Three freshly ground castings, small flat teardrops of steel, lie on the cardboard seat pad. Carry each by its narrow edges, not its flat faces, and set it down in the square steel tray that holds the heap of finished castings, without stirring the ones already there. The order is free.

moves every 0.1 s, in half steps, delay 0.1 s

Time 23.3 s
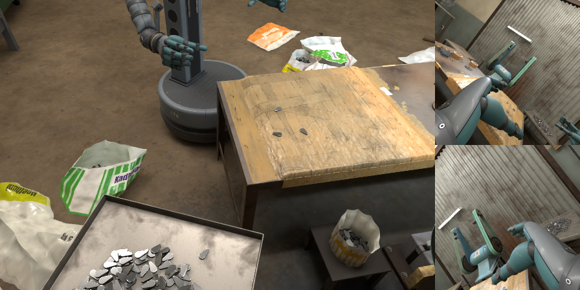C545 R486608446595505468472464411096t515488623i521606624m504606625r487607622l472604602e427573525 L544612542461508408412524540096t515512623i521394624m504394625r487393622l472396602e516573636

hold
Rm500498500
Ri498500500m500481499r500489501l500498501
Ri496500500m500456485r500458494l502476507
Ri495500500m502444462r502436467l506446496
Rm502458456r503448447l507438468
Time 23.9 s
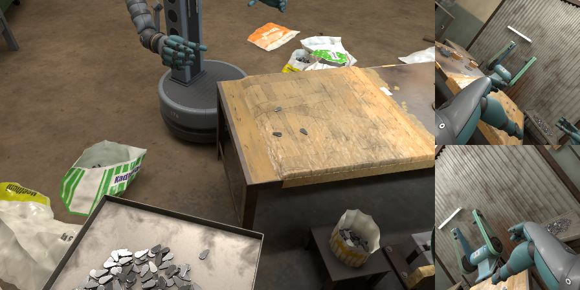C545 R486608446595505468472464411087t515488623i518605624m504574618r487579621l473590608e427573525 L544612542461508408412524540096t515512623i521394624m504394625r487393622l472396602e516573636

Ri498500500m502481468r502475456l504461454
Rl502488462
Rm500498493
Ri499499500m500500495r500501495l501500494
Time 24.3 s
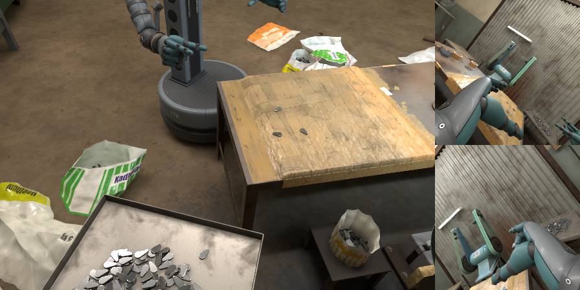C545 R486608446595505468472464411072t515488623i516605624m506544579r490539571l478539563e427573525 L544612542461508408412524540096t515512623i521394624m504394625r487393622l472396602e516573636

R510506503497496506500t500506501i499494501l500500498 L504500499500500498500
R527514504495490519500t500511501i500489501 L510500501501502496500
R537518505492486527500t500512501i500486498 L518500499503502492500
R539518507490484530500t500511499i500487493 L524498499502504486500
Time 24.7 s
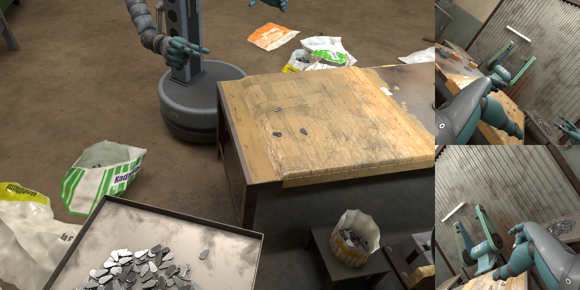C545 R489610447595513472480459411059t515496624i515596625m506544574r490540567l478539560e426574523 L545612542460510409412525541096t515512623i521394624m504394625r487393622l472396602e517573636

R539518507490484532500t500511494i500487486 L528498500504504483500
R537518507488482532500t500513486i501488485 L530498500504504483500
R535518507488482532500t500511484i501489490 L530498500504504483500
R537518507490484532500t501509488i502490496 L530498500503504481500
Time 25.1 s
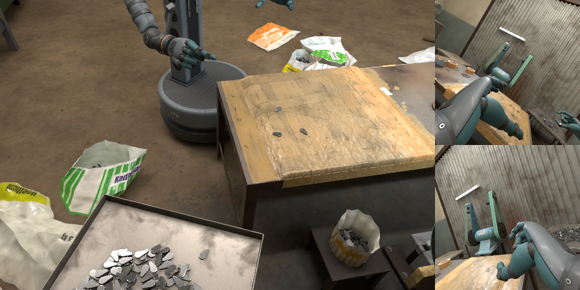C545 R498615449593534483503450414034t516512615i516578610m506544574r490540567l478539560e425573519 L552612542459517410418535544096t515512623i521394624m504394625r487393622l472396602e522574636

R538518509490484532500t501510494i501492499 L530500500503504481500
R538518509490482532500t501510498 L530500500504506483500
R537518507490482532500t500504498i501494498m500500499r500500499l501500499 L530498500504506483500
R539518507488484532500t500499500i500499500m501500500l501500500 L528498498504504483500
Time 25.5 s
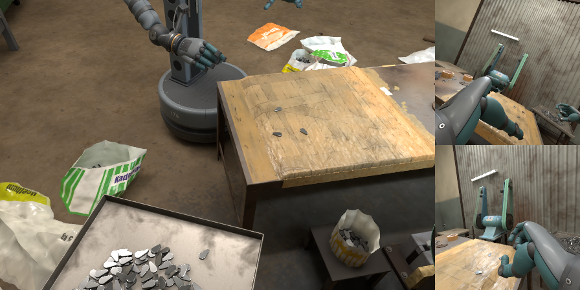C545 R507621451582557492530447421017t517524606i517568607m506544574r490540566l479539560e423571512 L559612542458526413426546549096t515512623i521394624m504394625r487393622l472396602e530574635

R540518509488484532500t500499500 L528498498504504483500
R537518507490482532500t501503501m500500501 L528498500504504483500
R537518507490482532500t501505498i501495498m500500499r500500499l500500499 L528498500504504483500
R540518509490484530500t500502500i500501500m499500500r501500500l500500501 L528498500504504483500
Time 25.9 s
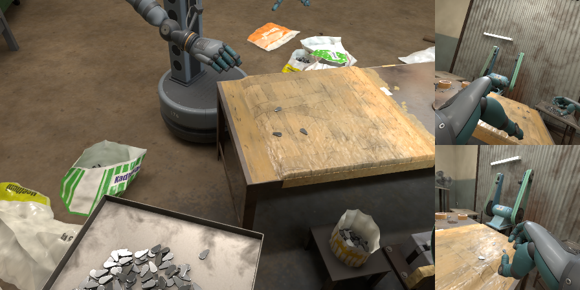C545 R514625452568573496550450429017t517524607i517568608m507544574r490540566l479539559e424571506 L565612542459533415433553553096t515512623i521394624m504394625r487393622l472396602e534574634

R540518509490484530500t500501500i500501500r500500501l500500501 L530498500504504483500
R540518509488482532500m500500501r500500501l500500501 L528498500504504483500
R540518509488482532500 L528498498503504481500
R538518509490484532500 L528498498503504481500
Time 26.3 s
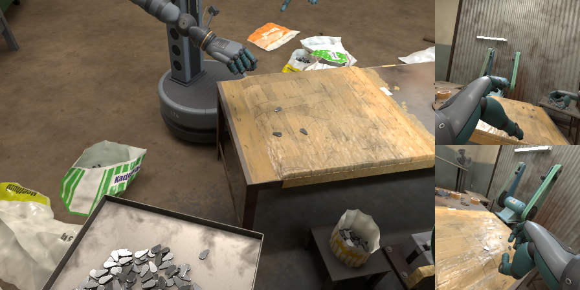C545 R523630454549587497569459441015t517526606i517568607m506544574r490540567l479539560e427570494 L572612542461541417442559556096t515512623i521394624m504394625r487393622l472396602e539574633

R538518511490484532500 L528498500504504483500
R540520511490484532500 L528500500504504483500
R540520509490484530500 L522498501504504485500
R538520509492484527500 L514498502503504490500
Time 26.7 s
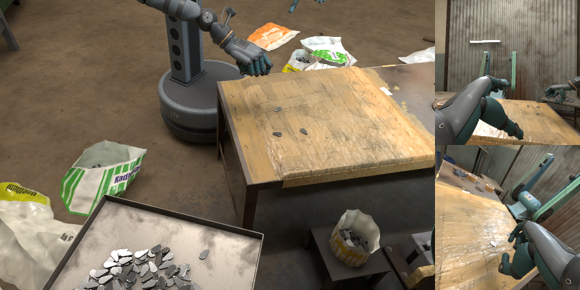C545 R531635456527596495584474453015t517526606i517568607m506544574r490540567l479539560e435569480 L578612541464548420452565560096t515512623i521394624m504394625r487393622l472396602e544573631

R527516506493488519500 L508498501
R510506503 L502500500500500498500
hold
hold
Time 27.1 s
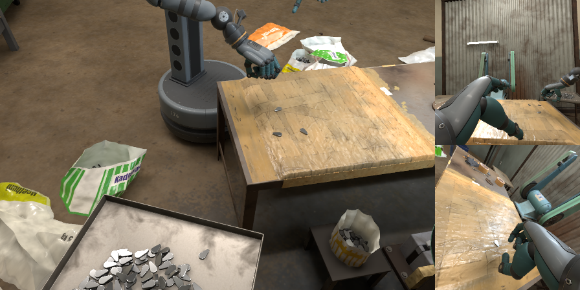C545 R535638457516598492590482460015t517526606i517568607m506544574r490540567l479539560e444570473 L580612541465550421456566561096t515512623i521394624m504394625r487393622l472396602e546573631

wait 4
L500498500
Re501500492 Le498506502
R500498502
Re499506494 Le499508506
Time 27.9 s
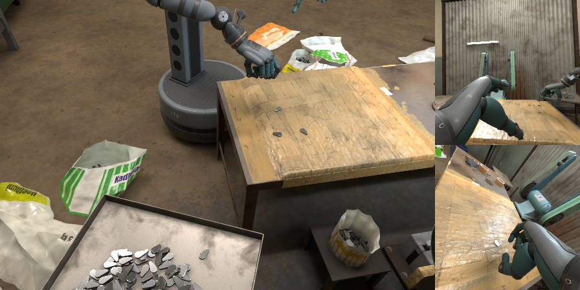C545 R535638457516598492590482460015t517526606i517568607m506544574r490540567l479539560e444570473 L580612541465550421456566561096t515512623i521394624m504394625r487393622l472396602e546574631

Re497508494 L498498502e501508510
R498498500e497508492 Le501508510
Re497508492 Le501508510
Re497510492 Le501510510
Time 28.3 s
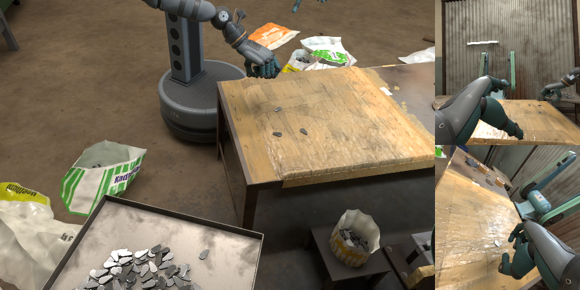C545 R535638457516598492590482460015t517526606i517568607m506544574r490540567l479539560e443571471 L580611541465550421456566561096t515512623i521394624m504394625r487393622l472396602e546575632

Re497512490 Le502512512
Re497512490 Le504512512
Re499512490 Le504512512
Re498512488 Le504512512
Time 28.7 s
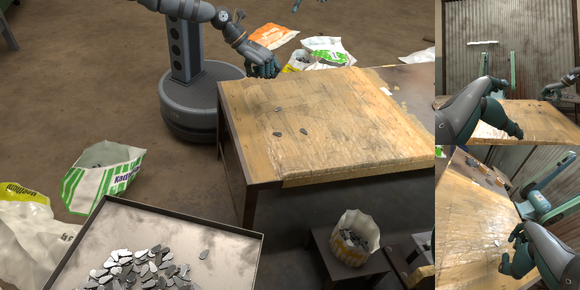C545 R535638457516598492590482460015t517526606i517568607m506544574r490540567l479539560e442573469 L580612541465550421456566561096t515512623i521394624m504394625r487393622l472396602e546578635

Re496514488 Le504514514
Re496516488 Le504516514
Re498516486 L500498502e504516514
Re498516486 Le506516513
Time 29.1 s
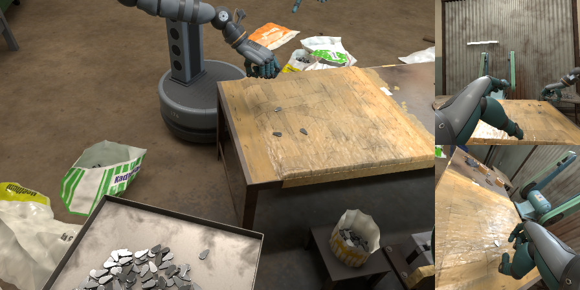C545 R535638457516598492590482459015t517526606i517568607m506544574r490540567l479539560e441576467 L580611541465550421455566561096t515512623i521394624m504394625r487393622l472396602e547581638

Re498516486 Le506516513
Re498516486 Le506516513
R500498500e498518486 Le506516513
Re498518488 Le508516513
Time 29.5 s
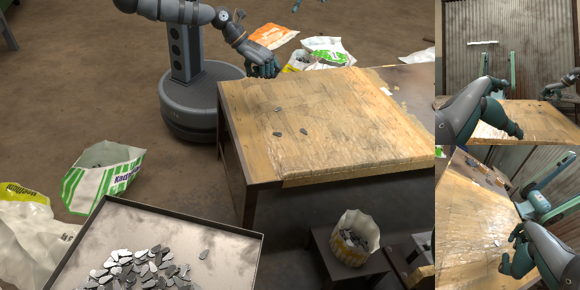C545 R535638457516598492590482460015t517526606i517568607m506544574r490540567l479539560e440580464 L580611541465550421456566561096t515512623i521394624m504394625r487393622l472396602e549584641

Re498516488 Le508516511
Re500516488 Le506516511
Re500516488 Le508516511
Re500518488 Le508516511
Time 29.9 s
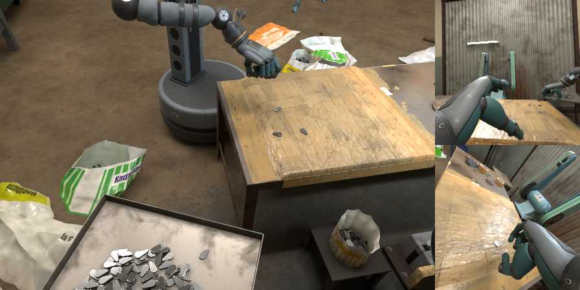C545 R536638457516598492590482460015t517526606i517568607m506544574r490540567l479539560e440584461 L580611541465550421456566561096t515512623i521394624m504394625r487393622l472396602e550588644

Re501518490 Le507516509
R498498500e501516490 Le505516509
Re501518490 Le505516509
Re501520492 Le505518507
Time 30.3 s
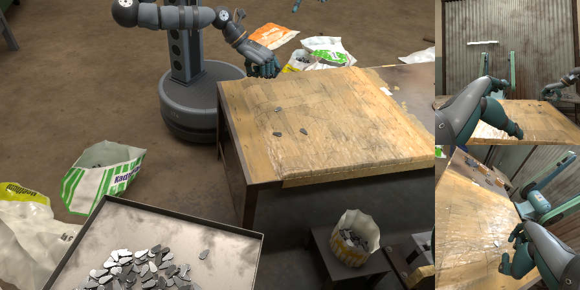C545 R535638457516598492590482459015t517526606i517568607m506544574r490540567l479539560e439588459 L580611541465550421456566561096t515512623i521394624m504394625r487393622l472396602e552592647

Re501520492 Le505518507
Re503520492 Le505518507
Re503522492 L500498500500500500500e505520505
Re503524494 Le503522506
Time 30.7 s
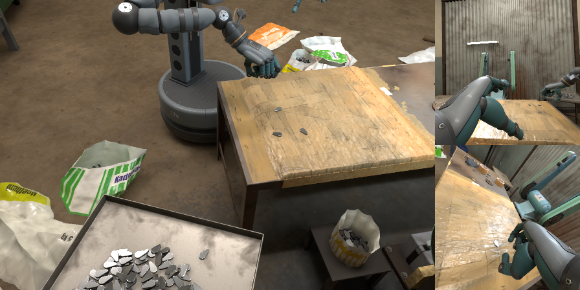C545 R535638457516598492590482460015t517526606i517568607m506544574r490540567l479539560e439591457 L580611541465550421456566561096t515512623i521394624m504394625r487393622l472396602e553595648

Re503526495 Le501524506
Re503528495 L498500502e501524504
Re503528495 Le501524504
Re505530495 Le502526502
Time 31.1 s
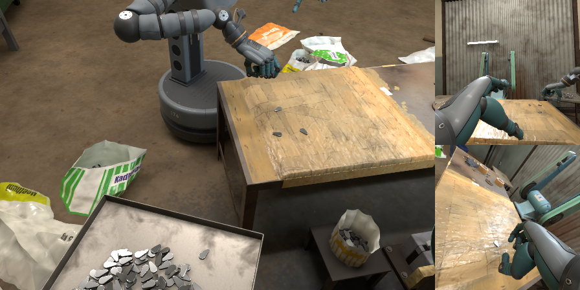C545 R535638457516598492590482459015t517526606i517568607m506544574r490540567l479539560e440597456 L580611541465550421456566561096t515512623i521394624m504394625r487393622l472396602e553600649

Re505534495 Le502528502
Re507540495 Le502530502
Re509542495 Le504530501
Re513546494 Le504532499
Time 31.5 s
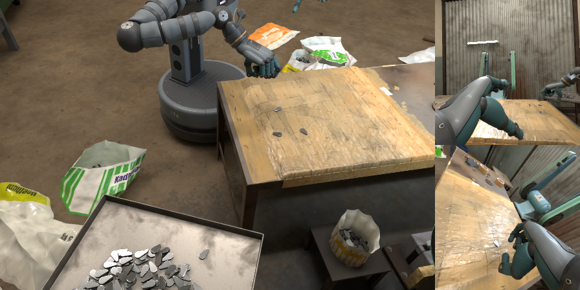C545 R535638457516598492590482459015t517526606i517568607m506544574r490540567l479539560e440604455 L580611541465550421455566561096t515512623i521394624m504394625r487393622l472396602e554606650

Re515550494 Le504532499
Re517550494 Le506532499
Re521548493 L498500500e506532499
R500502500e521546493 Le506530499
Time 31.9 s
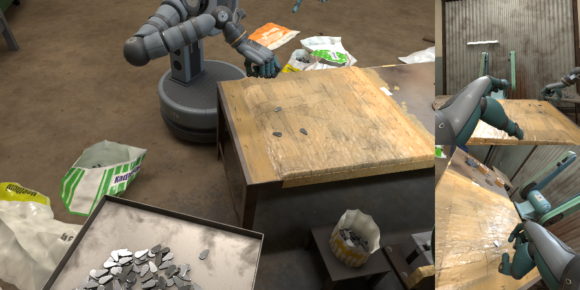C545 R535638457516598492590482460015t517526606i517568607m506544574r490540567l479539560e443614454 L580611541465550421455566561096t515512623i521394624m504394625r487393622l472396602e554613650

Re521540493 Le506526497
Re521536493 Le506524497
R498500500e521532493 Le506522497
Re519530493 Le506520497
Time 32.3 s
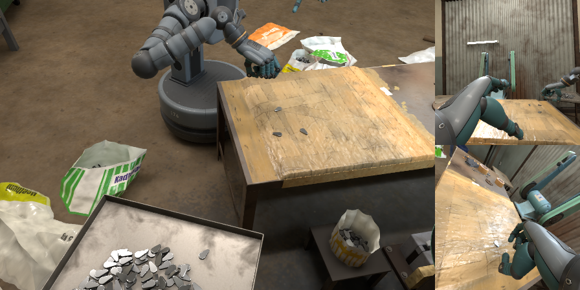C545 R536638457516598492590482459015t517526606i517568607m506544574r490540567l479539560e448624452 L580611541465550421456566561096t515512623i521394624m504394625r487393622l472396602e556620649

Re519526493 Le506518497
Re519522493 Le506518497
Re518520496
Re516518496 Le506514497
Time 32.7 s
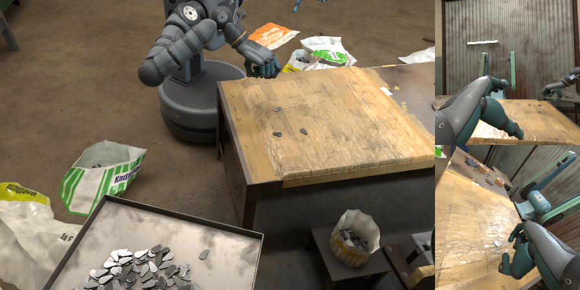C545 R535638457516598492590482460015t517526606i517568607m506544574r490540567l479539560e452629451 L580611541465550421455566561096t515512623i521394624m504394625r487393622l472396602e557624649

hold
Re514514496 L500502500e504514497
Le504514499
hold
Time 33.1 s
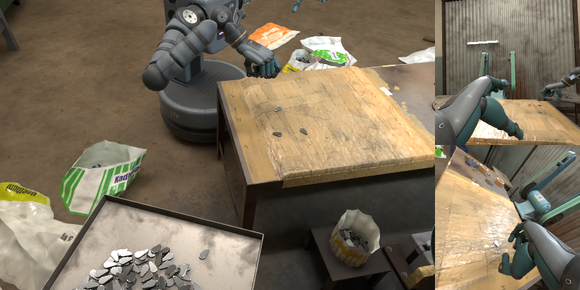C545 R535638457516598492590482459015t517526606i517568607m506544574r490540567l479539560e455634450 L580612541465550421455566561096t515512623i521394624m504394625r487393622l472396602e558628648

Re508508499
hold
hold
hold
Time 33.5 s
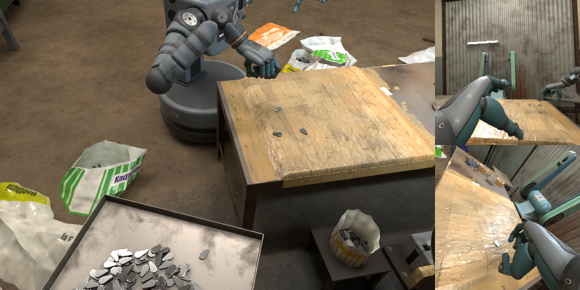C545 R535638457516598492590482460015t517526606i517568607m506544574r490540567l479539560e456635450 L580612541465550421455566561096t515512623i521394624m504394625r487393622l472396602e559628648

hold
R510510497499514504500
R519516493497526506500
R525518492495530507500
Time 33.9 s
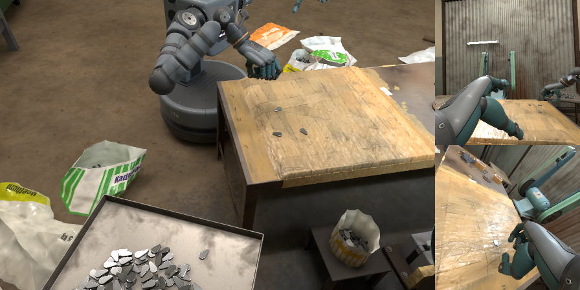C545 R537639456513599491587484453015t517526606i517568607m506544574r490540567l479539560e458635449 L580612541465550421455566561096t515512623i521394624m504394625r487393622l472396602e559628648

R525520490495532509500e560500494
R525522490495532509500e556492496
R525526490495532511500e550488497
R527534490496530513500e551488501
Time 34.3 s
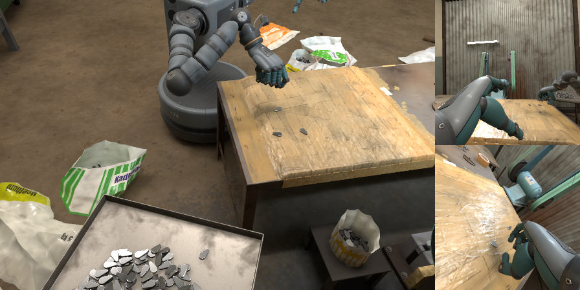C545 R542644454504599485574487434015t517526606i517568607m506544574r490540567l479539560e471635448 L580612541465550421455566561096t515512623i521394624m504394625r487393622l472396602e559629648

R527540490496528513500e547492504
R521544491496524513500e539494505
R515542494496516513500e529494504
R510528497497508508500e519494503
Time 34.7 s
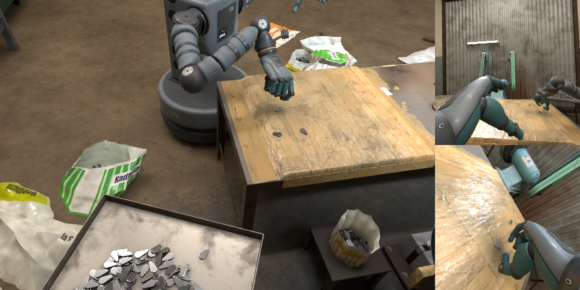C545 R547653451490598483561492421015t517526606i517568607m506544574r490540567l479539560e482633448 L580612541465550421455566561096t515512623i521394624m504394625r487393622l472396602e559628648

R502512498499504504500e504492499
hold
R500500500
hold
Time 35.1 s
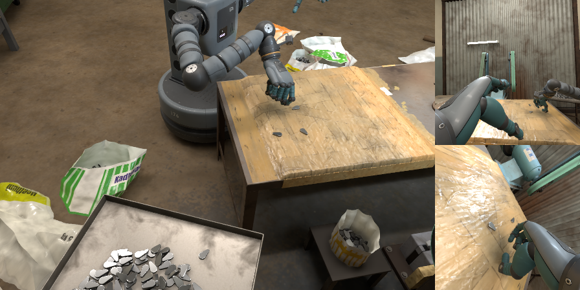C545 R548656451486597482558493419015t517526606i517568607m506544574r490540567l479539560e484631449 L580612541465550421455566561096t515512623i521394624m504394625r487393622l472396602e559628648

hold
R521498505500502498500e523490505
R546494508502506498500e546478510
R562492510502512500500e565468517
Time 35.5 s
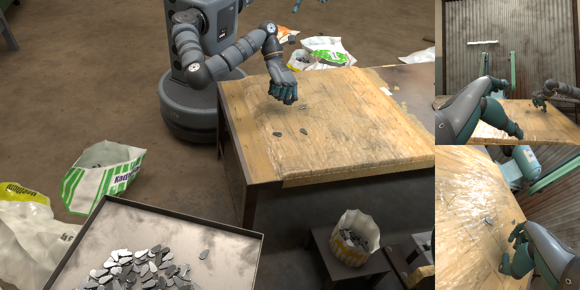C545 R552656451487598483557493418015t517526606i517568607m506544574r490540567l479539560e486630449 L580612541465550421455566561096t515512623i521394624m504394625r487393622l472396602e559628648

R568496511500516500500e568464521
R560502510500516498500e562470524
R547504506500516498500e548476524
R527504502500510498500e531482516
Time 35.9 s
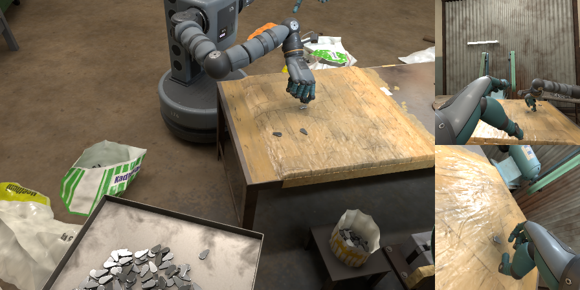C545 R565655453485598485547494412015t517526606i517568607m506544574r490540567l479539560e500623453 L580612541465550421455566561096t515512623i521394624m504394625r487393622l472396602e559628648

R510502503e511488507
R502500500500500498500
L498498500
R498500500
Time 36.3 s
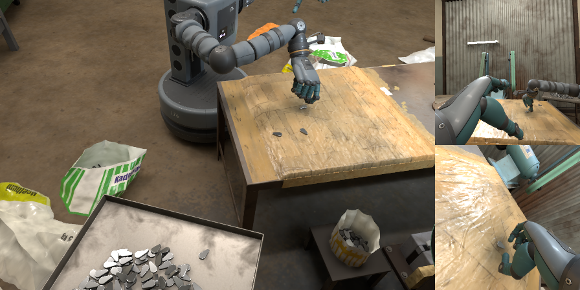C545 R568656454485598485545493411015t517526606i517568607m506544574r490540567l479539560e503620455 L580612541465550421455566561096t515512623i521394624m504394625r487393622l472396602e559628648

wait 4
R496500501
hold
hold
hold
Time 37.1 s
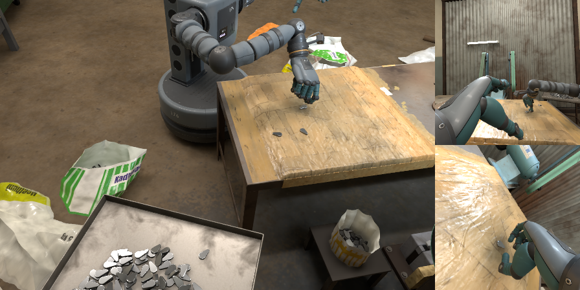C545 R568656454485598485545493411015t517526606i517568607m506544574r490540567l479539560e503620455 L580612541465550421455566561096t515512623i521394624m504394625r487393622l472396602e558628648

R509514491
R518530483498500502500
R514534486
R507528493
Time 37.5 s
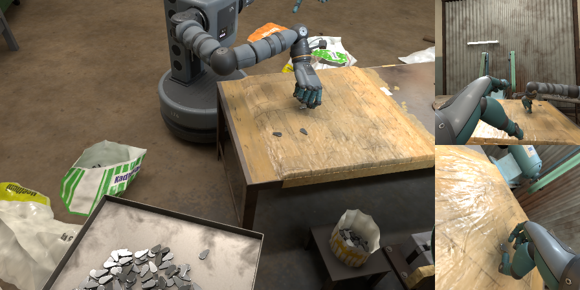C545 R570660452484597485545493411015t517526606i517568607m506544574r490540567l479539560e504622456 L580612541465550421455566561096t515512623i521394624m504394625r487393622l472396602e558628648

R502516498
R500506500
hold
R498506500t501499501
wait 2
Rt501504501i500495500
hold
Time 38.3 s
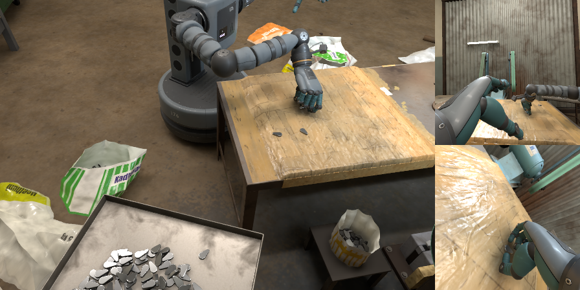C545 R571663451484598484545493411015t516526606i517568607m506544574r490540567l479539560e505624456 L580612541465550421455566561096t515512623i521394624m504394625r487393622l472396602e559628648

R498506498
Ri501495500
Ri501495500
Rt502502500
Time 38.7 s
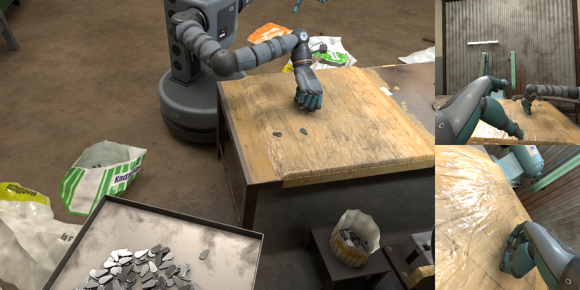C545 R571663451484598485545493411009t516529606i518563608m506544574r490540567l479539560e505624456 L580612541465550421455566561096t515512623i521394624m504394625r487393622l472396602e559628648

Rt501503501i500495500
Rt501504501
Rt501500501i499500500
R498506500500500500500t501502499i500498498m500500499r500500499l500500499
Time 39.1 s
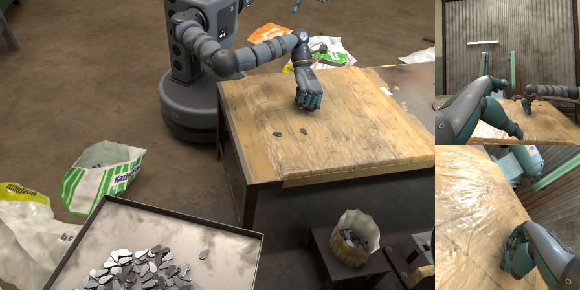C545 R571662451484598484545493411005t516531606i518558608m506544574r490540567l479539560e505624456 L580612541465550421455566561096t515512623i521394624m504394625r487393622l472396602e559628648

Rt502505498i501496497m500500497r500500497l501500497
Ri501494497
R498500498m500500497r500500497
R498492498t501505498i501492497m500500497r500500497l501500497
R498482498m500500497r500500497
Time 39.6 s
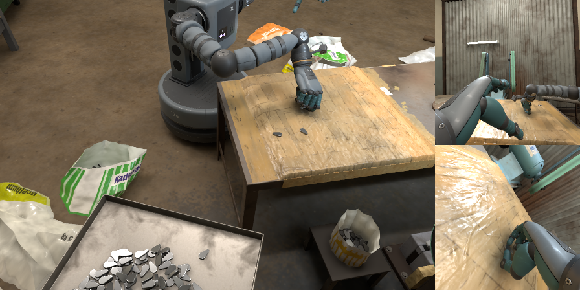C545 R571662451484598485545493411004t518533606i518559607m507544571r490540563l479539557e505623456 L580612541465550421455566561096t515512623i521394624m504394625r487393622l472396602e559628648

R498472500m500500497r500500497
R498468500m500500497r500500497l500500498
R498468500
R498474500m500500497r500501497l500500498
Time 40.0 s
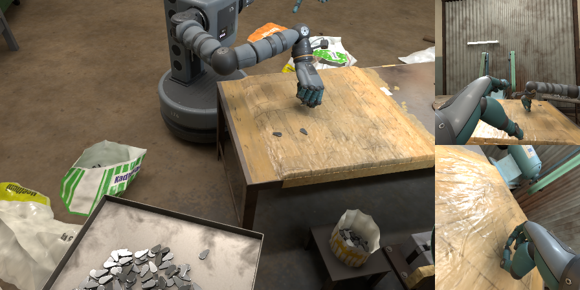C545 R571657451484598484545493411003t518533607i518558608m507544567r490540560l479539554e505620456 L580612541465550421455566561096t515512623i521394624m504394625r487393622l472396602e558628648

hold
Rt500506496m500500497l500501498
hold
Rm500501498r499501499
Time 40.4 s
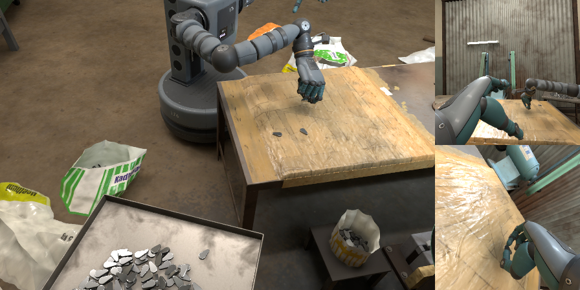C545 R571654451484598484545493411003t517533607i518558608m507544565r491541557l479539552e505620456 L580612541465550421455566561096t515512623i521394624m504394625r487393622l472396602e558628648

R489492493498500498500
R471478480492500497500r499501499l500501500e468476484
R453470466483500494500e448466477
R440468458475502493500
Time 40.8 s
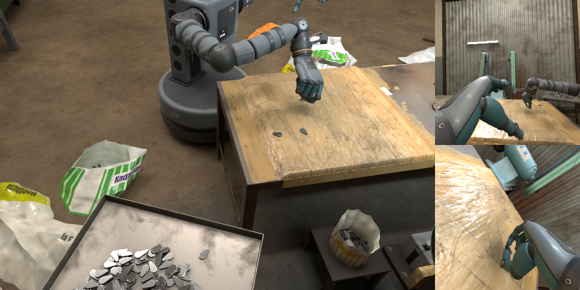C545 R568652449485597481545490411004t517533607i518558608m507545563r490541557l479540551e502617455 L580612541465550421455566561096t515512623i521394624m504394625r487393622l472396602e558628648

R433472455469502492500r500502499l500501499
R431478453466502491500
R431486451466502489500
R428490449464504489500
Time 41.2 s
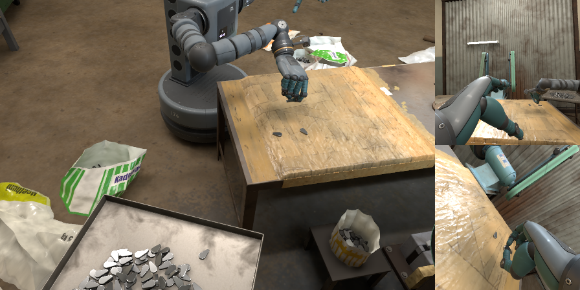C545 R554646438491591460543467416004t517533607i518558608m507545563r490543556l478542551e487615449 L580612541465550421455566561096t515512623i521394624m504394625r487393622l472396602e558628648

R428494449464504491500
R431496451466504491500e425512496
R428500449468504490500
R424500446468506490500
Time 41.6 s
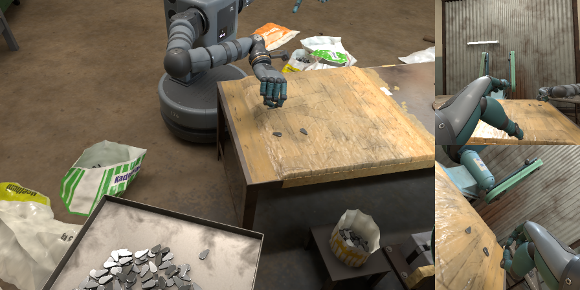C545 R539644426497578437537443427004t517533607i518558608m507545563r490543556l478542551e469618447 L580612541465550421455566561096t515512623i521394624m504394625r487393622l472396602e559628648

R422502444468506490500
R419502443473506494500
R419500439481506497500
R419498439488508500500
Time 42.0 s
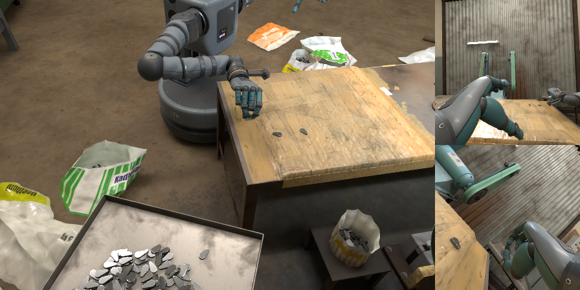C545 R521644413498562421530425441004t517533607i518558608m507545563r490543556l478542551e449623450 L580612541465550421455566561096t515512623i521394624m504394625r487393622l472396602e559628648

R419498439492508501500
R418500437497506505500
R419500439503506508500
R419498439507508509500
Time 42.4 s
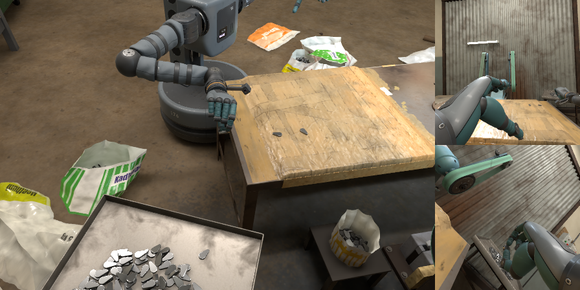C545 R503644399493557418528422444004t517533607i518558608m507545563r490543556l478542551e432624459 L580612541465550421455566561096t515512623i521394624m504394625r487393622l472396602e559628648

R419496439510508511500
R421498438512506512500e470506530
R420498436516506514500
R420498436521506517500
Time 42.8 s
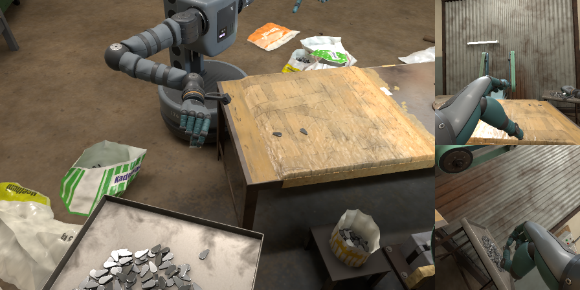C545 R484644385484562423531429437004t517533607i518559608m507545563r490543556l478542551e423625467 L580612541465550421455566561096t515512623i521394624m504394625r487393622l472396602e559628648

R421498438521504519500
R421496438521504517500t499506496
R420496436521506517500
R422498436521504519500
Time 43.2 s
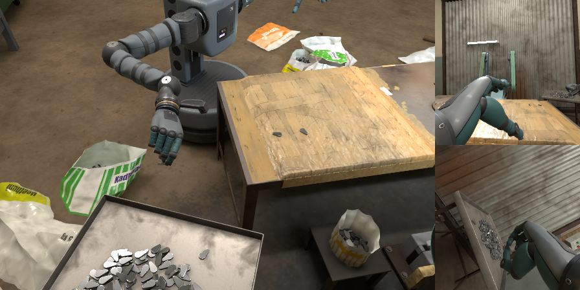C545 R466644371472571435537445425004t517533607i518559608m507545563r490543556l478542551e422624468 L580612541465550421455566561096t515512623i521394624m504394625r487393622l472396602e559628648

R421500438521504519500
R421504438521504519500
R429510441521502519500
R440516450517502518500
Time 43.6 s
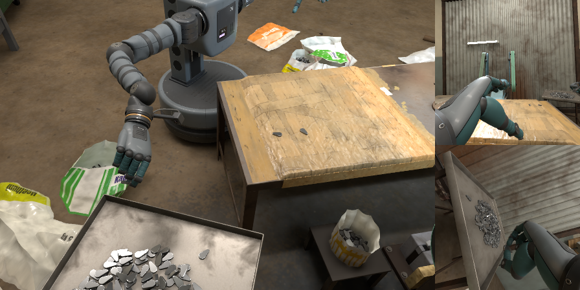C545 R447644358460576448540464416004t516533606i518559608m507545563r490543556l478542551e428622463 L580612541465550421455566561096t515512623i521394624m504394625r487393622l472396602e559628648

R448522457514502516500
R459538465514502514500
R472556476514502514500
R484562486510500511500
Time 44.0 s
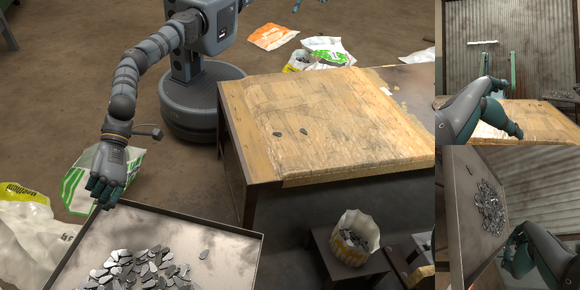C545 R434650348451577459542480412004t516533606i518559608m507545563r490543556l478542551e441623454 L580612541465550421455566561096t515512623i521394624m504394625r487393622l472396602e559628648

R495556497
R498534500500500502500
R500512502
hold
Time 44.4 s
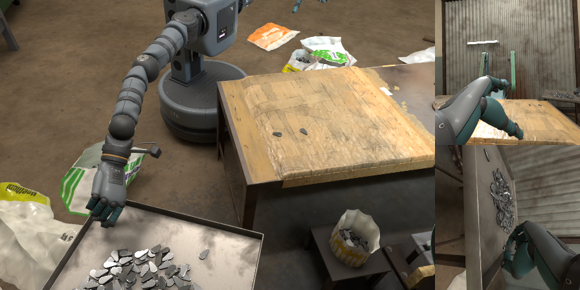C545 R432662346447576462543486411004t516533606i518559608m507545563r490543556l478542551e448625451 L580612541465550421455566561096t515512623i521394624m504394625r487393622l472396602e559628648

hold
hold
hold
R502496502
R504496501
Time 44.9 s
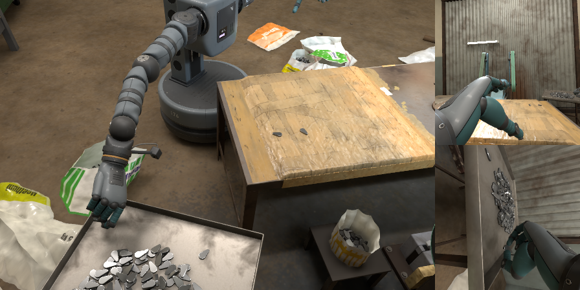C545 R432662346447576462543486411004t516533606i518559608m507545563r490543556l478542551e447625451 L580612541465550421455566561096t515512623i521394624m504394625r487393622l472396602e559628648

R502496502
hold
hold
R498512502
R498526502
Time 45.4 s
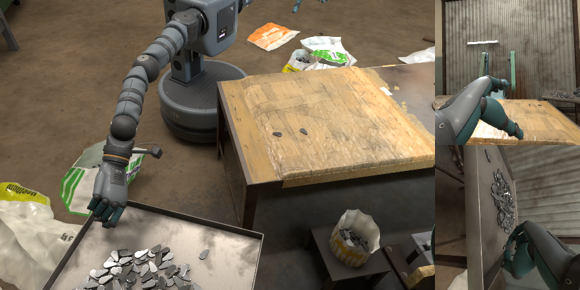C545 R433662346447576462543486411004t516533606i518559608m507545563r490543556l478542551e447625451 L580612541465550421455566561096t515512623i521394624m504394625r487393622l472396602e559628648

R498530502
R500528502
R500522502
R500514502
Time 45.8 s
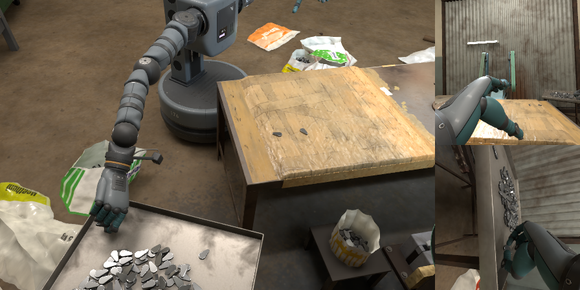C545 R432669346447576462543486411004t516533606i518559608m507545563r490543556l478542551e448628451 L580612541465550421455566561096t515512623i521394624m504394625r487393622l472396602e559628648

R498506502
hold
hold
R500500502t501503498i501494497
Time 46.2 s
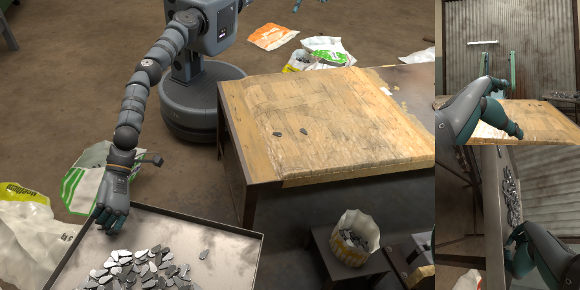C545 R432670346447576462543486411003t515534606i518559608m507545563r490543556l478542551e449628451 L580612541465550421455566561096t515512623i521394624m504394625r487393622l472396602e559628648

R500498502t500501499i500498499
Rt500499500i500501500
R500496502t500498500
R500494502t500497501i500502500
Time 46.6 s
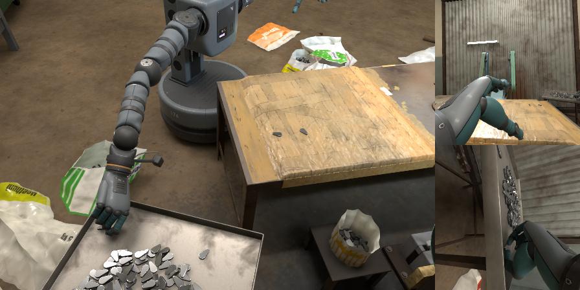C545 R432670347447576462543486411003t515534606i518559608m507545563r490543556l478542551e448628451 L580612541465550421455566561096t515512623i521394624m504394625r487393622l472396602e559628648

R500488500t500495501i499506500m500499502r500499502l500499501
R498472500t501493500i499508499m500499506r500498504l500499503
R500452502m500499508r500496505l501498506
R501430504495500497500t502497500m500499507r500498506l501499504
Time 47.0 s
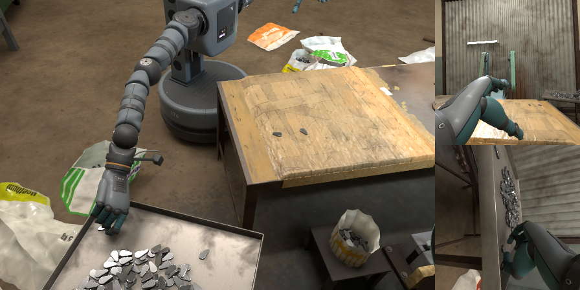C545 R432668346447576463543486411011t515528606i517565608m507544565r490542557l478541552e448627451 L580612541465550421455566561096t515512623i521394624m504394625r487393622l472396602e559628648

R505418507493500493500m500500506r500500504
R512420514484502486500r500501503l500500502
R521430523477502479500r500500502
R531442534474500475500r500500502
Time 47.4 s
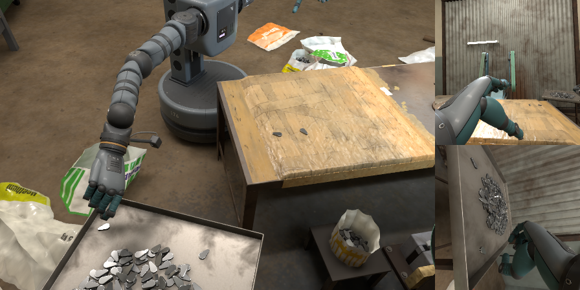C545 R434651348451576458541478412016t517525606i517568608m507543573r490541563l478540556e440623454 L580612541465550421455566561096t515512623i521394624m504394625r487393622l472396602e559628648

R542452541472500474500r500500502l500500502
R551466545472500474500
R555478549472500476500e455502539
R558486552472498476500l501500501e464510533
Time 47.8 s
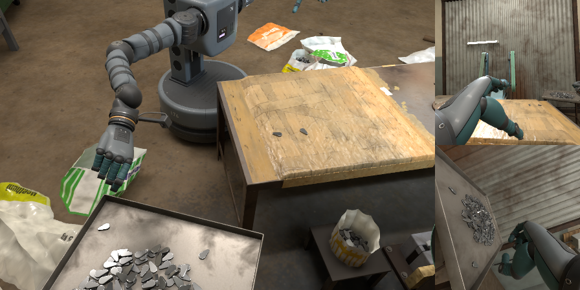C545 R443641355465573442534453419016t517525606i517568608m507543574r490540565l478540559e425621465 L580612541465550421456566561096t515512623i521394624m504394625r487393622l472396602e559628648

R560492552472498476500e472516528 Le500502500
R564496556473498478500l501499501
R571498561473498478500
R576500566479498479500
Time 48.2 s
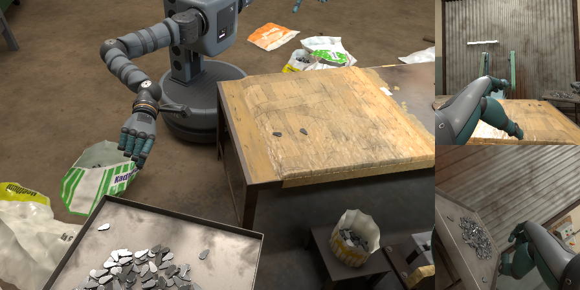C545 R457638367477564427525431432016t517525606i517568608m507543574r490540566l479539559e419624471 L580612541465550421455566561096t515512623i521394624m504394625r487393622l472396602e559629648

R580498568488500484500
R582498567496500488500
R584500565505500489500
R585502561515502492500
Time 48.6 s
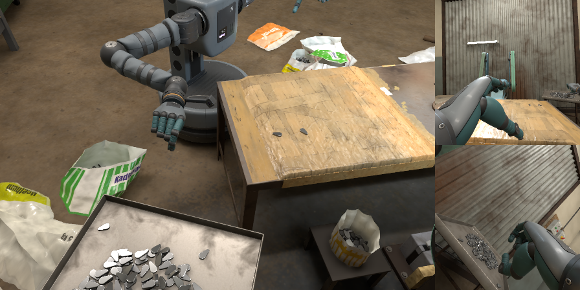C545 R477638383487558420515421440016t517525606i517568608m507543574r490540566l479539560e421625469 L580612541465550421455566561096t515512623i521394624m504394625r487393622l472396602e559629648

R587500559521502493500
R587498557525504492500
R586500553531506494500
R585502545533506493500
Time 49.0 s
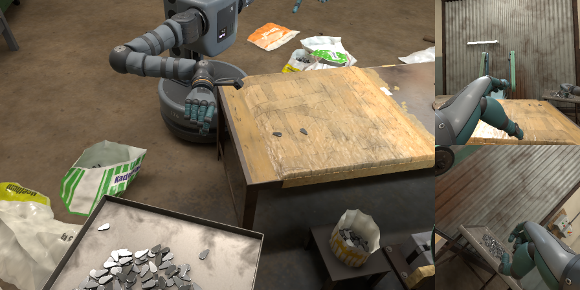C545 R496639396489572431509432428016t517525606i517568608m507543574r490540566l479539560e435623457 L580612541465550421455566561096t515512623i521394624m504394625r487393622l472396602e559629648

R584502541535508491500e591476457
R582502537535510489500e590472463
R581502533533510487500e589474473
R579510531532510485500
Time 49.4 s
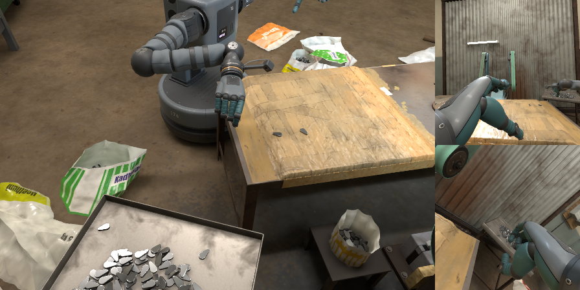C545 R513640404490586450501450413016t517525606i517568608m507543574r490540566l479539560e450619450 L580612541465550421456566561096t515512623i521394624m504394625r487393622l472396602e559628648

R577512532530512486500
R573520532530514484500
R569528533528516482500
R561538532526516482500
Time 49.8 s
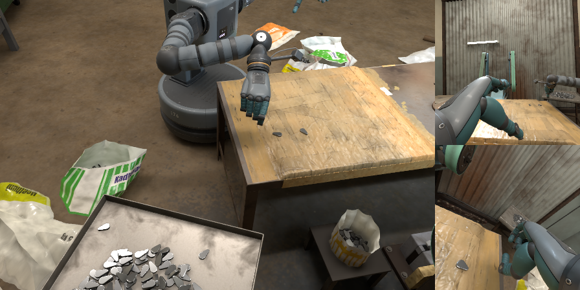C545 R531644412497596473487473405016t517525606i517568608m507543574r490540566l479539560e469616447 L580612541465550421455566561096t515512623i521394624m504394625r487393622l472396602e559628648

R555544531524514483500
R544544528516510488500
R533538522507504493500e531506504
R518522514
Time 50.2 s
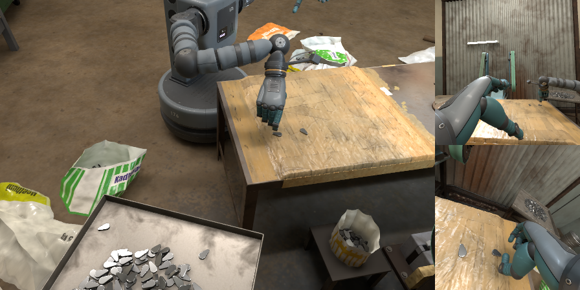C545 R544653420507599490475492404016t517525606i517568608m507543574r490540566l479539560e480619448 L580612541465550421455566561096t515512623i521394624m504394625r487393622l472396602e559628648

R507506505500500498500
hold
R500500500
R498500500
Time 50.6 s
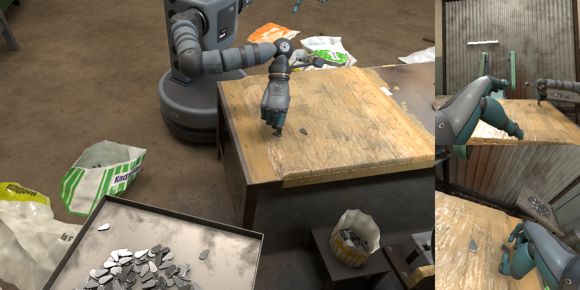C545 R547656421508599490474493404016t517525606i517568608m507543574r490540566l479539560e482619448 L580612541465550421455566561096t515512623i521394624m504394625r487393622l472396602e559629648

hold
hold
hold
R498500500
R496500499
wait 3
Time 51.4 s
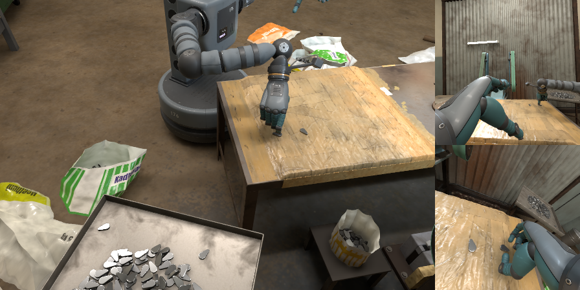C545 R546656421508599490474493404016t517525606i517568608m507543574r490540566l479539560e481619448 L580612541465550421455566561096t515512623i521394624m504394625r487393622l472396602e559629648

R497514490502500500500
R496530482
R496532484
R497526494500498500500
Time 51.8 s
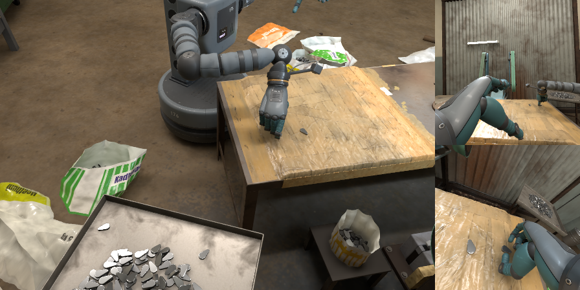C545 R546661419508599491474494404016t517525606i517568608m507543574r490540566l479539560e481621448 L580612541465550421455566561096t515512623i521394624m504394625r487393622l472396602e559629648

R498516498
hold
hold
R500506500t500502501i500497500
Rt501504501i501495500
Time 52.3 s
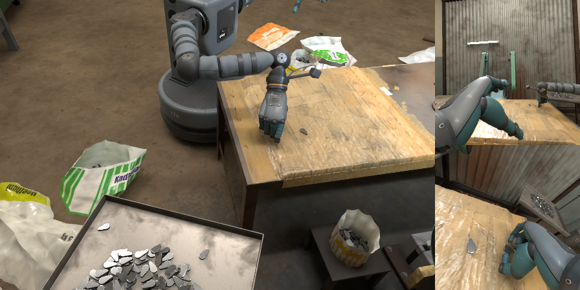C545 R546663418509599492475494403015t517526606i517568608m507543574r490540566l479539560e480622448 L580612541465550421455566561096t515512623i521394624m504394625r487393622l472396602e559629648

R500506498t501504501
R500506498t501504501i500495500
Ri500495500
Ri500495500
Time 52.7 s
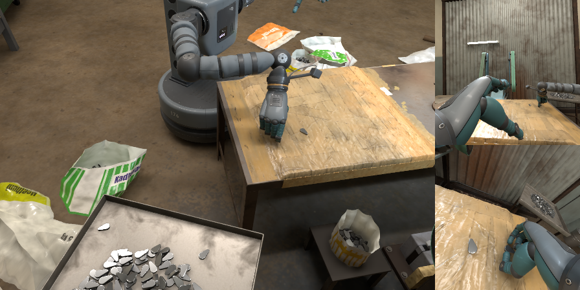C545 R546663418509599492475494403009t517529606i518562608m507543574r490540566l479539560e481622448 L580612541465550421455566561096t515512623i521394624m504394625r487393622l472396602e559629648

Rt501502501i501495500
Rt501503500i501495500
Rt501502501i500499500
Rt501502499i500498498l500500499
Rt501504498i501495496m500500497r500500497l500500497
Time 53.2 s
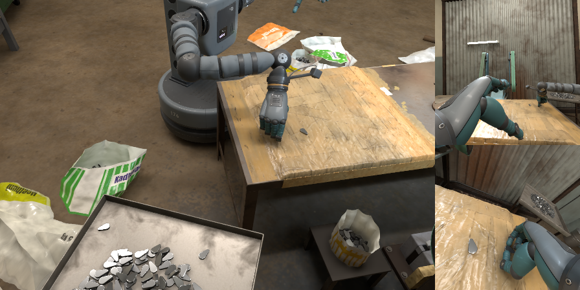C545 R546663418509599492475494403004t517531606i519558608m507543574r490540566l479539560e481622448 L580612541465550421455566561096t515512623i521394624m504394625r487393622l472396602e559629648

Rt501505498i502493496l501500497
Rm500500497r500500497
Rm500500497r500500497l501501497
R498496500t500504498i500493496m500500497
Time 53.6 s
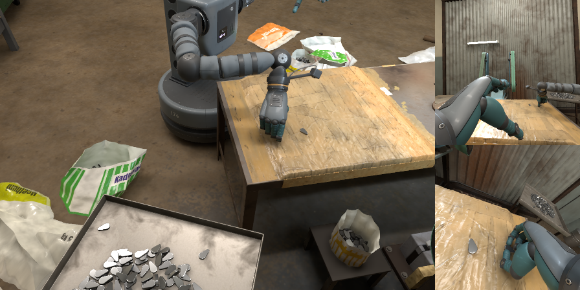C545 R546663418509599491475494403004t518533606i519559608m507543571r490540563l479539557e481622448 L580612541465550421455566561096t515512623i521394624m504394625r487393622l472396602e559629648

R498486500m500500497r500500497
R498476500m500500497r500500497l500500498
R498470500t500503498i501494497m500500497l500500498
R500468500t500501498i501496498m500500497r500501497l500500498
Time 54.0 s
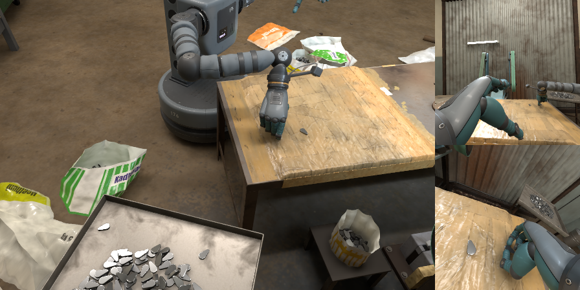C545 R546660418508599491475494403004t518533606i518559608m507544567r490540560l479540554e481621448 L580612541465550421455566561096t515512623i521394624m504394625r487393622l472396602e559629648

R500470500t500500499m500501498r500501499l500501499
R500480500t499500499r500502499
Rm500501501
Ri500497499m500500501r499501501l500500501
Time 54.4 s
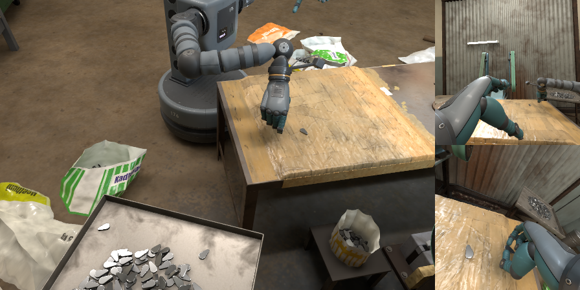C545 R546655418508599492475494403005t518532606i519559608m507544564r490541558l479541552e481619448 L580612541465550421455566561096t515512623i521394624m504394625r487393622l472396602e559629648

R498500502
Rt500503499i501496499
R496498499i501495498
R478486485495500495500r500500499l500500499
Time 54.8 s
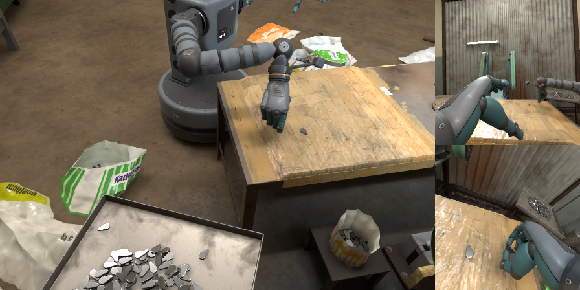C545 R546654418508599491475494403005t517532606i518558608m507544565r490542559l478541553e481619448 L580612541465550421455566561096t515512623i521394624m504394625r487393622l472396602e559629648

R458470472488500488500t500503498m500500499
R440466460483500480500
R431468453478500475500r500501499l501501499
R424474450474500473500
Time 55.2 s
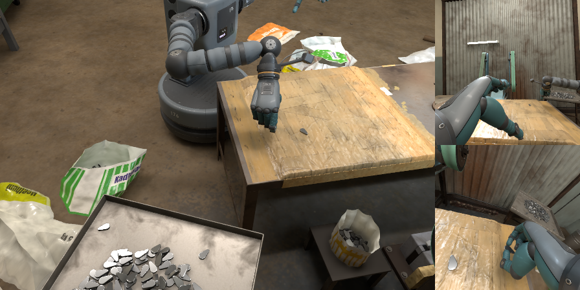C545 R538649412517597484475488404004t518532607i518559608m507544565r490542558l478541552e470619447 L580612541465550421455566561096t515512623i521394624m504394625r487393622l472396602e559629648

R422482448474498473500
R420488447474498473500
R420494447474498473500
R420498445474496473500
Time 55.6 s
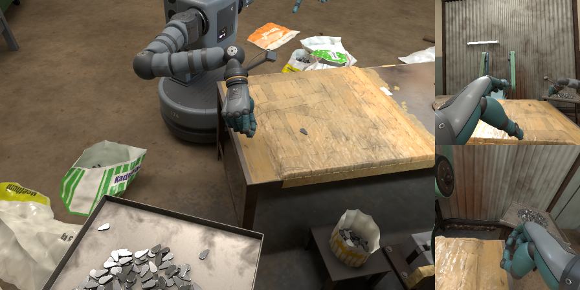C545 R521645400536587465472475407004t518533607i518559608m507544564r490543557l479542552e446622452 L580612541465550421455566561096t515512623i521394624m504394625r487393622l472396602e559629648

R418500445472496474500
R415500443472496476500i501494497
R415500441475496479500t499504497m500501499r500500499e446504546 Le500500498
R413500440479498483500i501493497l500500499e462508534
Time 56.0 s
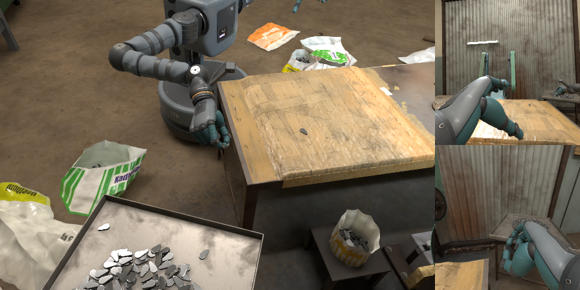C545 R504644387553569450468462413004t518533607i518559608m507544564r490543557l479542552e427622463 L580612541465550421455566561096t515512623i521394624m504394625r487393622l472396602e559629648

R413500440484502486500t500505497e475506524
R413502440489506493500t500506497i501491496m500500499e488504512
R415498439494510499500i502491495e496502503
R417496439503516504500e505496495
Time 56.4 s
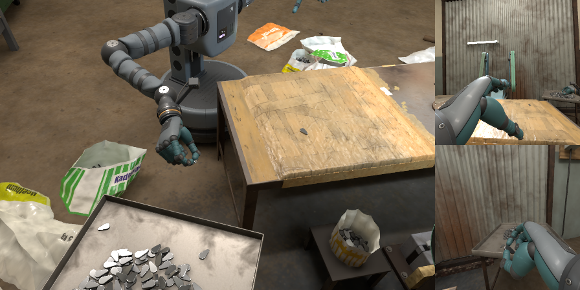C545 R484644373558557442463455419004t517533607i518559609m507545563r490543556l478542551e420623470 L580612541465550421455566561096t515512623i521394624m504394625r487393622l472396602e559629648

R419496439512520510500t500506496
R423496442516522516500
R428500447521524517500
R430504449523526517500
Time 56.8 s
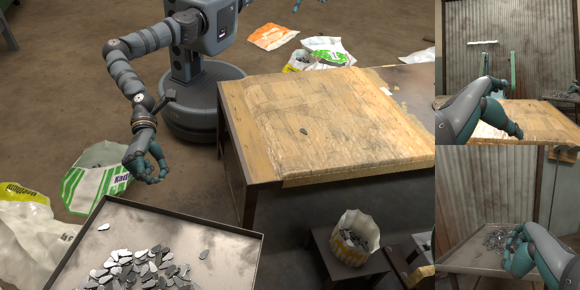C545 R465644359545565439455457421004t517533607i519559609m507545563r490543556l478542551e423621467 L580612541465550421455566561096t515512623i521394624m504394625r487393622l472396602e559629648

R434512449525524517500
R441524454524522515500
R448534461522522515500
R459550469518518514500
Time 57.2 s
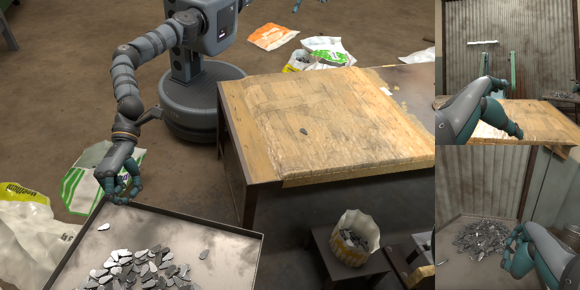C545 R450648348527580446446466423004t517533607i519559609m507545563r490543556l478542551e434622458 L580612541465550421455566561096t515512623i521394624m504394625r487393622l472396602e559629648

R473568480514514510500
R484570490509510507500
R495564497
R498550500t500504497i501493496r500501499
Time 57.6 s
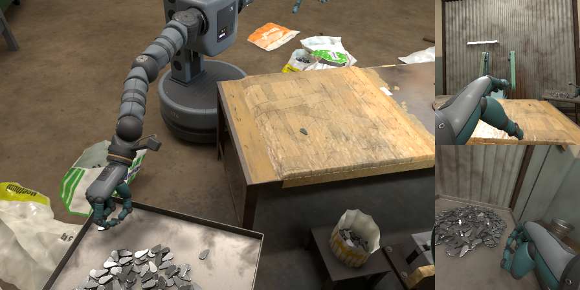C545 R443662343515587454440471425004t517533607i519559609m507545563r490543556l478542551e448626451 L580612541465550421455566561096t515512623i521394624m504394625r487393622l472396602e559629648

R498534502t500502498i501495497
R500518502m500499501r500500501l500500501
Rm500499502r500499502
Rl501499502
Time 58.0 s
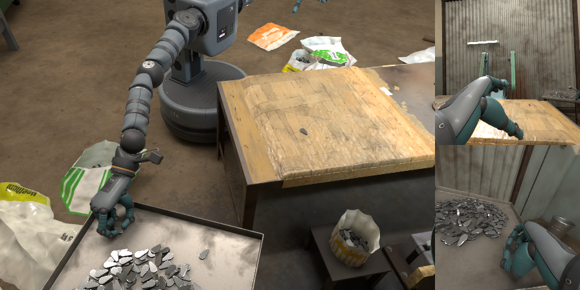C545 R442670343515587454440471426004t518533606i519559609m507545563r490543556l478542551e450630450 L580612541465550421455566561096t515512623i521394624m504394625r487393622l472396602e559629648

Rt499502498i500493496l501500501
Rt499503498i501492496m500501499r500500499l501500500
Rt499502499i501494497
Rt500501499i501498499m500500499r500500499
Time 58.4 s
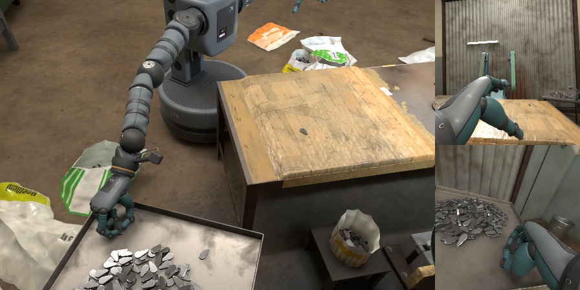C545 R442671343515587454440471426003t518533606i518559609m507544564r490542558l479541552e450630450 L580612541465550421455566561096t515512623i521394624m504394625r487393622l472396602e559629648

R502500500t500499500i500501500m500499501r500500501
Rt500498500i500502500r500500501
R502498500t500497500i500503500
R502496500t500496501i500503500
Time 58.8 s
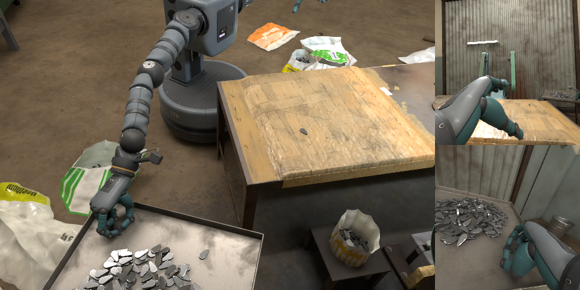C545 R442671343515588454440471426004t518533606i519560609m507544564r490542558l479541552e450630450 L580612541465550421455566561096t515512623i521394624m504394625r487393622l472396602e559629648

R502490500t499492501i499507499m500500502r500499501l500499502
R502470500t499489501i499507499m500499505r500500503
R500448502t499493500m500500506r500500504l500498505
R503426504497498505500t499499500m500500506r500500504
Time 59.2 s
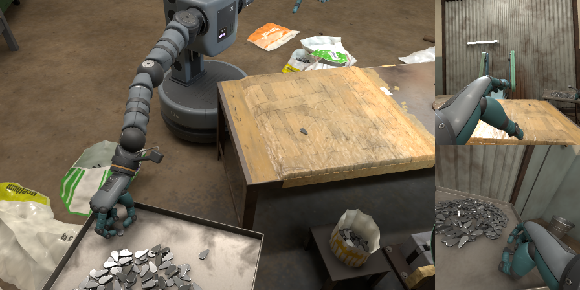C545 R443666343515588454440471425016t517524607i518567608m507543568r490542560l478540554e449627451 L580612541465550421455566561096t515512623i521394624m504394625r487393622l472396602e559629648

R507416507493496509500t500502500m499500505l500500503
R517420518486492516500r500500502l500500502
R528430526483490521500t500501500r500500502
R541444535479488523500l500500502
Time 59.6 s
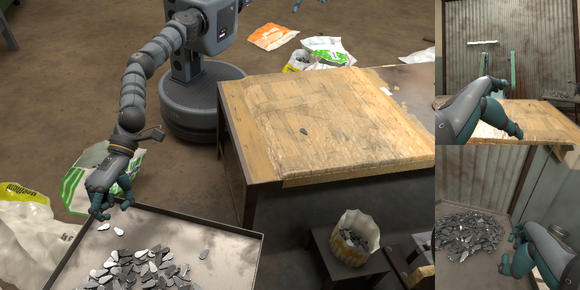C545 R444651345510586450445463425016t517525607i518569608m506543574r490542563l478539558e442624454 L580612541465550421455566561096t515512623i521394624m504394625r487393622l472396602e559629648

R554454543477486523500r500499501l501500501
R560468552477484523500r500499501l501500501
R562480554477482521500e463496523
R564490554474480520500r500499501
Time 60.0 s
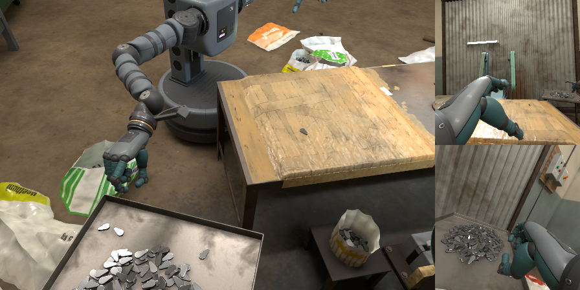C545 R455640353500577436461441429016t517525607i518569608m506543574r490541565l479539559e431621460 L580612541465550421455566561096t515512623i521394624m504394625r487393622l472396602e559629648

R566496555474480518500
R567502559476476515500
R571502561480474513500
R576502564485470510500
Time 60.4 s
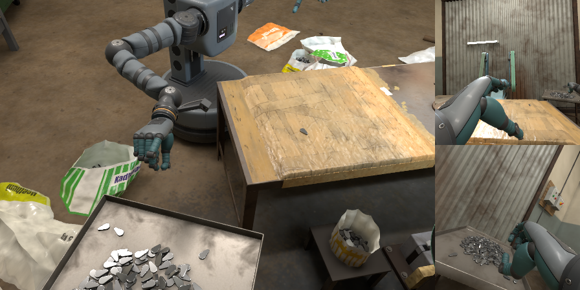C545 R469638365501563422481424438016t517525607i518569608m506543574r490540566l479539560e425620465 L580612541465550421455566561096t515512623i521394624m504394625r487393622l472396602e559629648

R578502566491466509500
R576502564499464508500
R573502558505464507500
R568500551509464507500
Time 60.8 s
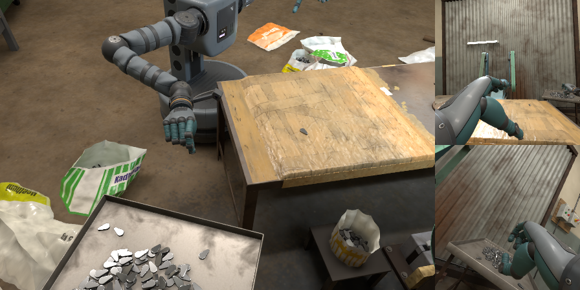C545 R487638379517558420501419442016t517525607i518569608m506543574r490540566l479539560e422619468 L580612541465550421455566561096t515512623i521394624m504394625r487393622l472396602e559629648

R565500545511464509500
R560498542512466510500
R558498538514468510500
R555500533514468512500
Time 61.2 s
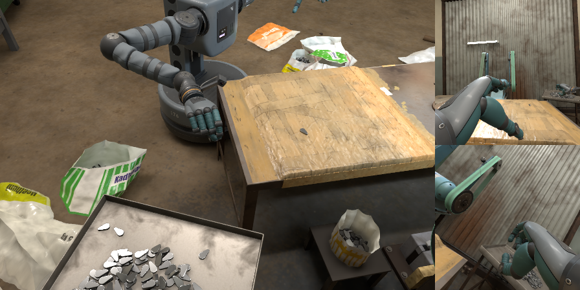C545 R502639390532565431523424439016t517525607i518569608m506543574r490540566l479539560e422617469 L580612541465550421455566561096t515512623i521394624m504394625r487393622l472396602e559629648

R553500529514468512500
R550498527512468514500
R550498525512468516500e522496481
R548500524510470517500
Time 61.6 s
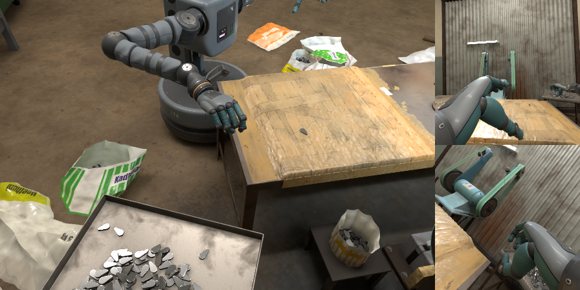C545 R514639397540576448545434440016t517525607i518569608m506543574r490540566l479539560e424615466 L580612541465550421455566561096t515512623i521394624m504394625r487393622l472396602e559629648

R547500522508470517500
R547502520508468517500
R547502520506468517500
R545502520504468518500
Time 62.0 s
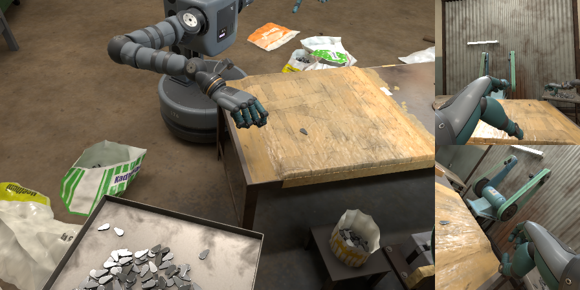C545 R525640402540584464566446448016t517525607i518569608m506543574r490540566l479539560e430617461 L580612541465550421455566561096t515512623i521394624m504394625r487393622l472396602e559629648

R545502520504466518500
R545502520502466518500
R545504520501468518500
R543506520498468516500
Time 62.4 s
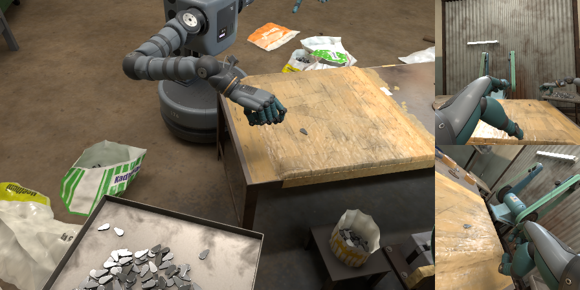C545 R536641407535591477584458465016t517525607i518569608m506543574r490540566l479539560e441626454 L580612541465550421455566561096t515512623i521394624m504394625r487393622l472396602e559629648

R541508518498466516500
R539508519496466517500
R539510521494466517500
R537512519494468515500
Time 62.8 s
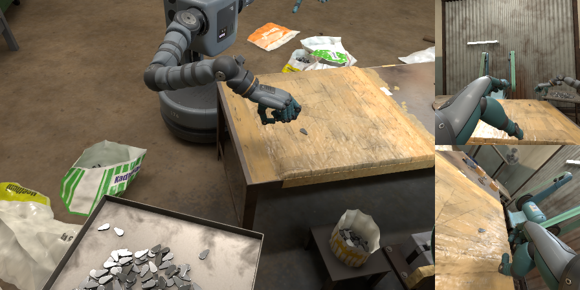C545 R545643411528595484595470489016t517525607i518569608m506543574r490540566l479539560e457632449 L580612541465550421455566561096t515512623i521394624m504394625r487393622l472396602e559629648

R537514517494468515500
R535516517494468513500
R531518520492466513500
R529522520492466513500
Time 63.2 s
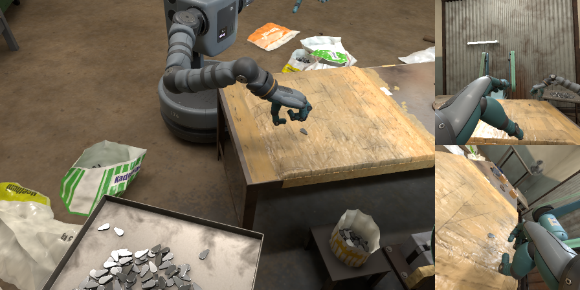C545 R553646415521597486597481515016t517525607i518569608m506543574r490540566l479539560e471632447 L580612541465550421455566561096t515512623i521394624m504394625r487393622l472396602e559629648

R529524518491468511500
R529530520493476507500
R529534522495484505500
R522526515496492503500
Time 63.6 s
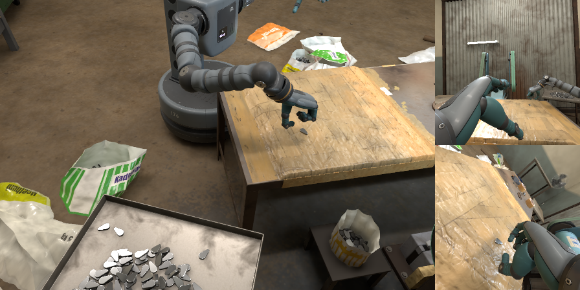C545 R560652419516598485592491538016t517525607i518569608m506543574r490540566l479539560e482632448 L580612541465550421455566561096t515512623i521394624m504394625r487393622l472396602e559629648

R509512507
R502502502500500500500
hold
hold
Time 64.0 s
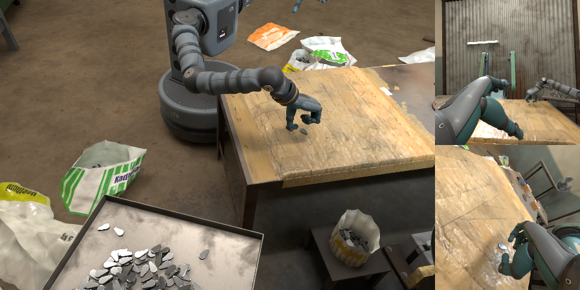C545 R563656421515598484591493542016t517525607i518569608m506543574r490540566l479539560e484633449 L580612541465550421455566561096t515512623i521394624m504394625r487393622l472396602e559629648

R498500500
R498500502
R505512507500498500500
R514526512498494500500
R514532510
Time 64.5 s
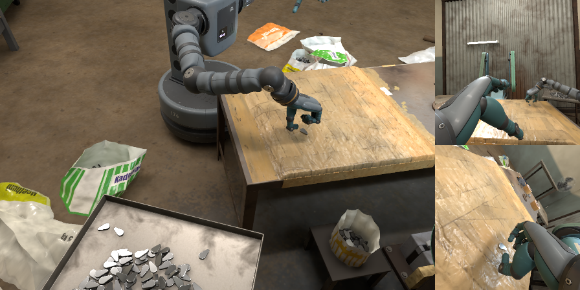C545 R563657422515598484590493542016t517525607i518569608m506543574r490540566l479539560e484633449 L580612541465550421455566561096t515512623i521394624m504394625r487393622l472396602e559629648

R505526505
R501516504e496502499
R500508502
hold
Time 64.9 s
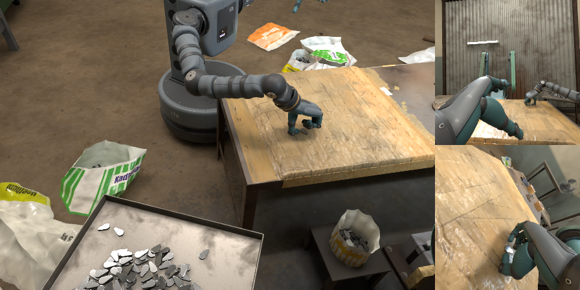C545 R565662423515597484590493544016t517525606i518569608m506543574r490540566l479539560e485635449 L580612541465550421455566561096t515512623i521394624m504394625r487393622l472396602e559629648

hold
R498506502t501504501i500495500
hold
R498506502i500495500
Rt501503501i500495500
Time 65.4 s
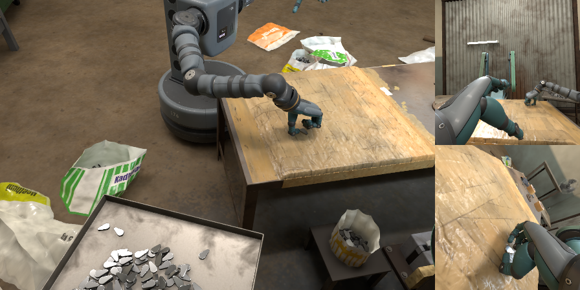C545 R565662423515597483589493544011t516528606i518565608m506543574r490540566l479539560e484635449 L580612541465550421455566561096t515512623i521394624m504394625r487393622l472396602e559629648

Ri500495499
Rt501503500i501494499
Rt501503500i501495500
Rt501503500i500495500
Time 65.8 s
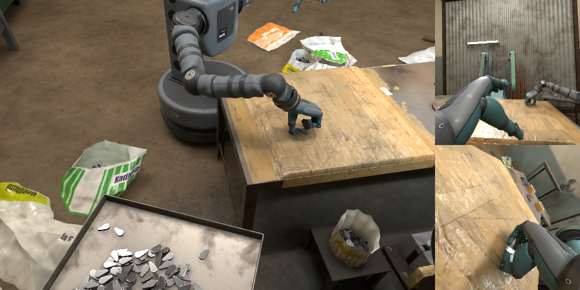C545 R565662423515597484589493544007t516530606i518560608m506543574r490540566l479539560e484635449 L580612541465550421455566561096t515512623i521394624m504394625r487393622l472396602e559629648

Ri500498500
Ri500498499
R498506500t501504498i501496497m500500498r500500497l500500498
Rt501505497i501493496m501500497
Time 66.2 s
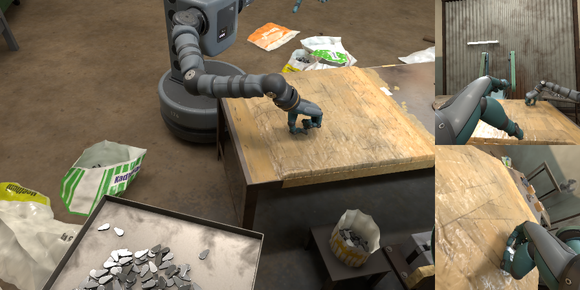C545 R565662424516597484589493544004t517532606i518559608m506543574r490540566l479539559e484635449 L580612541465550421455566561096t515512623i521394624m504394625r487393622l472396602e559629648

Rr500500497l501500497
R498504502m500500497r500500497
R498496502m500500497r500500497l501501497
R498488500
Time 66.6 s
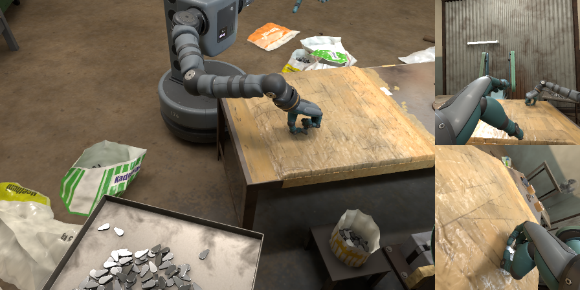C545 R565662424515597484589493544003t517533606i518559608m506543570r490540562l479539556e484635449 L580612541465550421455566561096t515512623i521394624m504394625r487393622l472396602e559629648

R500476500t500503498i501493497m500500497r500500497l500500498
R500468500t500501499i501496498m500500497l500500498
R498466500t499500499m500500497r499501498
R498470500m500501498l500501499
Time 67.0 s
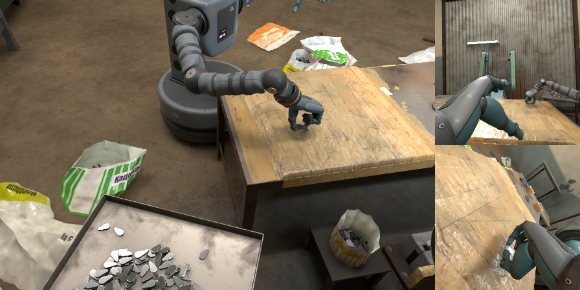C545 R565658424515597484590493544003t518533606i518559608m506543567r491540559l479540554e485633449 L580612541465550421455566561096t515512623i521394624m504394625r487393622l472396602e559629648

R500482500r499502500
R500494502m500501500
hold
hold
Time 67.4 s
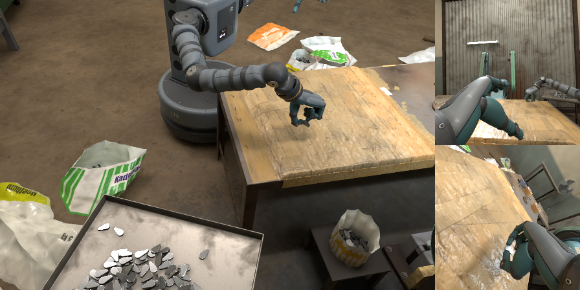C545 R565654424515597484590493544005t517532606i519558608m507544565r490541558l479541553e486632449 L580612541465550421455566561096t515512623i521394624m504394625r487393622l472396602e559629648

R480482489499504496500
R462462475497508492500
R445450465492516487500
R432450459489522481500
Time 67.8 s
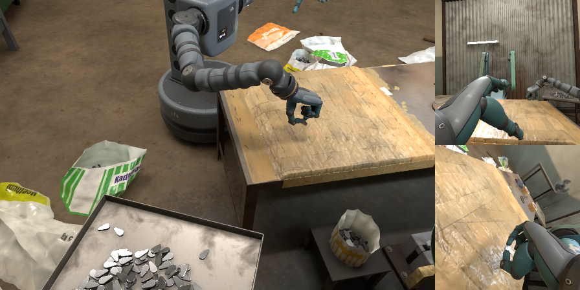C545 R561650421518597482591491541005t517532606i519558608m507544565r490542559l479541553e482631448 L580612541465550421455566561096t515512623i521394624m504394625r487393622l472396602e559629648

R419458457489526479500
R413468458487528480500
R409478458485528480500m500500501
R408488460485526480500
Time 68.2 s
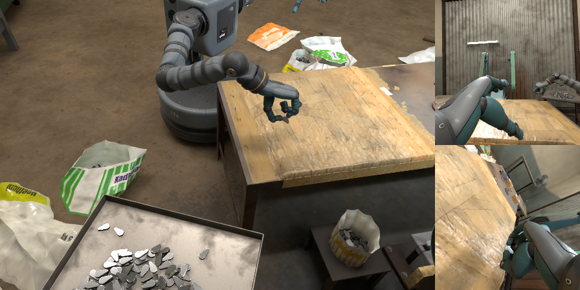C545 R545641411527591469595480525005t517532606i519558608m507544565r490542559l479541553e461631448 L580612541465550421455566561096t515512623i521394624m504394625r487393622l472396602e559629648

R408494460485526482500t500502499m500500499r500500499
R410498460484528484500t499501499m500500499
R413498456484528486500t499502499e415422554
R412498452484530486500t499501499e438442551
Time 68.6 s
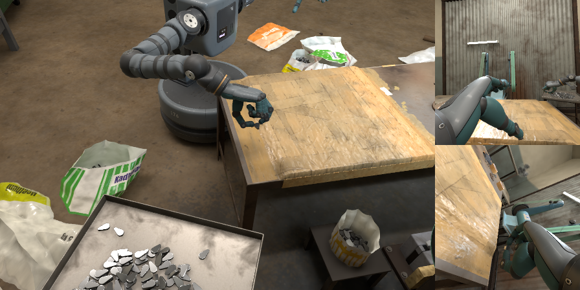C545 R524639401531582452595469508005t517532606i519559608m507544565r490542558l479541553e435621457 L580612541465550421455566561096t515512623i521394624m504394625r487393622l472396602e559629648

R412498446484530488500e457458542
R415500441485530492500t500502498i501495498r500501499l500501499e470474532
R419500439485530496500i501496498m500500499
R421498438488530498500t499501499i500497498
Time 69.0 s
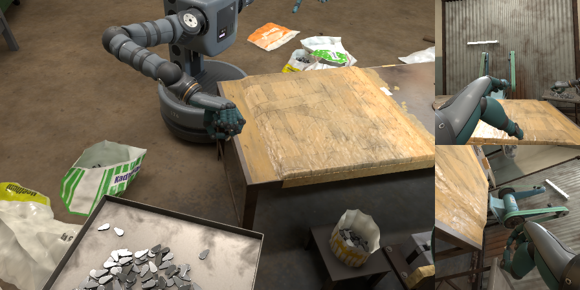C545 R503639387523572435591460488004t517532606i519559608m507544565r490542558l478541552e424610468 L580611541465550421455566561096t515512623i521394624m504394625r487393622l472396602e559628648

R422498434490528501500m500500501r500500501l500499501
R424500432493526505500
R426500432497526506500t500501499i501496498
R426498430501526510500t500502499
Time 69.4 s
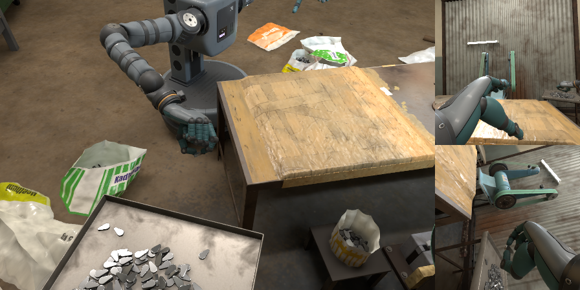C545 R487639374510568428588460474005t517532606i518559608m507544565r490542558l478541553e424610468 L580612541465550421455566561096t515512623i521394624m504394625r487393622l472396602e559629648

R426500430506524513500t500503498i501495497m500500499r500500499l501501499
R428504431508522515500i501494497m500501498r500501498
R435510436508520515500t500504498l500501498
R439516442508520513500t500504497i502492496
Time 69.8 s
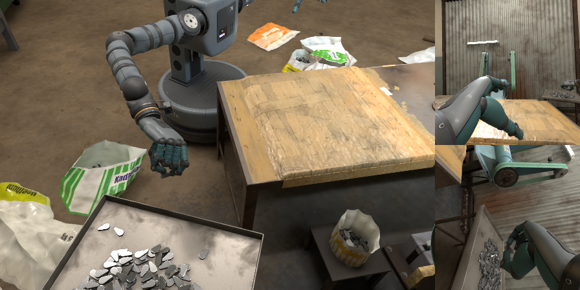C545 R468639356488571431584471455004t517533606i518559608m507545564r490543557l479541552e432617459 L580612541465550421455566561096t515512623i521394624m504394625r487393622l472396602e559629648

R447532451508520511500m500500499
R456548462509520509500r500500499
R465552467509518509500e578530467
R479562477507514509500e567524474
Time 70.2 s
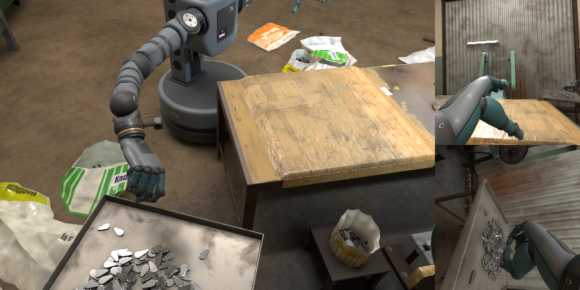C545 R457647347475575438579479443004t517533606i519559608m507545563r490543556l478542551e442626453 L580612541465550421455566561096t515512623i521394624m504394625r487393622l472396602e559629648

R494576489505510507500e539522489
R497574494503506504500t499502498i500494497e520518497
R500562498500502502500t499500499i500496498e512518498
R500546502m500500501r500500501l501500501e506520501
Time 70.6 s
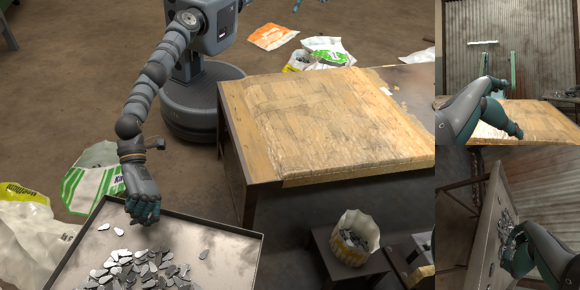C545 R454663344467576444575486436004t517533606i519559608m507545563r490543556l478542551e452631450 L580612541465550421455566561096t515512623i521394624m504394625r487393622l472396602e559629648

R500532502t499500499i500496498m500499502r500499502l501499502e508514501
R500518502
Rm500499502
Rt500501499m500500501
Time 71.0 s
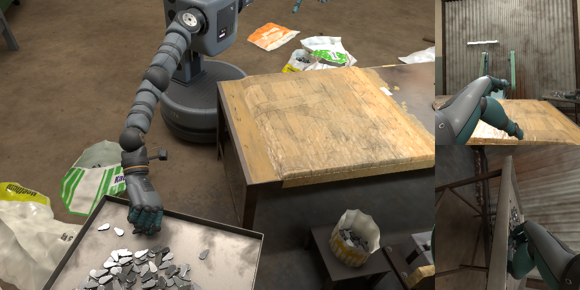C545 R454671344466576444575486436005t516532606i518559608m507544565r490542558l479541552e454634450 L580612541465550421455566561096t515512623i521394624m504394625r487393622l472396602e559629648

Rt500502499i501495498
Rm500501499r500501499l500501499
Rt500501500i500498499m500500499r500500499l500500499
R500498500t500499500i500500499m500499500r500499500l500500501
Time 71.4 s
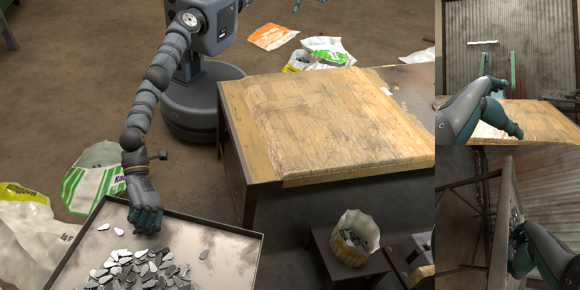C545 R454671344466576444575486436004t516532606i518559608m507545565r490542558l478541552e454634450 L580612541465550421455566561096t515512623i521394624m504394625r487393622l472396602e559629648

R500496500t500498500i500501499m500499501r500499501l500499501
Rt500497501i500502500
R500492502t500497500i500503500
R500490502t500495501i499504500
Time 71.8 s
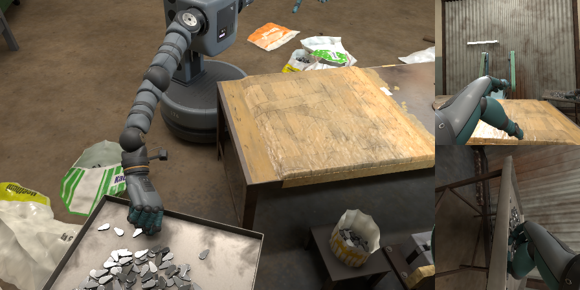C545 R454671344467576444575486436006t516531606i518560608m507544566r490541558l478540553e454634450 L580612541465550421455566561096t515512623i521394624m504394625r487393622l472396602e559629648

R498478502t500491500i499511500m500500504r500500502l501499502
R498458502t498489501i498513500m500500506r500499504l501499504
R500434502t500493500m500500506
R501414504m500500504r500500504l500500503
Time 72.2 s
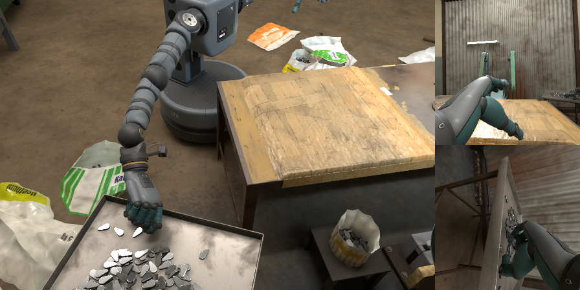C545 R454666344466576444575486436020t515522607i517570608m507543569r490541560l479539555e453632450 L580612541465550421455566561096t515512623i521394624m504394625r487393622l472396602e559629648

R500404514m500500503r500500503l500500503
R501400524t501500500l500500502
R502410532r500500502l500500502
R504424542
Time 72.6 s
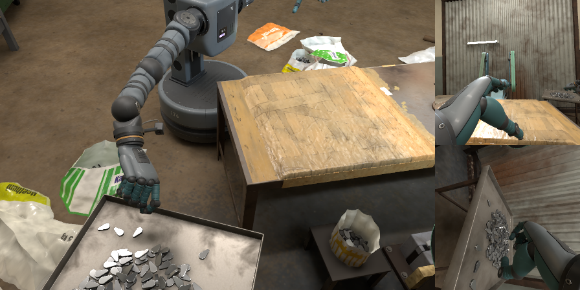C545 R454646347466576444575486436025t516519607i516575608m507543574r490541564l479539559e449627451 L580612541465550421455566561096t515512623i521394624m504394625r487393622l472396602e559629648

R504442544
R504458540
R504476526r500499501
R501490510
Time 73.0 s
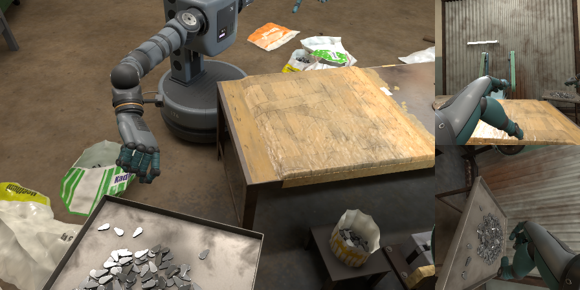C545 R455632355466576444575486436025t516519607i516575608m507543574r490541566l478539560e439623455 L580612541465550421455566561096t515512623i521394624m504394625r487393622l472396602e559629648

hold
hold
hold
hold
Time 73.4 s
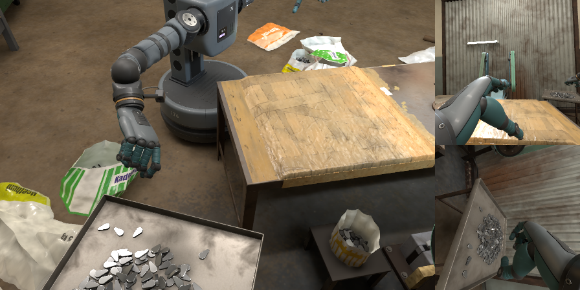C545 R455631356466576444575486436025t516519607i516575608m507543574r490540567l478539560e438622455 L580612541465550421455566561096t515512623i521394624m504394625r487393622l472396602e559629648

hold
hold
hold
hold
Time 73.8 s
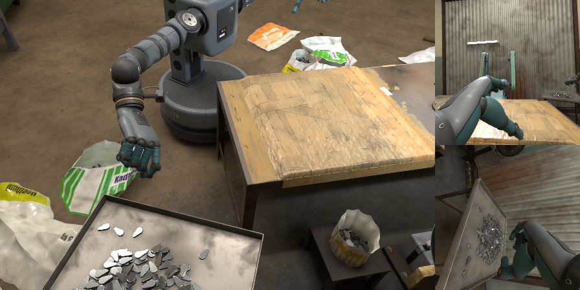C545 R455631356466576444575486436025t516519607i516575608m507543574r490540567l478539560e438622455 L580612541465550421455566561096t515512623i521394624m504394625r487393622l472396602e559629648

hold
hold
hold
hold
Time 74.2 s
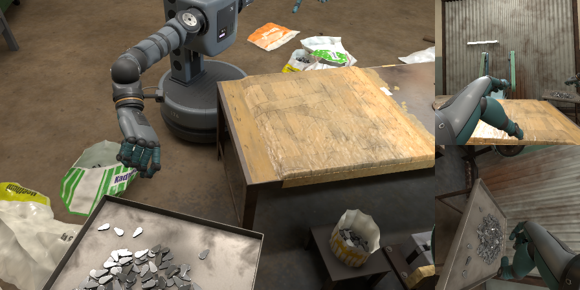C545 R455631356466576444575486436025t516519607i516575608m507543574r490540567l478539560e438622455 L580612541465550421455566561096t515512623i521394624m504394625r487393622l472396602e559629648

done
